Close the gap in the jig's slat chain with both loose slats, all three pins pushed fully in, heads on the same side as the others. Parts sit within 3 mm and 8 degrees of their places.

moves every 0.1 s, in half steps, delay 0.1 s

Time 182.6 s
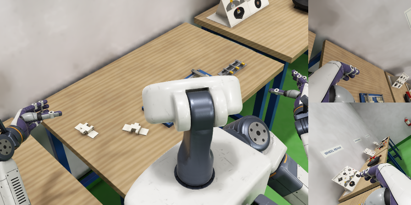C542 R617708509445510583579475556096t515488623i521606624m504606625r487607622l472604602e620721374 L420683447579511561561470427096t515512623i521394624m504394625r487393622l472396602e426730348

hold
Rm500498500
Ri498500500m500481499r500489501l500498501
Ri496500500m500456485r500458494l502476507
Ri495500500m502444462r502436467l506446496
Rm502458456r503448447l507438468
Ri498500500m502482468r502476456l504462454
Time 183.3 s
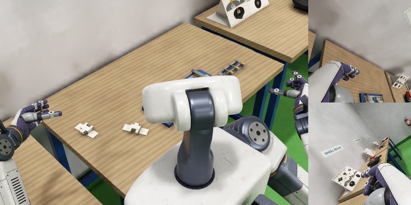C542 R617708509445510583579475556076t515488623i517605624m505553600r488551604l476564606e620721374 L420683447579511561561470427096t515512623i521394624m504394625r487393622l472396602e426730348

Rl502488462
Rm500499494l500500484
Rt500501500i500499500m500500496r500501495l501500494
R482504501500496496500t500511501i500489501
R456510503498490492500t500514501i500488501m500500498
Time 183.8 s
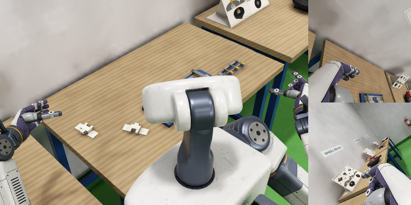C542 R617708509445510583579475556070t515489623i516604624m506544576r490540568l479539560e620721374 L420683447579511561561470427096t515512623i521394624m504394625r487393622l472396602e426730348

R427516503497484486500t500515501i500485501
R403520505496478480500t500513500i500487500
R392522506497476477500t500505500i500494500
R388522508497474477500t500515499i500485499m500500498r500500498l500501499
R390524507495474478500t500506500i500494500m501500500r500500499l500501500
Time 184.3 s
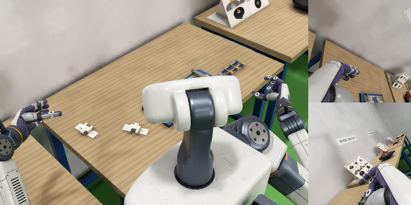C542 R595714509434521572564465568042t515508624i516585625m506544574r490540566l479539559e621720376 L420683447579511561561470427096t515512623i521394624m504394625r487393622l472396602e426730348

R389524505494474476500t501517499i501484499m500500498r500500498l500500498
R386524504494474476500t500497500i500505500m500500501r500500501l500500501
R387522506497474477500i499507500
R388522508495474478500
R388524508494474476500
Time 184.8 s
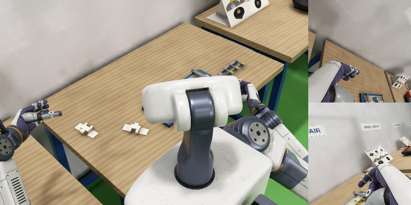C542 R566720510426538556539457581033t515514624i515581625m506544574r490540566l478539559e625719387 L420683447579511561561470427096t515512623i521394624m504394625r487393622l472396602e426730348

R387524506494474476500
R387522506497474477500e512488594
R387522506497474477500
R387522506495474478500
R387524506494474476500
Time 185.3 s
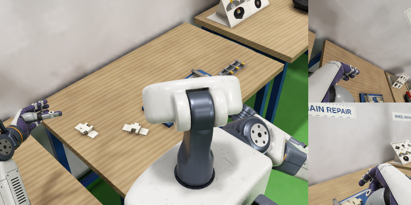C542 R537727510425555537511455589036t515512624i515582625m506544574r490540566l478539559e628718409 L420683447579511561561470427096t515512623i521394624m504394625r487393622l472396602e426730348

R386524507494474476500
R386522507497476477500
R384522508497476477500e457464632
R389522505495476478500e451456628
R398520505495476478500e443458614
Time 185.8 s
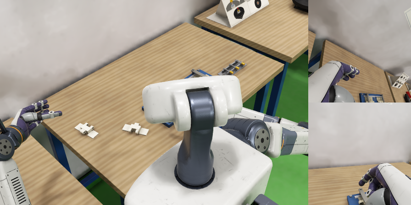C542 R508733511432571519482459590036t515512624i515582625m506544574r490540566l478539559e621712440 L420683447579511561561470427096t515512623i521394624m504394625r487393622l472396602e426730348

R404520506496478480500e432488589
R402518507496478480500e418520567
R395522504496478480500e402538555
R386522504496476480500e391536554
R382522504495474478500
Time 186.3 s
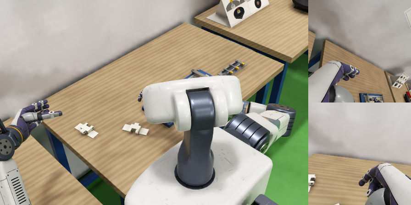C542 R483740512445583504458468585036t515512624i515582625m506544574r490540566l478539559e602712462 L420683447579511561561470427096t515512623i521394624m504394625r487393622l472396602e426730348

R380522505495474478500
R380522505495474478500
R381524503495474478500
R381522503498474479500
R382524504498476479500
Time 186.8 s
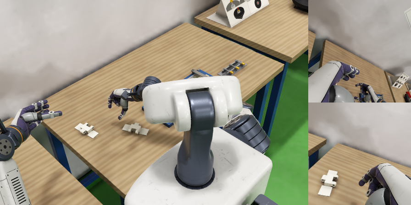C542 R453746512463592489435483574036t515512624i515582625m506544574r490540566l478539559e569716473 L420683447579511561561470427096t515512623i521394624m504394625r487393622l472396602e426730348

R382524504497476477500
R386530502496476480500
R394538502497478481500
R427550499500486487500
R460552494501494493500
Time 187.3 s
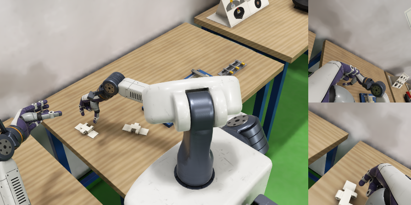C542 R426754513484597480419499558036t515512624i515582625m506544574r490540566l478539559e531709473 L420683447579511561561470427096t515512623i521394624m504394625r487393622l472396602e426730348

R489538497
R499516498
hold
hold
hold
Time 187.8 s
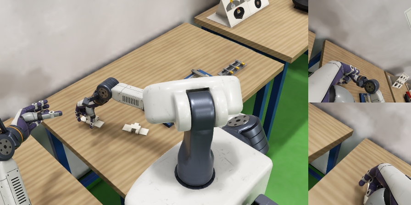C542 R423760512486597480418500557036t515512624i515582625m506544574r490540566l478539559e523709469 L420683447579511561561470427096t515512623i521394624m504394625r487393622l472396602e426730348

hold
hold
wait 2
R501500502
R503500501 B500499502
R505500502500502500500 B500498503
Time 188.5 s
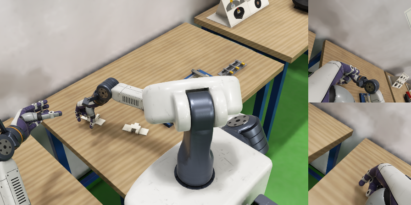C542 R423760512486597480418500557036t515512624i515582625m506544574r490540566l478539559e523709469 L420683447579511561561470427096t515512623i521394624m504394625r487393622l472396602e426730348

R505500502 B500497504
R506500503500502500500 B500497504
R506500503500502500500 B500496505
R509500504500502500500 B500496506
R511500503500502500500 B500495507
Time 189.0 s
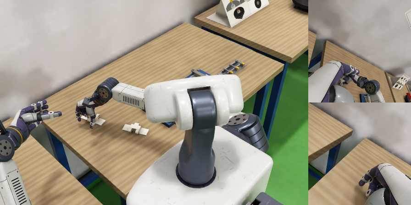C542 R423760512486597480418500558036t515512624i515582625m506544574r490540566l478539559e524710471 L420683447578511562562470428096t515512623i521394624m504394625r487393622l472396602e427730348

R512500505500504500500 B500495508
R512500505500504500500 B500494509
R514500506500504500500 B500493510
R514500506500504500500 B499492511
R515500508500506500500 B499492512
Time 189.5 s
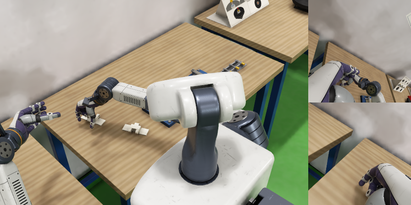C542 R424760512486597480418500557036t515512624i515582625m506544574r490540566l478539559e525711474 L419683445576511564564470429096t515512623i521394624m504394625r487393622l472396602e429730347

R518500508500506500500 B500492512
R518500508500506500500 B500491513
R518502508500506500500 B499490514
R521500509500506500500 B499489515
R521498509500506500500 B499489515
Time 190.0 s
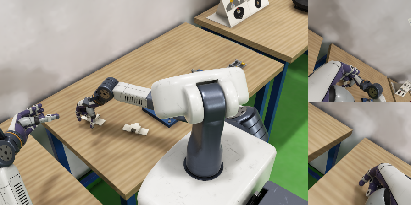C542 R424761512486597481418500558036t515512624i515582625m506544574r490540566l478539559e528712478 L418683443573511568567470432096t515512623i521394624m504394625r487393622l472396602e432730345

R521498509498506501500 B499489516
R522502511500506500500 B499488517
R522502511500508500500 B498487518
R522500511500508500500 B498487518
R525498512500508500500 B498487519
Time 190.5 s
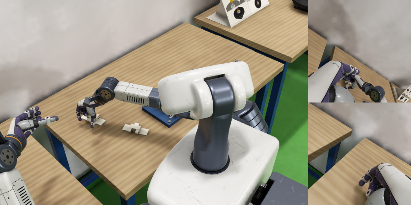C542 R424761512486597481418500558036t515512624i515582625m506544574r490540566l478539559e530713483 L417683440569511572571470437096t515512623i521394624m504394625r487393622l472396602e438730343

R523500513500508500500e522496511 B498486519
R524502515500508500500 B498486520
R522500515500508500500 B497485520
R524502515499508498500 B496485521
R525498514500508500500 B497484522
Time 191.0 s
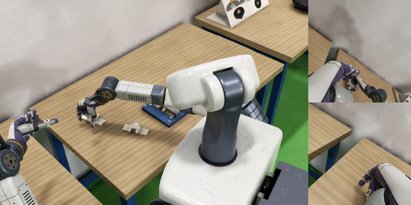C542 R424761513486597481419500558036t515512624i515582625m506544574r490540566l478539559e532713490 L417683437563511577575470442096t515512623i521394624m504394625r487393622l472396602e444730341

R526498515500510500500 B497484522
R524502519500510500500 B496484523
R523502517500510500500 B495484523
R525500516500510500500 B495484523
R525498516500510500500 B495483523
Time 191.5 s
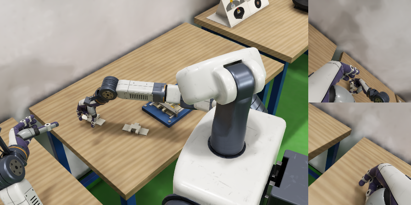C542 R425761513486597481419500558036t515512624i515582625m506544574r490540566l478539559e534714497 L417683432557511581580470448096t515512623i521394624m504394625r487393622l472396602e452730339

R524500519500510500500 B495483523
R523500522500510500500 B494483524
R522502520500510500500 B493483524
R524498519500508500500 B493483524
R524498519500510500500 B493483525
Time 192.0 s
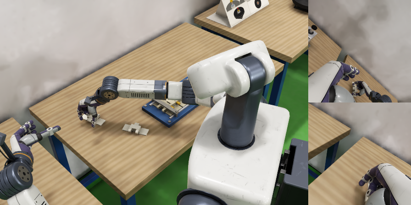C542 R425761514486597481419500558036t515512624i515582625m506544574r490540566l478539559e536714505 L420683427549511586584470456096t515512623i521394624m504394625r487393622l472396602e464730337

R521500523500510500500 B493483525
R521502523500510500500 B493483525
R521502523500510500500 B492483524
R521500523500510500500 B492484524
R521500523500510500500 B492483524
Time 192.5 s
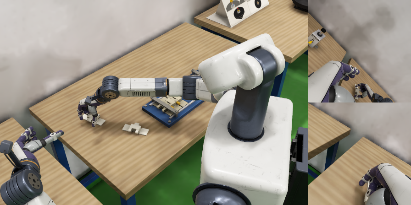C542 R425761514486597480419500558036t515512624i515582625m506544574r490540566l478539559e536714511 L422683422542511590588470463096t515512623i521394624m504394625r487393622l472396602e473730336

R519500524500510500500 B491484524
R518502525499510498500 B490484524
R519498524500510500500 B491484524
R518498525500510500500 B491484524
R518502525500510500500 B491485524
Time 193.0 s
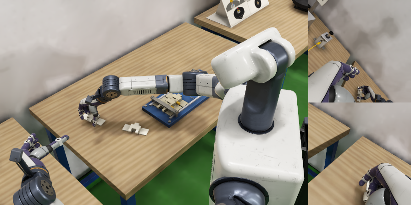C542 R426760515486597480419500558036t515512624i515582625m506544574r490540566l478539559e536714517 L426683416534511593591470470096t515512623i521394624m504394625r487393622l472396602e484730335

R517500527500510500500e517490514 B491486523
R516500525500510500500 B490486523
R516498525500510500500 B490486523
R518500525500508500500 B490487523
R516502525500508500500 B490487522
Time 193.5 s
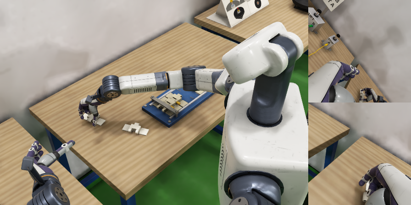C542 R426760515486597480419500559036t515512624i515582625m506544574r490540566l478539559e536712523 L431683409526511596593470478096t515512623i521394624m504394625r487393622l472396602e495730334

R513500525500508500500 B491487522
R511500526500510500500 B491488521
R511502526500510500500 B490489520
R512500523500508500500 B490489520
R513498525500508500500 B491489520
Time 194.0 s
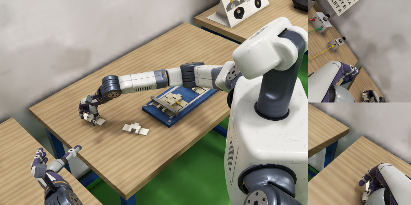C542 R426761516486597480419500559036t515512624i515582625m506544574r490540566l478539559e535712527 L436683404518511598594470486096t515512623i521394624m504394625r487393622l472396602e506730334

R511500526500508500500 B491490519
R511502524500508500500 B491491518
R511500521500506500500 B491491518
R511498521500506500500 B491491517
R510498522500508500500 B492492516
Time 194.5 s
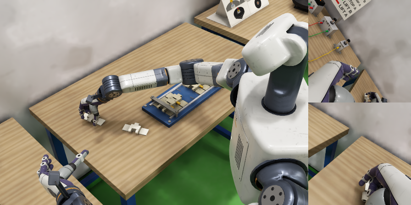C542 R426761516486597480419500559036t515512624i515582625m506544574r490540566l478539559e535711531 L442683399512511599595470492096t515512623i521394624m504394625r487393622l472396602e516730333

R508500523500508500500 B492492515
R507502521500506500500 B492493515
R506502520500506500500 B492493514
R508500519 B494494513
R508498519500504500500 B494494512
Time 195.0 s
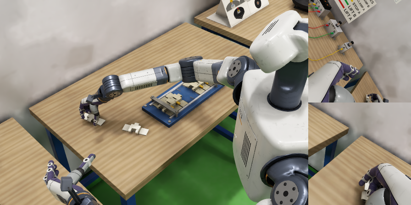C542 R427761516485597480419500559036t515512624i515582625m506544574r490540566l478539559e534710534 L446683395506511599595470497096t515512623i521394624m504394625r487393622l472396602e525730334

R505500518500506500500 B494495512
R506500515 B494495511
R507500512500504500500 B495496510
R505500513500504500500 B495496509
R504500512 B495496509
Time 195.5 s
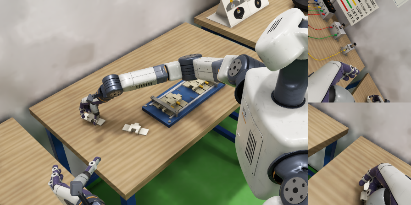C542 R427760516485597480419500559036t515512624i515582625m506544574r490540566l478539559e534709536 L450683392502511599595470501096t515512623i521394624m504394625r487393622l472396602e531730334

R502500512502504499500 B496497508
R503500510 B497497506
R502500508500502500500 B497498505
R502500508 B497498505
R503500505500502500500 B499499504
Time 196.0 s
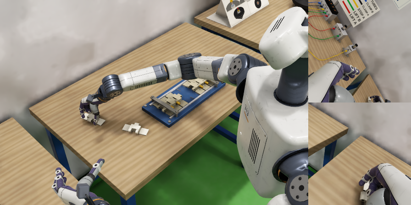C542 R427760517486597481419500559036t515512624i515582625m506544574r490540566l478539559e534709537 L453683390500511599595470504096t515512623i521394624m504394625r487393622l472396602e535730334

B499499503
R500502500
R500500500
R501500502
hold
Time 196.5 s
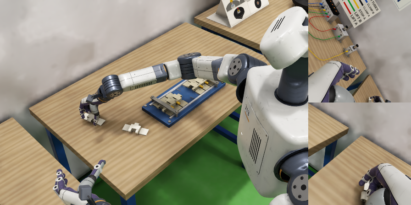C542 R427760516486597481419500559036t515512624i515582625m506544574r490540566l478539559e533708537 L453683389499511599595470504096t515512623i521394624m504394625r487393622l472396602e536730334

hold
R503500526496490502500
R504500554495482503500
R507500571495480503500
R506500562493480504500
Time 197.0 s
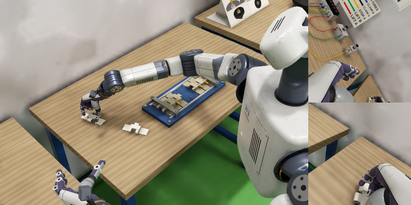C542 R427761525487596477414500551036t515512624i515582625m506544574r490540566l478539559e536705540 L453683389499511599595470504096t515512623i521394624m504394625r487393622l472396602e536730334

R505498538
R501498515
hold
L500500500
hold
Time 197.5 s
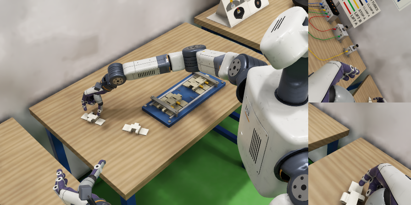C542 R428760530487596474411500546036t515512624i515582625m506544574r490540566l478539559e538703542 L453683389499511599595470504096t515512623i521394624m504394625r487393622l472396602e536730334

R500510500
R497526499500498500500
R496538497
R496538497
R497526499
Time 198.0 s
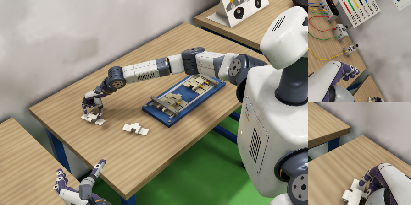C542 R427766529487596474411500545036t515512624i515582625m506544574r490540566l478539559e537705541 L453683389499511599595470504096t515512623i521394624m504394625r487393622l472396602e536730334

R500514500
hold
hold
Rt500506500i500495500
hold
Ri500495500
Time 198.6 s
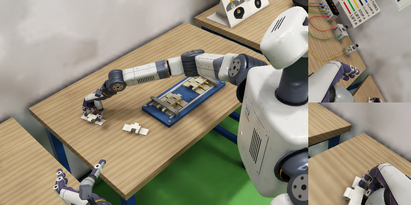C542 R427768529487596474411500545035t515513624i515582625m506544574r490540566l478539559e537707540 L453683389499511599595470504096t515512623i521394624m504394625r487393622l472396602e536730334

Rt499504500i500495500
Ri500495500
Rt500503500
Rt500505500i500495500
Rt501516497i502484497m500500497r500500497l501500498
Rt502526493i503474493
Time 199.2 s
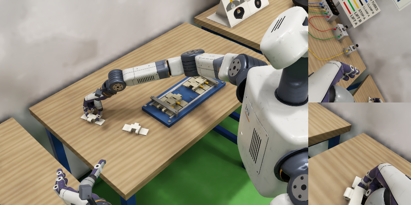C542 R427768529487596474411500545025t515519624i515574625m506544574r490540566l478539559e537707540 L453683389499511599595470504096t515512623i521394624m504394625r487393622l472396602e536730334

Rt502523494i503478494m500500497r500500497l501500497
R500486500t501520495i502479495m500500497r500500497
R500460500t501516497i503483496m500500497r500500497l501500498
R500440500t501513498i502486497m500500497r500500497l500500498
R499438498t501510498i502489498m500500497r500500497l500500498
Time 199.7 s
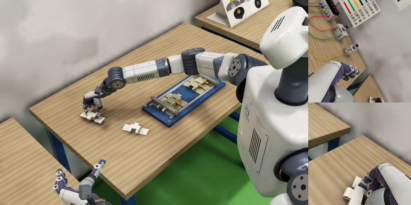C542 R427763529487596474411500545023t515520624i515573625m506544569r490540561l479540556e537706541 L453683389499511599595470504096t515512623i521394624m504394625r487393622l472396602e536730334

R502454499t500507499i500492499m500500497l500500498
R500476500t500504500i500496500m500500497r500501498l500501498
Rm500500499l500501499
Rm500500501r500501500l500501500
Rm500500502r500501501l500500501
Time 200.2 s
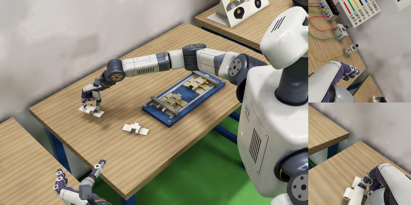C542 R427756529487596474411500545025t515519625i515574626m506544565r490541558l478540553e538702543 L453683389499511599595470504096t515512623i521394624m504394625r487393622l472396602e536730334

R503496501
R522482507500498500500t500504499m500500502r500500501l501500502
R543470516500494500500i500496499m500500502r500500502
R559470521500482500500t500503499i500497499m500500502l500499502
R564480522500470500500t500504499i500496499m500500502
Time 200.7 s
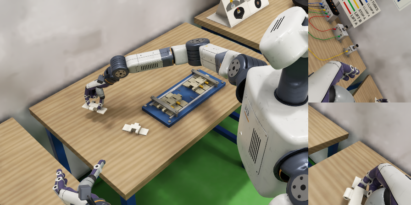C542 R433752531488596474410500543025t515519624i515574626m506544568r490541561l479541555e541698546 L453683389499511599595470504096t515512623i521394624m504394625r487393622l472396602e536730334

R559490521500462500500t501505499i501495499m500500501
R552496520499460498500t500508499i501492499m500500499r500500499l500500499
R546500518499460498500t501511499i502489499m500500497r500500497l501501498
R546500518500460500500t501513498i502487498
R546500518500460500500t501514498m500500497r500501497l501501498
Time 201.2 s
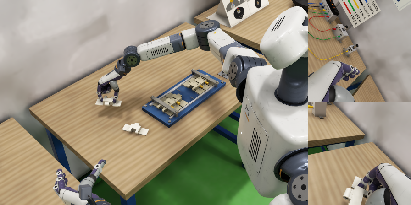C542 R447750536497596471401501511024t515519624i515573626m506544567r490541560l479540554e551684553 L453683389499511599595470504096t515512623i521394624m504394625r487393622l472396602e536730334

R546500518499460498500t500508499i500492499m500500497l500501498
R545498517497460499500t501504499i500496499m500501498
R547498516498460501500m500500501r499500501l500500501
R547498516500460500500
R547500516500458500500t500505500m500500503r500499502
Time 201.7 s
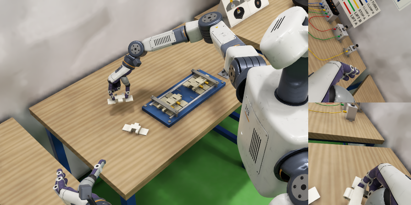C542 R459750541507596472403500477025t515519624i515574625m506544565r490542558l479541553e554676555 L453683389499511599595470504096t515512623i521394624m504394625r487393622l472396602e536730334

R547500516500458500500t500506499i500494499
R547500516500460500500t500509499i501492499m500501500
R547498516499460498500t501510499i501491499m500500498r500501498l500500499
R547500516499460498500i501490498m500500497l500501498
R547500516499460498500t501511498i501489498m500500497r500501498
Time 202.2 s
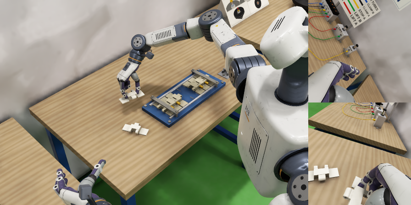C542 R471750545517596476417500444025t515520624i515574625m506544566r490542559l478541553e555674555 L453683389499511599595470504096t515512623i521394624m504394625r487393622l472396602e536730334

R549500515500460500500r500501498l500501498
R550500516500460500500t500509499i501491499
R548500517499460498500t500507499i501493499
R547500516499460498500l501499500
R549500515501460497500t500507499i501493499m500500501r499500501l501499501
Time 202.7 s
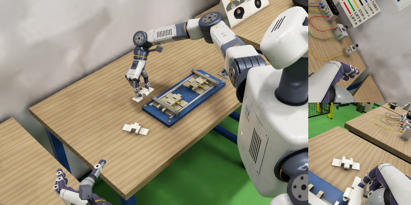C542 R485750550524596484444500417025t515519624i515573625m506545564r490543556l478542551e555677555 L453683389499511599595470504096t515512623i521394624m504394625r487393622l472396602e536730334

R549500515502460499500t500506499i500494499r500499502
R549500515500460500500m500500502l500500502
R549500515499460498500i501495499r500499502
R549500515499460498500t500505499m500500502l500499501
R549500515499462498500t500506499i501494499
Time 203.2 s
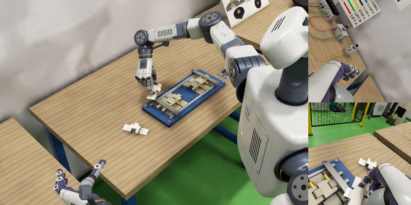C542 R496750554528596493473500404025t515519624i515574625m506544565r490542559l478541553e555676555 L453683389499511599595470504096t515512623i521394624m504394625r487393622l472396602e536730334

R549498515501460497500t501508499i501492499
R549498515502460499500t501511498i501489498m500500499r500501499l501501499
R549500515500460500500t501512498m500500497r500501498
R551498514499460498500t501508499i501492499l500501498
R551500514499460498500t500504500i500495500m500500499l500500499
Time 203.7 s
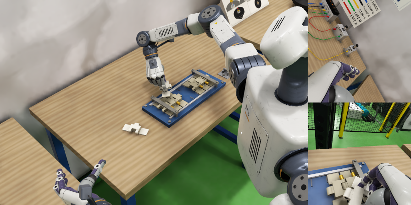C542 R508750559529596503508501400024t515520624i515573625m506545565r490542558l479541553e555670555 L453683389499511599595470504096t515512623i521394624m504394625r487393622l472396602e536730334

R549500515500462500500t501505499m500500502r500499501l500499501e502464499
R549500515500462500500i500495499e499464498
R549498515500460500500t501505500m500500503r500499502l501499502
R551498516501460497500r500500502
R549498515499460498500
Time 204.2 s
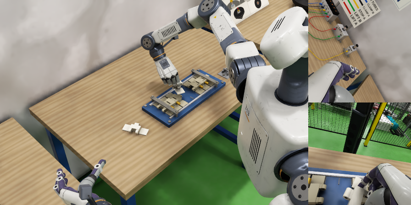C542 R521750563527595513542501409025t515519624i515574625m506544567r490541559l479540554e554660554 L453683389499511599595470504096t515512623i521394624m504394625r487393622l472396602e536730334

R549500515499460498500
R547506516500462500500
R544514515500466500500
R530532509500476500500
R516544505
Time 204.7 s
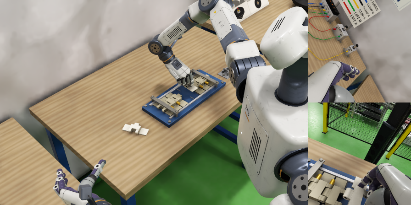C542 R532752567522595521569500428025t515519625i515573625m506544567r490542560l479540554e555651553 L453683389499511599595470504096t515512623i521394624m504394625r487393622l472396602e536730334

R505534502499496498500
hold
hold
Rt499505499m500499501l500500501
R499500498
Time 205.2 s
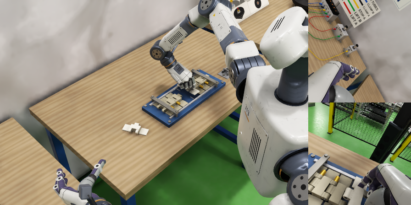C542 R534757568522595521571499430025t515519625i515573625m506544567r490542560l479540554e555655554 L453683389499511599595470504096t515512623i521394624m504394625r487393622l472396602e536730334

R499502498501500502500
R500506500501496502500
R500508500
R502510499
R501508502
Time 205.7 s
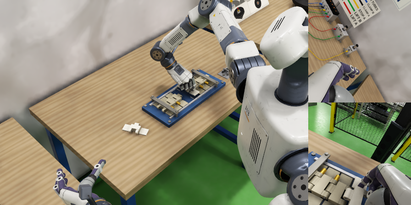C542 R533759567521595522572500431025t514519625i515573625m506543568r490542560l479540555e555655554 L453683389499511599595470504096t515512623i521394624m504394625r487393622l472396602e536730334

R499506503
hold
R500502500
R501500497
R503502496
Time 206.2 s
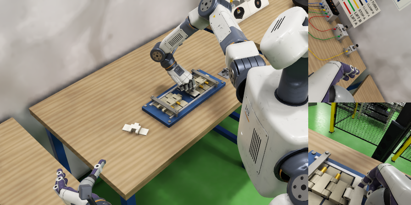C542 R533760568521595522572500431025t514519625i515574625m506543568r490542560l479540555e555657554 L453683389499511599595470504096t515512623i521394624m504394625r487393622l472396602e536730334

hold
R500502500
R498504501
R498508501
R500510500
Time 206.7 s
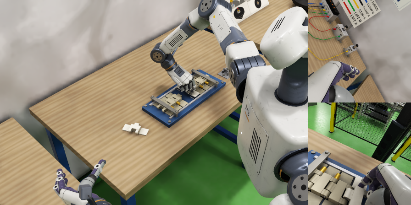C542 R533761567521595522572500431025t514519625i515574625m506543568r490542560l479540555e555657554 L453683389499511599595470504096t515512623i521394624m504394625r487393622l472396602e536730334

R500510500
R500508500
R500506500t501505499
hold
hold
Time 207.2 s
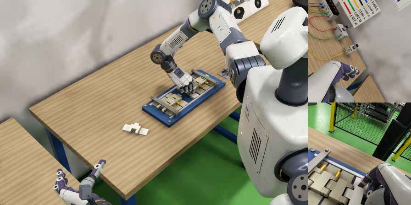C542 R533762567520595522572500431025t515519624i515574625m506543568r490542560l479540555e555659555 L453683389499511599595470504096t515512623i521394624m504394625r487393622l472396602e536730334

Rt500508499i501493499m500500499l500500499
Rt500510499i501491499m500501498r500500498l500501498
Rt501512498i502490498m500500497
Rt501513498i502488498m500500497r500501497l500501498
Rt500511498i501489498m500500497l500501498
Ri501490498m500501498r500501498
hold
R501504502t500510499i501491499m500501499
R501506502
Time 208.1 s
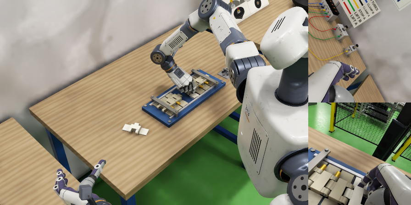C542 R533762567520595522572501431025t515519624i515573625m506545563r490543556l478542551e555659555 L453683389499511599595470504096t515512623i521394624m504394625r487393622l472396602e536730334

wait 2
Rt500508499i501492499
Rt500506499i501494499m500500501
Rt500505499m500499502r499500501l501499501
Ri500495499m500499503r500499502l501499502
R501498502t500506499i500494499m500499503
R501482502t500509499i501491499m500500501
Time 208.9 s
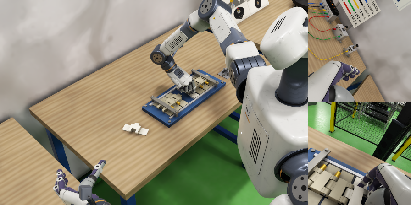C542 R533762567520595522572501431025t515519624i515573625m506544565r490542558l479541553e555659555 L453683389499511599595470504096t515512623i521394624m504394625r487393622l472396602e536730334

R498472501503500496500t500511498i501489498m500500499r500501499l500501499
R497472499509500491500m500501498
R498482496513500486500i501490498m500501498r499501498l500501498
R499492498512502484500t501509499i501491499m500501498
R498498501509502488500
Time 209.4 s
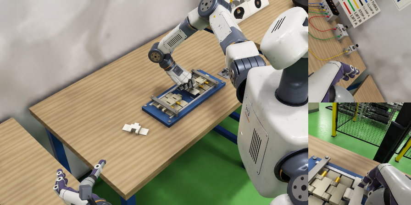C542 R533757567527592528572500431025t515519624i515573625m506545564r490543557l478542551e554657554 L453683389499511599595470504096t515512623i521394624m504394625r487393622l472396602e536730334

Rt501508499i501492499
hold
Rt500506499i501494499m500499501r500500501l500499501
Rt500504499i501495499m500499503r500499502l501499502
Rr500499503l501499503
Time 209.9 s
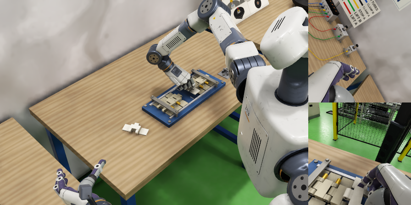C542 R533757568530590531572499430025t515519624i515574626m506545564r490543557l478541552e554660555 L453683389499511599595470504096t515512623i521394624m504394625r487393622l472396602e536730334

Rm500499503
R500504500498500501500t500506500
R502510499493502504500t501507499
R502514499491502505500t501509499i501493499
R500512500t501506499i500495499
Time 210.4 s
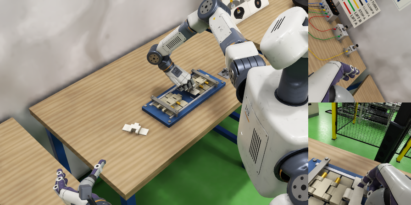C542 R534758568529592528571498430025t515519624i515574625m506543567r490542560l479541554e554661555 L453683389499511599595470504096t515512623i521394624m504394625r487393622l472396602e536730334

R497510499
hold
R498502501
R500500500i501494499
R502502499t500508499i501492499m500501499r500500499
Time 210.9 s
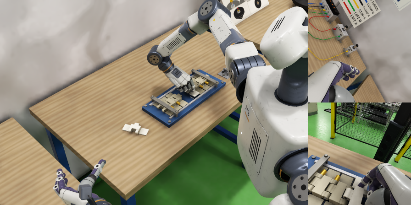C542 R533760568529592526571498430025t515519624i515574625m506543567r490542560l479541554e555662555 L453683389499511599595470504096t515512623i521394624m504394625r487393622l472396602e536730334

R504502498t500509499i501491499m500501498r500500498l500500499
Rt501511499i501490499r500501498l500501498
R500502500i501490498m500501497r500501498
R498504501t501510499i501491499r500501498l500501498
R500508500t501506499i501495499m500500499
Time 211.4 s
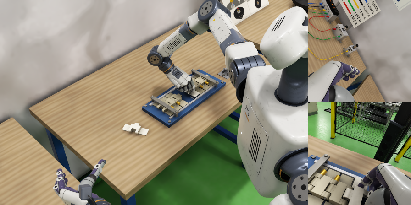C542 R533761567529592526571498430025t515519625i515573625m506545564r490543557l478541552e555663555 L453683389499511599595470504096t515512623i521394624m504394625r487393622l472396602e536730334

R500510500t501505499i501496499m500499502r500499501l501499501
R500510500m500499503r500499502l501499502
R500508500m500499503r500499503l501499503
R500506500m500500502
Rt500506499i500494499
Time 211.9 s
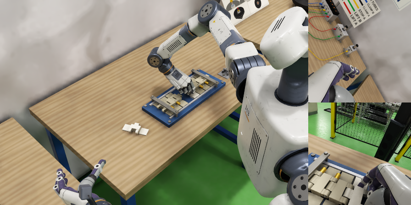C542 R533763567529592526571498430025t516519624i515574625m506544566r490542559l479541554e555665555 L453683389499511599595470504096t515512623i521394624m504394625r487393622l472396602e536730334

R500504500t500508499i501491499
Rt500510498i501489498m500500498r500501498l500501498
Rt500512498i501488498m500500497
Ri501487498r500501497
Rt500509499i501490499l500500499
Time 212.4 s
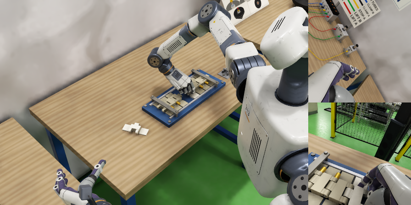C542 R533763567528592527571498430024t516520624i515574625m506544565r490543558l478541553e555665555 L453683389499511599595470504096t515512623i521394624m504394625r487393622l472396602e536730334

Rt500503500i501497500m500500501r500500501l500500501
Rt500499500i500501500
Rt500497500i500503500
Rt500494500i500505500m500500501
Rt499493500i500506500m500499504r500500502l500500502
Rt498493500m500500506
Rt498494500i500502500m500500506r500497504l501498503
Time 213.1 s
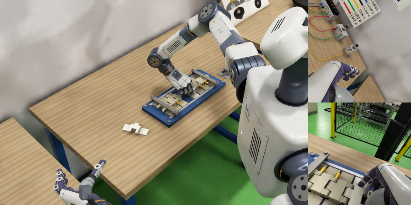C542 R533763567529592527571498430030t517516624i515579626m506544567r490543559l478541554e555665555 L453683389499511599595470504096t515512623i521394624m504394625r487393622l472396602e536730334

R500500500t498495500m500500505r500498504l501498503
R497486499t497495500l500499502
R496470497r500500502l500500502
R495452496t500501500r500500502l500500502
R494442494t501503500e491444491
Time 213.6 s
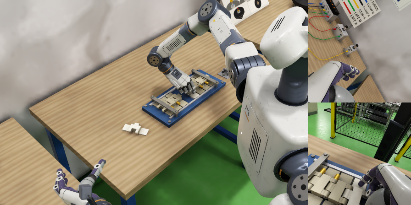C542 R533760567529592526571498430038t514509624i515581626m506543574r490540564l478540558e555663555 L453683389499511599595470504096t515512623i521394624m504394625r487393622l472396602e536730334

R492430493e491432487
R492424493
R493432495t500501500
R498450496
R502474499
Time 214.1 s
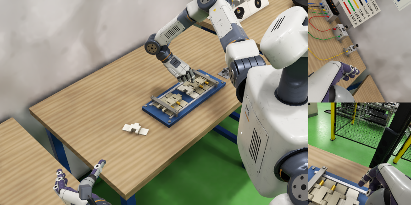C542 R531744566528592527571498430035t515512624i515581626m506543574r490540566l478539559e554647552 L453683389499511599595470504096t515512623i521394624m504394625r487393622l472396602e536730334

hold
hold
hold
hold
R499500498 B501501497
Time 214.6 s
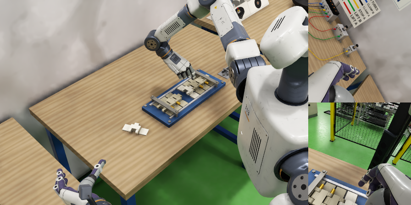C542 R531740565529592526571498430035t515512624i515581626m506543574r490540566l478539559e554644551 L453683389499511599595470504096t515512623i521394624m504394625r487393622l472396602e536730334

B502502489
B504503477
B506504464
B508506453
B510509443
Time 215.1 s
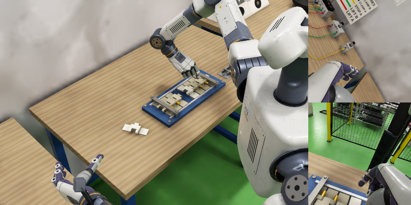C542 R539740568530592525567498426035t515512624i515581626m506543574r490540566l478539559e561644552 L451683396505511599595470499096t515512623i521394624m504394625r487393622l472396602e530730337

B511510435
B512512427
B512513423
L500500500 B512514420
B511515419
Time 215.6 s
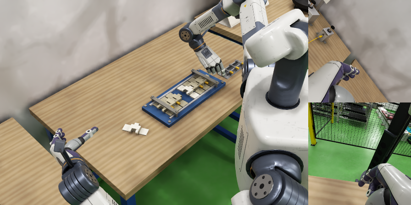C542 R571740571535592517547498412035t515512624i515581626m506543574r490540566l478539559e588644551 L444683426528511595592470476096t515512623i521394624m504394625r487393622l472396602e507730349

B509515420
B508515423
B507514429
B506514435
B504512445
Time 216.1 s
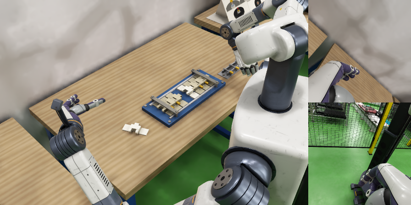C542 R610740564538592506521498402035t515512624i515581626m506543574r490540566l478539559e621644540 L448683460554511584582470451096t515512623i521394624m504394625r487393622l472396602e486730369

B503509456
R500498500 B502507466
B501504478
hold
hold
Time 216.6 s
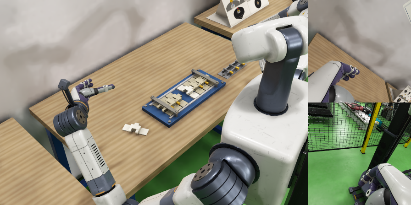C542 R630740556539592500506498400035t515512624i515581626m506543574r490540566l478539559e637644530 L454683477566511575574470440096t515512623i521394624m504394625r487393622l472396602e479730381

hold
hold
hold
hold
R472502495500510500500t501499500i500501499
R441504487500520500500
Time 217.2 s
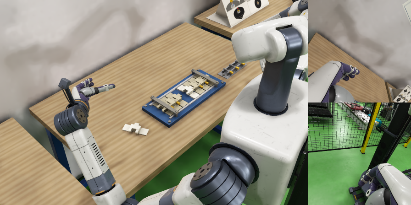C542 R630740556539592500506498400035t515512624i515581626m506543574r490540566l478539559e637644530 L454683477566511575574470440096t515512623i521394624m504394625r487393622l472396602e479730381

R414506480500532500500t500499500i500501500
R399508477500538500500
R391508475499540498500
R388510474499540498500
R388510474500542500500
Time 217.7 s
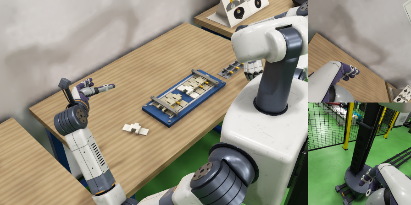C542 R609741550538592490480498402036t515511624i515582625m506543574r490540566l478539559e639656532 L454683477566511575574470440096t515512623i521394624m504394625r487393622l472396602e479730381

R391508475500542500500
R389508475500542500500
R388508474500540500500
R388508474500540500500
R388508474500542500500
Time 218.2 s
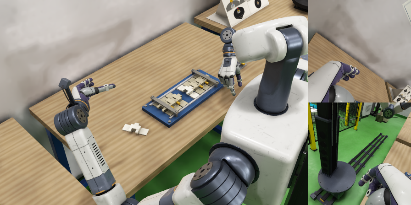C542 R581744543533592477446498416036t515511624i515582625m506543574r490540566l478539559e639686531 L454683477566511575574470440096t515512623i521394624m504394625r487393622l472396602e479730381

R390510473500542500500
R390510473500542500500
R390508473500540500500
R391508475500542500500
R391510475502542499500
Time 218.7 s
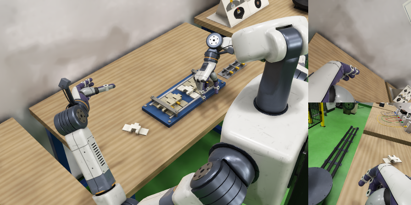C542 R552746535524591466420498440036t515511624i515582625m506543574r490540566l478539559e629702531 L454683477566511575574470440096t515512623i521394624m504394625r487393622l472396602e479730381

R392510472502542499500
R392510472501542502500
R392510472501542502500
R392510472501542502500
R390510473502542499500
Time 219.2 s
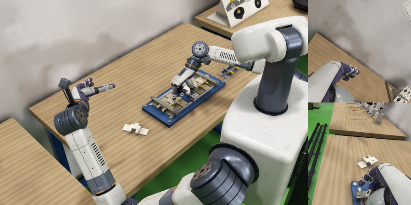C542 R524748528511591460404499472036t515511624i515582625m506543574r490540566l478539559e618712530 L454683477566511575574470440096t515512623i521394624m504394625r487393622l472396602e479730381

R392510472502540499500
R392510472500542500500
R392512472501542502500
R395514473502542499500
R400526470502538499500
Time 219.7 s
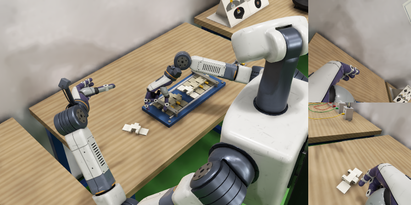C542 R495749520497591459400500508036t515511624i515582625m506543574r490540566l478539559e601720527 L454683477566511575574470440096t515512623i521394624m504394625r487393622l472396602e479730381

R412540472502534499500
R442554477503522501500
R473556483503510501500
R496544493
R502520499500502500500
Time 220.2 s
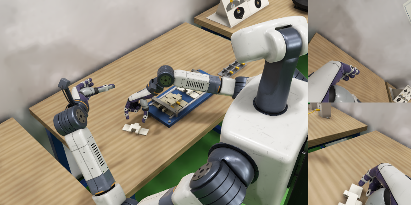C542 R476759514488591461405500531036t515511624i515582625m506543574r490540566l478539559e587727520 L454683477566511575574470440096t515512623i521394624m504394625r487393622l472396602e479730381

hold
hold
R500500500
R499508498
R496522497
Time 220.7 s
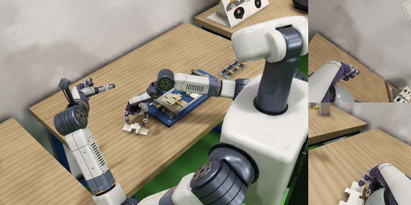C542 R476761513487591461405500531036t515511624i515582625m506543574r490540566l478539559e587728520 L454683477566511575574470440096t515512623i521394624m504394625r487393622l472396602e479730381

R495532496
R497532495
R497524495
hold
hold
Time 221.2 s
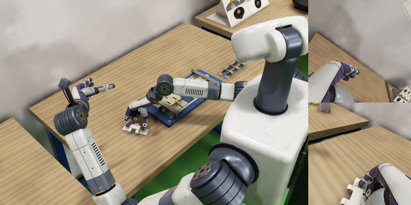C542 R475767512487591461405500531036t515511624i515582625m506543574r490540566l478539559e587730518 L454683477566511575574470440096t515512623i521394624m504394625r487393622l472396602e479730381

hold
Rt500505500i500495500
hold
Rt500505500i500495500
Rt500504500i500495500
Rt500504500
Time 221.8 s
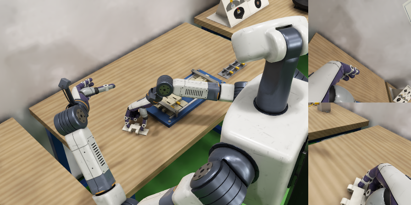C542 R475768512487591461405500531029t515516624i515577626m506543574r490540566l478539559e587730517 L454683477566511575574470440096t515512623i521394624m504394625r487393622l472396602e479730381

Ri500497500
Ri500496499
Rt500512498i501487497m500500498r500500498l501500498
Rt501520496i502479495m500500497r500500497
Rt501521495m500500497l501500497
R500486500t502520496m500500497r500500497
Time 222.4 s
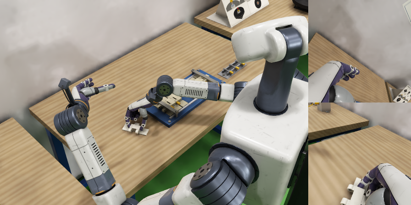C542 R475768512487591461405500531024t515519624i515572625m506543572r490540564l479539558e587730517 L454683477566511575574470440096t515512623i521394624m504394625r487393622l472396602e479730381

R500462500t501517497i502483497m500500497r500500497l501500498
R500442500t501514497i502485497m500500497l500500498
R500438500t501512498i502488498m500500497r500500497l500500498
R500452500t501509499i501491498m500500497l500500498
Rt501507499i501493499m500500497r500501497l500501498
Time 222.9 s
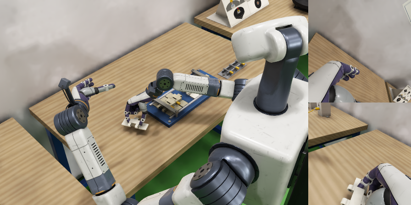C542 R475758512487591461405500532024t515519624i515572625m506543568r490540560l479540555e586728520 L454683477566511575574470439096t515512623i521394624m504394625r487393622l472396602e479730381

R500494500t501505499i501495499m500501498
Ri501495499r500502499l500501499
Ri500496499m500501501r500501501
R502498504t500509499i500492499m500500501l500500501
R515486515t501512499i501489498m500500499r499501500l500501500
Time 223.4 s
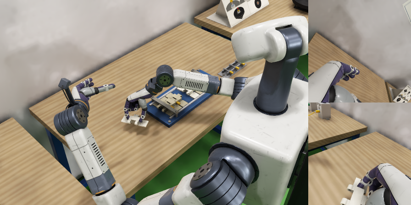C542 R475755512487591461405500531026t515518624i515573625m506544565r490542558l478541552e586727520 L454683477566511575574470440096t515512623i521394624m504394625r487393622l472396602e479730381

R533472532500502500500t501513498i502487497r499501498l500501499
R556468549500508500500t501511499i502488498
R573474565500514500500t501509498i501490498m500501499
R581486570500518500500t500508499i500492499l500500499
R581496575500520500500
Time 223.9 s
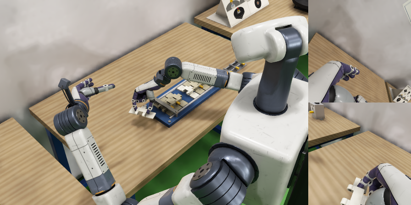C542 R485750522485591462407500536025t515519624i516572625m506545564r490543557l478542552e596723525 L454683477566511575574470439096t515512623i521394624m504394625r487393622l472396602e479730381

R580500573498522501500t501507499i501493499
R581500575498522501500i501493499m500499500l501500500
R582500572500522500500t501506499i501494499m500499501r500500501l501500501
R583500574500522500500t500505499m500499502l501499502
R582500572500522500500i500495499r500499502
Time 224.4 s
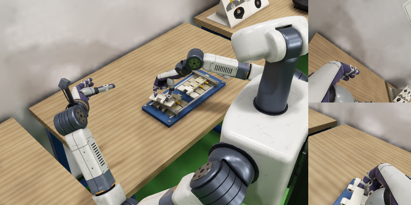C542 R505749541478591465415500553025t515518624i515573626m506545564r490543557l478542551e617716527 L454683477566511575574470440096t515512623i521394624m504394625r487393622l472396602e479730381

R580502573500522500500t500507499i500494499
R576508570500520500500t501509499i501493499
R567518562500518500500i501491499m500500499r500501499l500501499
R543532538500512500500t501510499r500501498
R521542518t500509499m500501498
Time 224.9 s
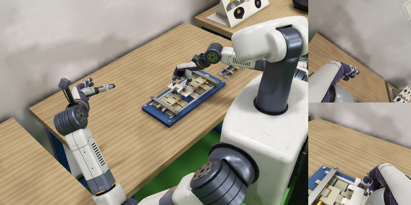C542 R524751559471591470426499568025t515519624i515573626m506544565r490542558l478541553e634706527 L454683477566511575574470440096t515512623i521394624m504394625r487393622l472396602e479730381

R505532504t500507499i501492498
Rt500505500i501494499m500500501
Rt501504499i501495499m500499502r500499502l501499501
Rm500499503l501499502
Rt500506499m500499503r500499502
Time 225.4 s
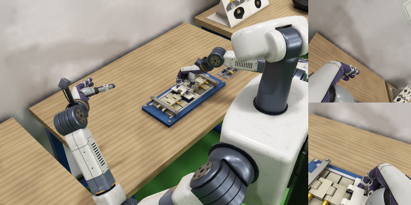C542 R527757561471591470428499570026t515518625i515573625m506544565r490542557l478541552e635707526 L454683477566511575574470440096t515512623i521394624m504394625r487393622l472396602e479730381

R500502500t500508499i500493499m500500501
R499508503499500498500t500511499i501491499m500500499r500501499l500500499
R499512503i501490498m500501498r500501498l500501498
R498510501t501509499m500500497
R498508501t501507499i501492498m500501498
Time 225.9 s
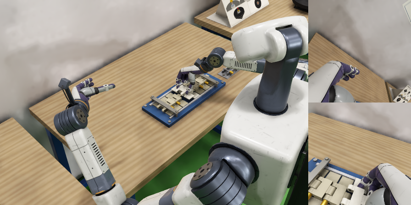C542 R527758562471591470428500569025t515519624i515573626m506544566r490542558l478541553e634708526 L454683477566511575574470440096t515512623i521394624m504394625r487393622l472396602e479730381

R499504503t501506499i501494499m500500499
R499504503t501505499i501495499m500500502r500500501l501499501
R500502500t500507499i500494499
R501502497t501510499i501492499m500500501
R503500496t501512498i501490498m500500499r500500499l500501500
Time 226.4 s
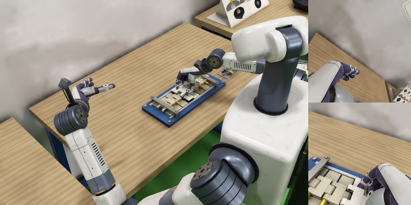C542 R527760562472591470428500570026t515518624i515572625m506544565r490542558l479541552e633709525 L454683477566511575574470440096t515512623i521394624m504394625r487393622l472396602e479730381

Rm500500498l500501499
R500502500t501510498r500501498
R499506503t501509499i501491499l500500499
R499508503t500508499
R500510500
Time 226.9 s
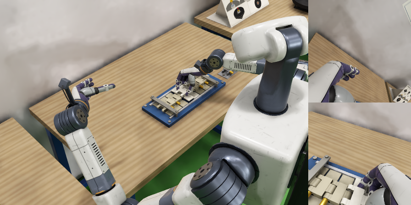C542 R527760562471591470428500570025t515519624i515573625m506544564r490543557l478542552e634709525 L454683477566511575574470440096t515512623i521394624m504394625r487393622l472396602e479730381

R499510498t500508499i500492499
R500508500t500506499i500494499m500500501r500499501l500500501
R500506500t501505499i501495499m500500502r500499502
Rt501504500i501496499m500500503r500499503l501499502
Rt501503500m500500503r500499503l501499503
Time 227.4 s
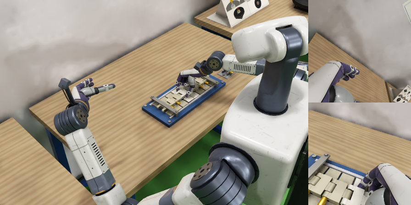C542 R527762562471591470428500569025t515518624i515573626m506544565r490542557l478541552e633710525 L454683477566511575574470440096t515512623i521394624m504394625r487393622l472396602e479730381

Rt500506499i500494499m500500503
Rt501510499i501492499m500500501l500500501
Rt500511498i501491498m500500498r500501498l500501498
Rt500508499i501493499r500500498l500500498
Rt500502500i500497500m500500499r500500499l501500500
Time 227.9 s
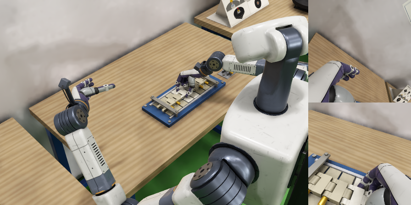C542 R527762562471591470428500570025t515519624i515573625m506544567r490542560l478541554e633711525 L454683477566511575574470440096t515512623i521394624m504394625r487393622l472396602e479730381

Rt500498500i500501500m500500502r500499502l500500501
Rt500496500i500503500r500500502
Rt500494500i500505500r500500501l500500501
Rt500494500i500507500m500500503r500500502l501499502
Rt500497500i500505500m500499505l500499504
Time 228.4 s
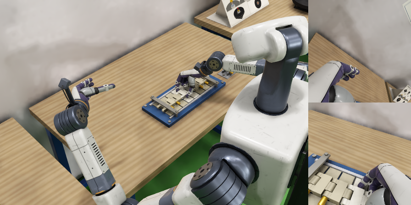C542 R527762562471591470428500570030t515515624i515576626m506544568r490541560l478541554e633710525 L454683477566511575574470440096t515512623i521394624m504394625r487393622l472396602e479730381

Rl500499504
R501498502m500500503r500500502l500499503
R502482504t500501500m500500502
R505460504r500500502
R508436507r499500502
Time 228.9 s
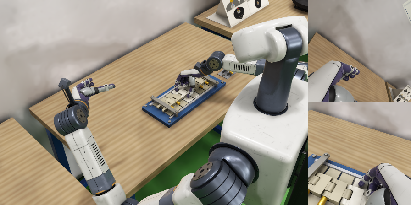C542 R527761562472591470428500570035t514512624i515581626m506544573r490541563l478539559e633710525 L454683477566511575574470440096t515512623i521394624m504394625r487393622l472396602e479730381

R516426512501504502500t500506500i500494500r500499502l500500501
R533438519500514504500t500512500i500488500e540440506
R549462524499526507500i500488500
R559486525499532512500t500511500i500494500
R558500523499534512500t500503500i500494500
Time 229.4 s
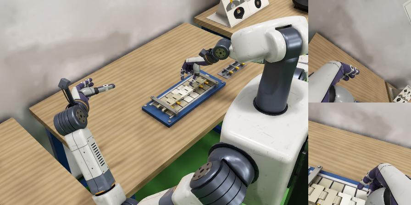C542 R533747566466590474435498576020t515522624i515571626m506543574r490540566l478539560e641697527 L454683477566511575574470439096t515512623i521394624m504394625r487393622l472396602e479730381

R558506523499536512500t500503500
R558506523499536512500t500502499i500495499
R558506523499536512500t501510498i501490497m500500498r500500498l501501498
R561506524499536512500t500501500i500499500m500500501r499500500l501500500
R559506525499536512500i499502501m500500501r500500501
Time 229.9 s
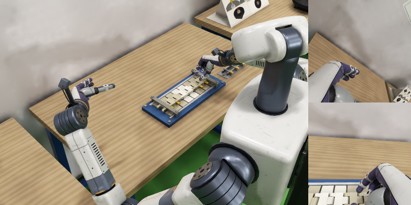C542 R548747573450586486462493592009t515529624i515563625m506543574r490540565l479539559e652705514 L454683477566511575574470440096t515512623i521394624m504394625r487393622l472396602e479730381

R559508525501538511500i499505501
R556506524501538511500
R557506522499536512500
R558506523499536512500
R558508523499536512500
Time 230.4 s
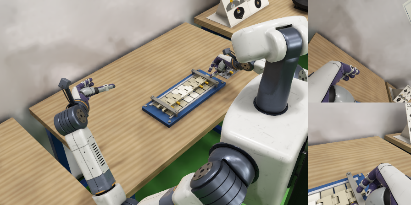C542 R562748580440580504494491599011t515528624i515565625m506543575r490540566l479539560e655719498 L454683477566511575574470440096t515512623i521394624m504394625r487393622l472396602e479730381

R555506523501536511500
R553506524501536511500
R553506524499536512500
R555506523499536512500e473538467
R555506523499538512500e471536470
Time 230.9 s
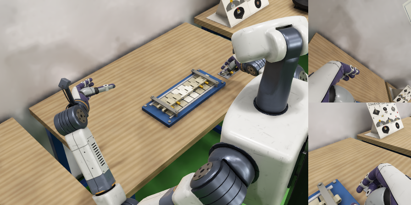C542 R576749587436573524527492596011t515528624i515565625m506543575r490540566l479539560e651731486 L454683477566511575574470440096t515512623i521394624m504394625r487393622l472396602e479730381

R556506524501538511500
R553506524501536511500
R553508524499536512500
R548516526499536512500
R541528530500534509500
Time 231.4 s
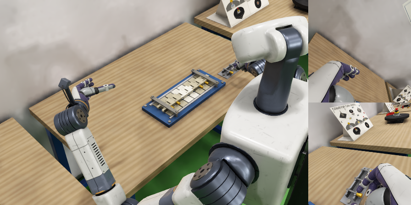C542 R591751593440567543556497583011t515528624i515565625m506543575r490540566l479539560e642739479 L454683477566511575574470440096t515512623i521394624m504394625r487393622l472396602e479730381

R521540527501522506500
R501544522499512503500
R493532513
hold
hold
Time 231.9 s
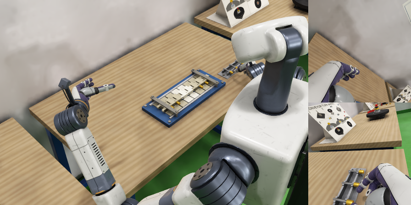C542 R595759600445565553570501572011t515528624i515565625m506543575r490540566l479539560e631745479 L454683477566511575574470440096t515512623i521394624m504394625r487393622l472396602e479730381

hold
hold
R491516509
R482532517e482504512
R479538520e478504514
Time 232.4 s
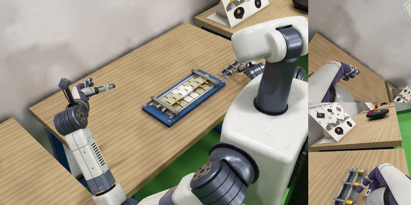C542 R594761601445565553570500572011t515528624i515565625m506543575r490540566l479539560e629746480 L454683477566511575574470440096t515512623i521394624m504394625r487393622l472396602e479730381

R483528518e482504512
R490516510e488504507
Re496502500
hold
Rt500505500i500496500
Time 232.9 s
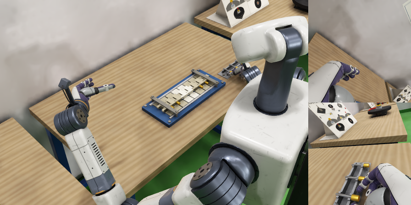C542 R591766604445565553570500572011t515528624i515565625m506543575r490540566l479539560e627746482 L454683477566511575574470440096t515512623i521394624m504394625r487393622l472396602e479730381

hold
Rt500505500
Rt500505500i500496500
Rt500504500i500496500
Rt500504500i500496500
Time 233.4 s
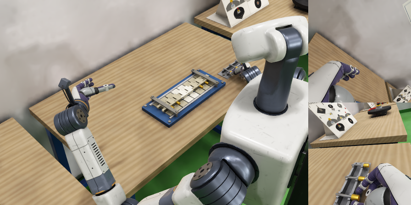C542 R591766604445565553570500572004t515534624i515561625m506543575r490540566l479539560e627746482 L454683477566511575574470440096t515512623i521394624m504394625r487393622l472396602e479730381

Rt500502499i500499499
Rt501508497i501494497m500500498r500500498l500500498
Rt502513496i502489496m500500497r500500497l500500497
Rt502514495i502488496l501500497
Rm500500497r500500497l501500497
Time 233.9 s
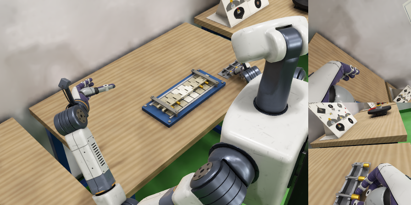C542 R591766604445565553570500572000t515536624i516558624m506544573r491540565l479539558e627746482 L454683477566511575574470440096t515512623i521394624m504394625r487393622l472396602e479730381

Rm500500497r500500497
Rm500500497l500500497
Rt501513496m500500497r499500497
hold
Rm500500497r500501497l500501498
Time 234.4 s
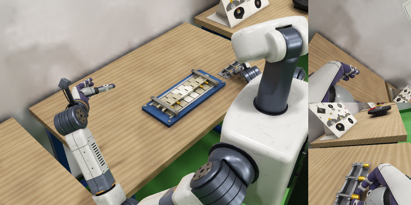C542 R591766603445565553570500572000t515536624i516558625m507544568r490540560l479539554e627746482 L454683477566511575574470440096t515512623i521394624m504394625r487393622l472396602e479730381

R500490500
R500470500m500500497r500501498
R490452494
R475444484m500500497r499501499l500501499
R464450479e491504500
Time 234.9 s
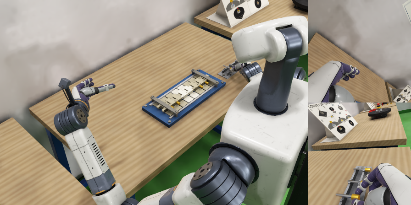C542 R589758602445565553570500572000t515536624i516558625m507544564r490541557l479540552e627746482 L454683477566511575574470440096t515512623i521394624m504394625r487393622l472396602e479730381

R464462479e490504498
R476476485m500501499r500501499l500501499e492502498
R489490492e496502497
hold
hold
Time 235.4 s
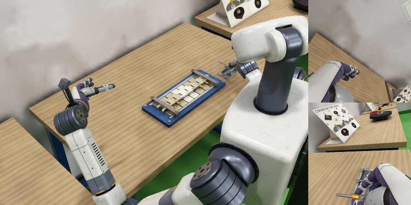C542 R584753599445565553570500572000t515536624i516558625m507545562r490542556l478542551e625747482 L454683477566511575574470440096t515512623i521394624m504394625r487393622l472396602e479730381

hold
R482500480
R466502457
R446504434501502502500e469522451
R438502422e463522443
R432504416500502500500e474516443
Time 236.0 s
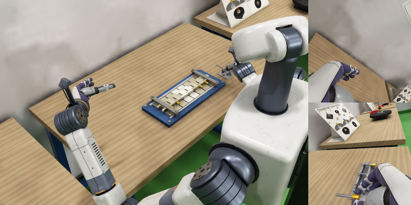C542 R578753591445564553570500571000t515536624i516558625m507545562r490542556l478542551e622749477 L454683477566511575574470440096t515512623i521394624m504394625r487393622l472396602e479730381

R432504416500502500500e502504462
R432506416500504500500e528496480
R432504416e523496488
R431504414e513496491
R431508414500500500500e505498493
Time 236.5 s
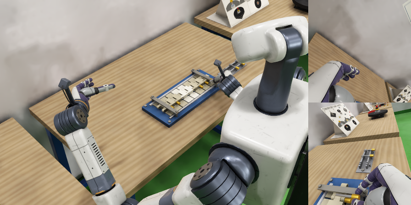C542 R561754570447564555572500569000t515536624i516558625m507545562r490542556l478542551e622751467 L454683477566511575574470439096t515512623i521394624m504394625r487393622l472396602e479730381

R438518422500502500500e501500493
R443530431e497502495
R461538453e506498503
R476540472e508498502
R492528489
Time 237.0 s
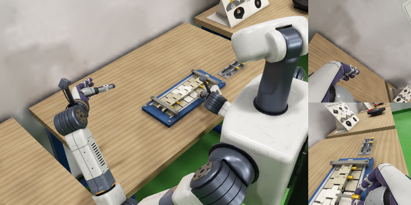C542 R547759551447564556573500568000t515536624i516558625m507545562r490542556l478542551e622751466 L454683477566511575574470440096t515512623i521394624m504394625r487393622l472396602e479730381

hold
hold
hold
hold
hold
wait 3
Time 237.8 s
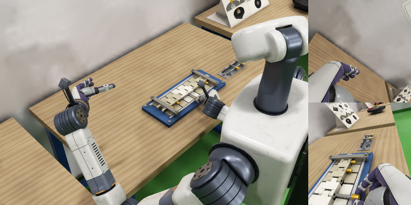C542 R546762550447564556573500569000t515536624i516558625m507545562r490542556l478542551e623751465 L454683477566511575574470440096t515512623i521394624m504394625r487393622l472396602e479730381

R498502501
R499506503
R497504504500502500500
R496502505
R494500506
R496500505
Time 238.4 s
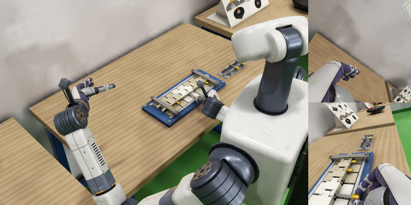C542 R545763551448564556573500568000t515536624i516558625m507545562r490542556l478542551e622751466 L454683477566511575574470440096t515512623i521394624m504394625r487393622l472396602e479730381

R496500505
R496500505t503513496r500501500
hold
hold
R500500500
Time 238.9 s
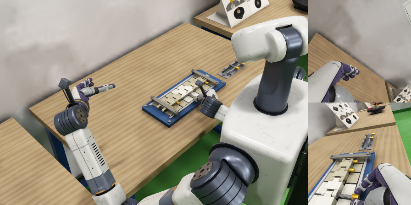C542 R544763552448564556573500568000t515536624i516558625m507545562r490543556l478542551e620751467 L454683477566511575574470440096t515512623i521394624m504394625r487393622l472396602e479730381

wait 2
R488500511
R477500521
R472500529
R474502528e474502528
R477502524
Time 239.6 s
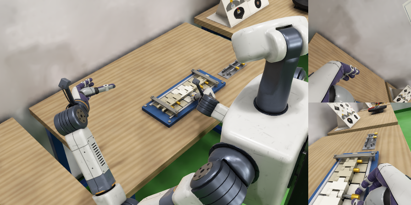C542 R540763555448564556573500568000t515536624i516558625m507545562r490543556l478542551e616752469 L454683477566511575574470440096t515512623i521394624m504394625r487393622l472396602e479730381

R482500517
R490500510
hold
hold
hold
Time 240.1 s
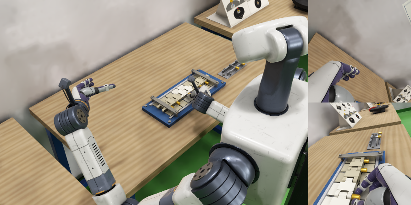C542 R537763558448564556573500568000t515537624i516558625m507545562r490543556l478542551e612752473 L454683477566511575574470439096t515512623i521394624m504394625r487393622l472396602e479730381

Rt502509497i501491497
Rt501503499i501497499
Rt500499500i500501500
Rt500497500i500503500
Rt500495500i499505500
Rt501492500i499506500m500499505r500499502l500499504
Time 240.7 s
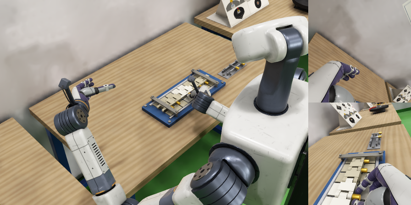C542 R537763559448564556573500568002t514535624i516561625m507545562r490543556l478542551e612752473 L454683477566511575574470440096t515512623i521394624m504394625r487393622l472396602e479730381

Rt501491501i499504500m500499504r500498506l500499503
Rt502490501m500499507r500499504l501498506
R498498501l500500503
R503482496t503492501r500498503l500500503
R508460494t503494501m499500502r500498504l500500502
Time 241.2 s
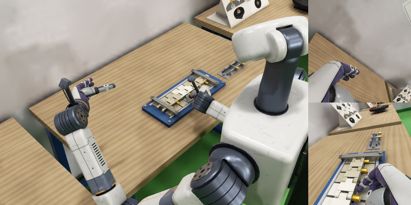C542 R537763559448564556573500568013t513527624i515566625m507543570r490541561l478540556e612752473 L454683477566511575574470440096t515512623i521394624m504394625r487393622l472396602e479730381

R524440494t503497501m499500502e514496509
R540432503t500502500r500500502e526492515
R564454527500498500500t499505500m500500502l500500501e549484519
R583482553m500500502r500501501e567478519
R592500566500498500500m500500502r500501501e576474518
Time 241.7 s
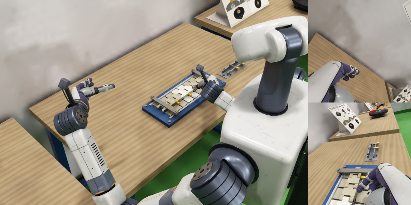C542 R547751561447564556573500569014t516526624i515566625m506543572r490540565l478540558e617751475 L454683477566511575574470439096t515512623i521394624m504394625r487393622l472396602e479730381

R593502568500498500500t499502500m500501502l501499501e573470518
R592502566e569468515
R595500567500498500500e567464514
R595500567e562464514
R592502566500498500500e555464514
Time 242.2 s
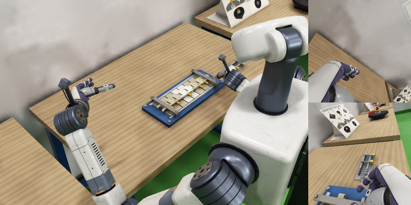C542 R570751579446564555571500570011t515528624i515566625m506544574r490540566l479539560e636743480 L454683477566511575574470440096t515512623i521394624m504394625r487393622l472396602e479730381

R592502566e551462516
R593500568e548460517
R595500567502498499500e544458519
R592504566e538460520
R583518566e527466524
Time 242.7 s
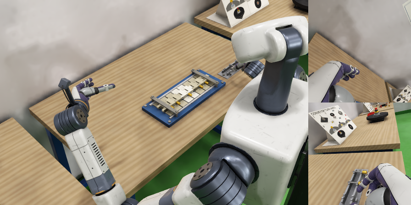C542 R596751598445564554570500572011t515529624i515566625m506544574r490540566l479539560e651731485 L454683477566511575574470440096t515512623i521394624m504394625r487393622l472396602e479730381

R568532563500500500500e512476527
R537544548
R509548529
R495534512499500498500
hold
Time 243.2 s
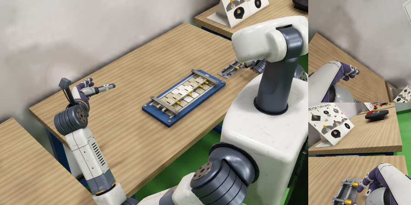C542 R604760608445564553569500572011t515529624i515566625m506544574r490540566l479539560e651728490 L454683477566511575574470440096t515512623i521394624m504394625r487393622l472396602e479730381

hold
hold
hold
R488512511
R479524520
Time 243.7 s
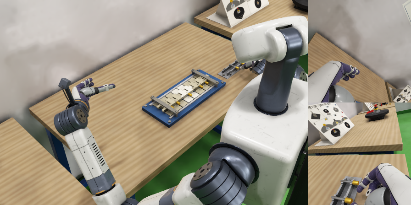C542 R604761608445564553570500572011t515529624i515566625m506544574r490540566l479539560e650729490 L454683477566511575574470440096t515512623i521394624m504394625r487393622l472396602e479730381

R478528523
R484522517
R491514509
R496504502
hold
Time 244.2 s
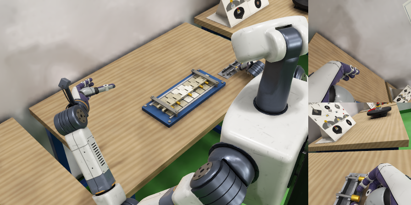C542 R600766613445564553569500572011t515529624i515566625m506544574r490540566l479539560e644732494 L454683477566511575574470440096t515512623i521394624m504394625r487393622l472396602e479730381

Rt500505500i500496500
hold
Rt500505500
Rt500505500i500496500
Rt500505500i500496500
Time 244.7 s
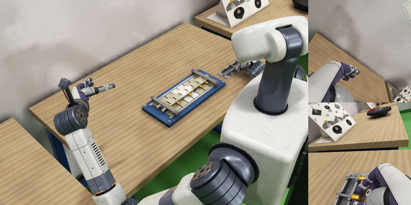C542 R600766613445564553570500572005t515533625i515562625m506544574r490540566l479539560e644732494 L454683477566511575574470440096t515512623i521394624m504394625r487393622l472396602e479730381

Rt500502500i500496500
Rt500499499i500496500
Rt501506498i501496499
Rt501512496i501491497m500500497r500500497l500500498
Rt501517495i502488495l501500497
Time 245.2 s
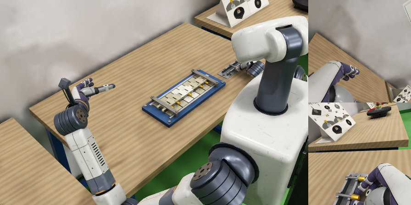C542 R600766613445564553570500572001t515535624i516558625m506544574r490540566l479539560e644732494 L454683477566511575574470440096t515512623i521394624m504394625r487393622l472396602e479730381

Rm500500497r500500497
Rm500500497r500500497l501501497
Rm500500497r500500497
Rm500500497r500500497l500500498
Rm500500497r500500497l500500498
hold
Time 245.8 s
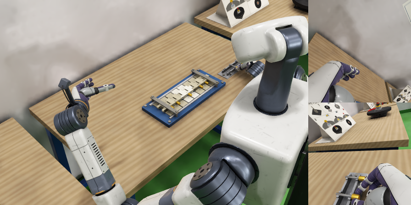C542 R600766612445564553570500572000t515537624i516558625m506544568r490540560l479540555e644732494 L454683477566511575574470440096t515512623i521394624m504394625r487393622l472396602e479730381

R500490500m500500497r500501497l500501498
R500472500
R490454494i502487495m500500497l500501498e514486504
R475444484e512490501
R467448477m500501498r499501499l500501499e506496499
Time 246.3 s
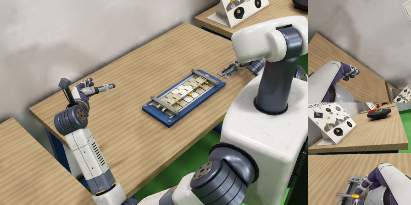C542 R599760612445564553570500572000t515537624i516559625m507544564r491541557l479541552e646731494 L454683477566511575574470439096t515512623i521394624m504394625r487393622l472396602e479730381

R467460477e501502497
R475476484e499502498
R487490493t502513495r500502499e497502499
hold
hold
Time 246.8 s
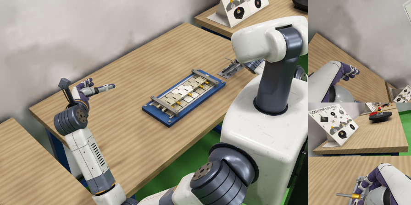C542 R593753608445565553570500572000t515537624i516559625m507545563r490543556l478542551e646730494 L454683477566511575574470440096t515512623i521394624m504394625r487393622l472396602e479730381

hold
R482500480
R464502458500502500500e490520478
R445502436e485530467
R437502425e479534461
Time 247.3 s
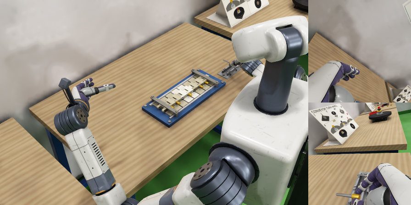C542 R588753602446565554570500571000t515537624i516559625m507545563r490543556l478542551e645732492 L454683477566511575574470440096t515512623i521394624m504394625r487393622l472396602e479730381

R430504417e473536458
R429504418500502500500e469534460
R429504418e466532462
R428502416e464532463
R428504416e461530462
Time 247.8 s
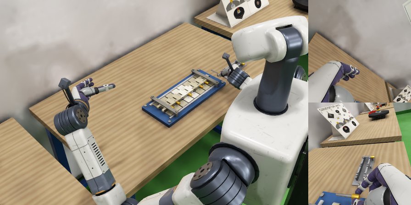C542 R571754581446564554571500570000t515537624i516559625m507545563r490543556l478542551e638741482 L454683477566511575574470439096t515512623i521394624m504394625r487393622l472396602e479730381

R428504416500500500500e457530462
R429502418500502500500e455528463
R430504417e452526462
R428504416e450524461
R429506418e449522459
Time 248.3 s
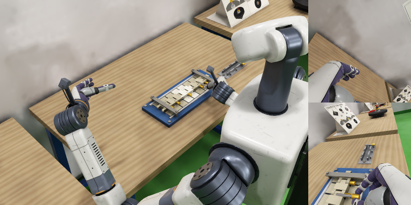C542 R553754560447565555572500569000t515537624i516559625m507545563r490543556l478542551e627748472 L454683477566511575574470440096t515512623i521394624m504394625r487393622l472396602e479730381

R434514424e465514478
R443528433e480506493
R461538453500500500500e491502496
R476540472e494500489
R490528490498500501500
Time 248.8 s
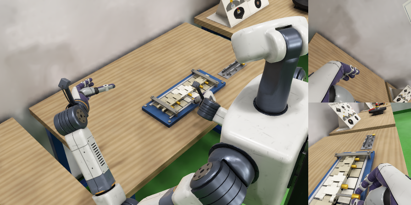C542 R539760543447565555572499569000t515537624i516559625m507545563r490543556l478542551e619752466 L454683477566511575574470440096t515512623i521394624m504394625r487393622l472396602e479730381

hold
hold
hold
hold
R498502501e500500509
R497504504500502500500e502498517
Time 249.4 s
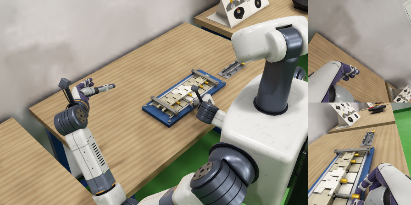C542 R539763542447565555572500569000t515537624i516559625m507545563r490543556l478542551e619752465 L454683477566511575574470440096t515512623i521394624m504394625r487393622l472396602e479730381

R496504505e500498516
R496502505
R496502505
R496500505
R496500505
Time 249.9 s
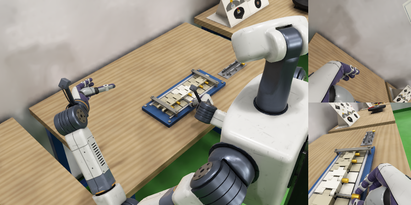C542 R538763544448565555573500569000t515537624i516559625m507545563r490543556l478542551e619752468 L454683477566511575574470440096t515512623i521394624m504394625r487393622l472396602e479730381

R496500505
hold
hold
hold
R488500511
R477500521
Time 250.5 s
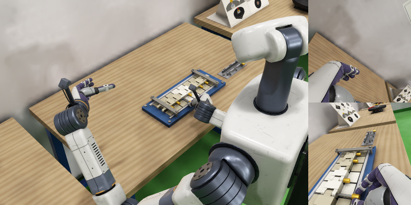C542 R537763544448565555573500569000t515537624i516559625m507545563r490543556l478542551e618752468 L454683477566511575574470440096t515512623i521394624m504394625r487393622l472396602e479730381

R470502529t503512497
R470502529
R477502524
R483502516
R491500509e491500514
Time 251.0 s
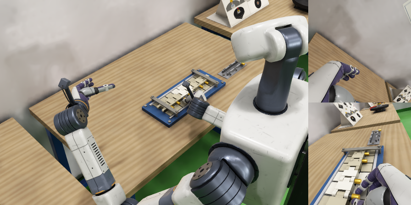C542 R531763550448565555573500569000t515537624i516559625m507545563r490543556l478542551e610753472 L454683477566511575574470440096t515512623i521394624m504394625r487393622l472396602e479730381

hold
R497502504
hold
hold
Rt502507498i501493498
Rt500499500i500499500
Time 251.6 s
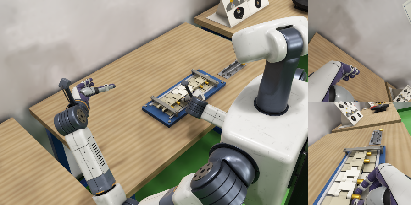C542 R530763551447565555573500569000t514537624i516559625m507545563r490543556l478542551e609753474 L454683477566511575574470439096t515512623i521394624m504394625r487393622l472396602e479730381

Rt500498500i500502500
Rt500495500i500504500
Rt500491500i499506500m500500502r500499502l500499501
Rt501489500i499507500m500498506r500496504l501497503
Rt501489501i499502500m500499504r500499505l500498505
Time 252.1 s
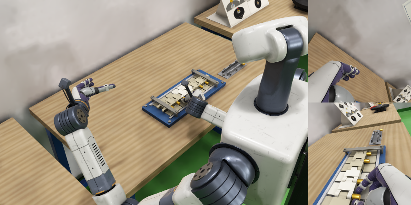C542 R530763551448565555573500569004t514535624i516563625m507545563r490543556l478541551e609753474 L454683477566511575574470439096t515512623i521394624m504394625r487393622l472396602e479730381

Rt502490501m500499507r500499503l500499503
R499492498t502492501r500501505l500500502
R503472494t502492501i500499500m500500505l501500502
R513450495
R529432498t501501501m499500502r500500502e513496511
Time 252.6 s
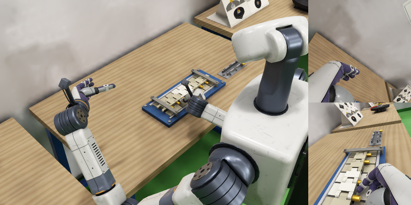C542 R530761551447565555573500569016t515524624i515566625m507544572r490541563l478539556e609753474 L454683477566511575574470440096t515512623i521394624m504394625r487393622l472396602e479730381

R551440516t500505500l500500502e533490519
R573468543t499506500r500499501e557484522
R586494563r500499501l500500502e572478520
R591500572500498500500e578474519
R590502570e575470517
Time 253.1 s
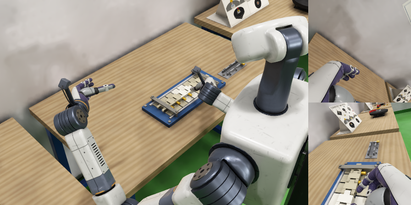C542 R544751558448565555573500569012t515527625i515565625m506543574r490541565l479539559e619750478 L454683477566511575574470439096t515512623i521394624m504394625r487393622l472396602e479730381

R591502569e574468515
R591500567502500499500e568466513
R590500570502498499500e563466512
R591502572e559464512
R590502570e552462513
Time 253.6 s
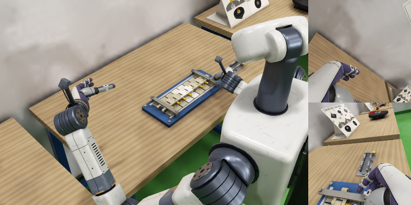C542 R566751576447565555571500570011t515528625i515565625m506543574r490540566l479539559e637741482 L454683477566511575574470440096t515512623i521394624m504394625r487393622l472396602e479730381

R591500569500500500500e551462514
R591500567e544462515
R590500570500498500500e541462517
R590502570e535460520
R590502570e533460523
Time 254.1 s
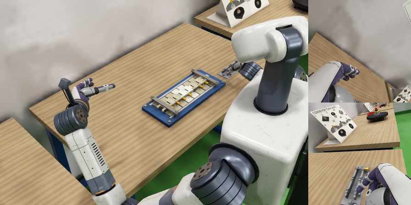C542 R589751594446565554570500571011t515528625i515565625m506543574r490540566l479539559e649731486 L454683477566511575574470440096t515512623i521394624m504394625r487393622l472396602e479730381

R591502569500500500500e529458525
R584508568e521462530
R574522567e509470534
R549538558500500500500e495486532
R519550540e480504527
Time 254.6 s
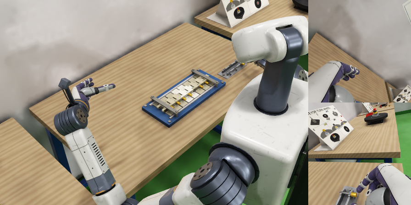C542 R611753612445564553570500572011t515528625i515565625m506543574r490540566l479539559e656721493 L454683477566511575574470440096t515512623i521394624m504394625r487393622l472396602e479730381

R498544522e478514514
Re487510505
hold
hold
hold
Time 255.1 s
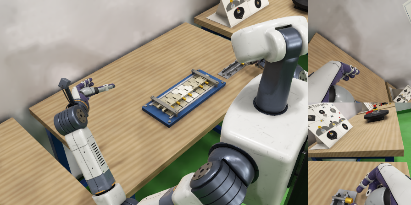C542 R613761617445564553570500572011t515528625i515565625m506543574r490540566l479539559e653722497 L454683477566511575574470440096t515512623i521394624m504394625r487393622l472396602e479730381

R491514512
R482524521
R478528523
R482522517
R490514507
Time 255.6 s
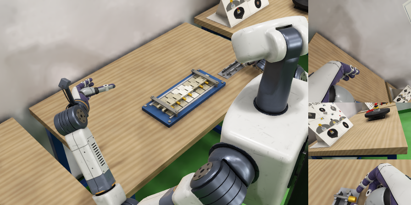C542 R610765620445564553570501572011t515528625i515565625m506543574r490540566l479539559e649724500 L454683477566511575574470440096t515512623i521394624m504394625r487393622l472396602e479730381

hold
hold
Rt500505500i500495500
hold
Rt500505500i501494500
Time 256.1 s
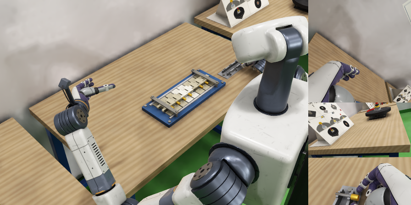C542 R609766621445564553570500572010t515529625i515565626m506543574r490540566l479539559e647725501 L454683477566511575574470440096t515512623i521394624m504394625r487393622l472396602e479730381

Rt500505500i501494500
Rt500505500
Rt500505498i500495498
Rt501510496i501490496m500500497r500500497l500500498
Rt501512495i502488495l501500497
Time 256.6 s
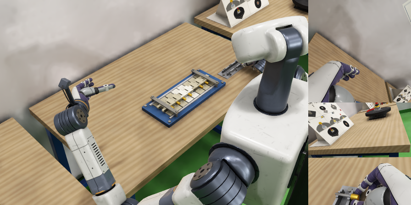C542 R609766621445564553570500572001t515535625i516558626m506544574r490540566l479539559e647725501 L454683477566511575574470440096t515512623i521394624m504394625r487393622l472396602e479730381

Rt501513496i502488496r500500497
Rm500500497r500500497l501501497
Rr500500497
Ri502487495m500500497r500500497l500500498
Rm500500497r500500497l500500498
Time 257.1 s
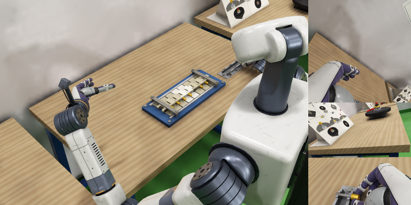C542 R609766621445564553570500572000t515536624i516557625m506544569r490540561l479540555e647725501 L454683477566511575574470440096t515512623i521394624m504394625r487393622l472396602e479730381

hold
R500488500m500500497r500501497l500501498
R497470499
R490454494t502513495m500500497l500501498
R474446482m500500497r499501499e515490494
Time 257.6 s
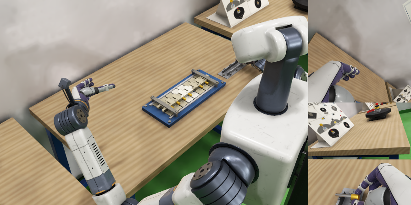C542 R608763621445564553570500572000t515535624i516557625m506544566r491541557l479541552e648724501 L454683477566511575574470440096t515512623i521394624m504394625r487393622l472396602e479730381

R467448477e511494492
R467460477e507500492
R477476483m500501499r500502499l500501500e503502494
Re501502497
hold
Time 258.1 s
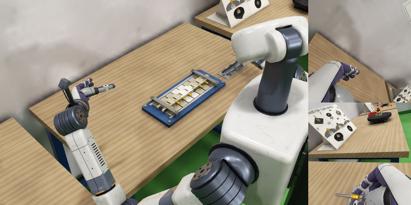C542 R602753616445565553570500572000t515536624i516557625m506545563r490543556l478542551e650724499 L454683477566511575574470440096t515512623i521394624m504394625r487393622l472396602e479730381

hold
hold
R481500478
R462502455e495524473
R443502433502502499500e489534463
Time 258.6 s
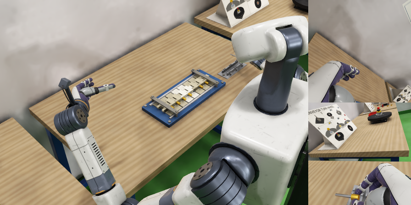C542 R600753614445564553570501572001t515536624i516557625m506545562r490543556l478542551e650724498 L454683477566511575574470440096t515512623i521394624m504394625r487393622l472396602e479730381

R432502421e484540457
R427502414500502500500e478542455
R427504414e475540457
R427504414500502500500e472538461
R426504413e469536460
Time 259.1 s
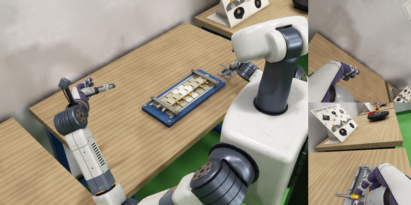C542 R583754593446564554571500570001t515536624i516557625m506545562r490543556l478542551e645734488 L454683477566511575574470440096t515512623i521394624m504394625r487393622l472396602e479730381

R426504413501502502500e466534462
R426504413e461534462
R427504414498502501500e458534464
R428506416e455532463
R432516421e456528460
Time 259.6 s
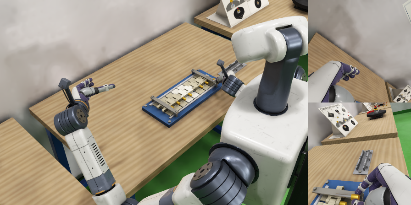C542 R564754570447564556573500569001t515536624i516557625m506545562r490543556l478542551e636743478 L454683477566511575574470440096t515512623i521394624m504394625r487393622l472396602e479730381

R440530430500500500500e462524459
R457538450e475516466
R475542470e487510475
R491530487
hold
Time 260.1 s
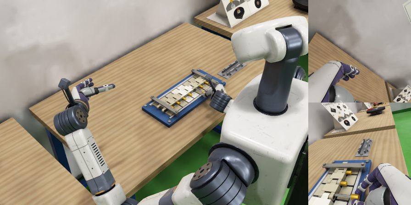C542 R553762557447564556573500569001t515536624i516557625m506545562r490543556l478542551e628749469 L454683477566511575574470440096t515512623i521394624m504394625r487393622l472396602e479730381

hold
hold
R499502503
R496504505
R496504505
R496502505
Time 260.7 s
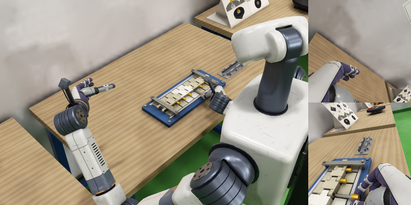C542 R553763557447564556573500569001t515536624i516557625m506545562r490543556l478542551e628749468 L454683477566511575574470440096t515512623i521394624m504394625r487393622l472396602e479730381

R496500505
R494500506
R494500506
R496500505
hold
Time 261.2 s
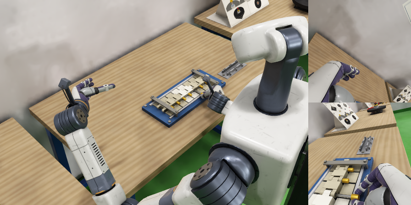C542 R551764559447564556573500569001t515536624i516557625m506545562r490543556l478542551e626749469 L454683477566511575574470440096t515512623i521394624m504394625r487393622l472396602e479730381

R498500501
hold
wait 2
R490500510
R479500520
R470502529e469504528
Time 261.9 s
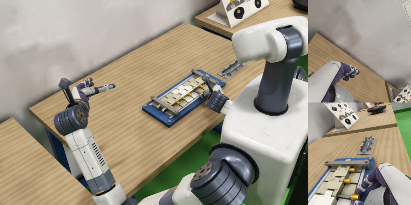C542 R550763559447564556573500569000t513536623i516558625m506545562r490543556l478542551e625750470 L454683477566511575574470439096t515512623i521394624m504394625r487393622l472396602e479730381

R466506534e469504530
R474502528e475502525
R483502516e481502515
R493502508e490500507
Re496500502
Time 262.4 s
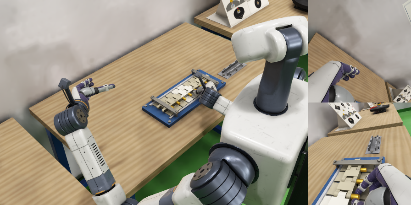C542 R544764565447564556573500569000t515536623i516557625m506545562r490543556l478542551e618750476 L454683477566511575574470439096t515512623i521394624m504394625r487393622l472396602e479730381

R497502504
hold
hold
Rt501506499i501493498
Rt499500500i500499500
Rt500498500i500502500
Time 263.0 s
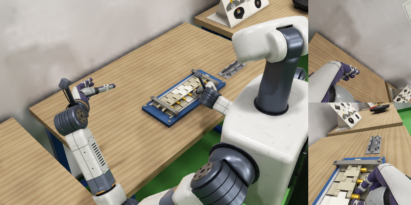C542 R544764565447564556573500569001t515536624i516558625m506545562r490543556l478542551e618750476 L454683477566511575574470439096t515512623i521394624m504394625r487393622l472396602e479730381

Rt500496500i500504500
Rt500495500i499504500
hold
Rt500495500i499504500
hold
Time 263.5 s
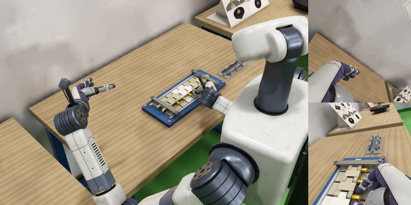C542 R544764566447564556573500569006t515533623i515561625m506545562r490543556l478542551e618750476 L454683477566511575574470439096t515512623i521394624m504394625r487393622l472396602e479730381

Rt500496501i499504500
hold
R502492499
R504476495t501496501
R510452490t500499500i500501500m500500502r500499501l500499501e509498504
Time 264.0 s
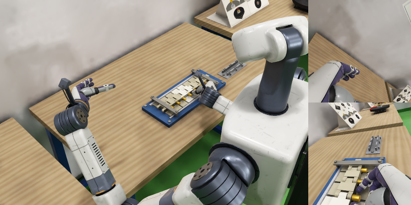C542 R544762565447564555573500569012t515529624i515565625m506545562r490543556l478542551e618750476 L454683477566511575574470440096t515512623i521394624m504394625r487393622l472396602e479730381

R519430481r500499502l500500503e513496507
R529422469t500501500m500499507r500498506l500499504e519494501
R538422457m500499508r500499504l501498506e528494489
R542434455m500499507r500498506e531494486
R537448460m500501503r500499505l500499502e528494485
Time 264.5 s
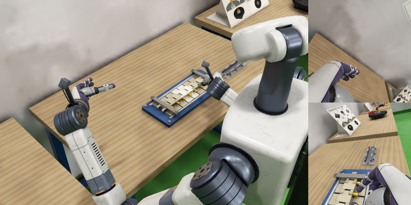C542 R551745558447564555573500569011t515529624i515566625m506544570r490541561l478540556e622749476 L454683477566511575574470439096t515512623i521394624m504394625r487393622l472396602e479730381

R525468475t500499500m500500502l500500502e518496491
R510486490m500500502
Rr500500501
Rm500500502
Rl501499501
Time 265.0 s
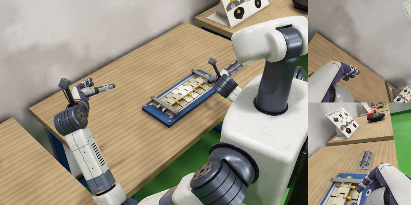C542 R555740554447564556573500569012t515528624i515566625m506544573r490540566l478540559e626749474 L454683477566511575574470440096t515512623i521394624m504394625r487393622l472396602e479730381

hold
hold
hold
hold
hold
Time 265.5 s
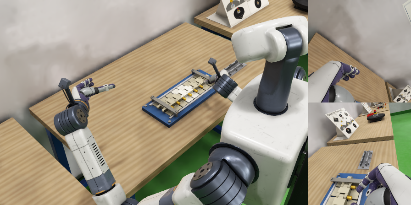C542 R555740554447564556573500569012t515528624i515566625m506544574r490540566l479539560e626749474 L454683477566511575574470440096t515512623i521394624m504394625r487393622l472396602e479730381

hold
hold
hold
hold
hold
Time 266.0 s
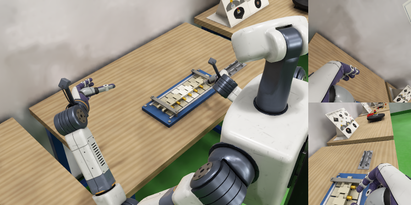C542 R555740554447564556573500569012t515528624i515566625m506544574r490540566l479539560e626749474 L454683477566511575574470440096t515512623i521394624m504394625r487393622l472396602e479730381

done
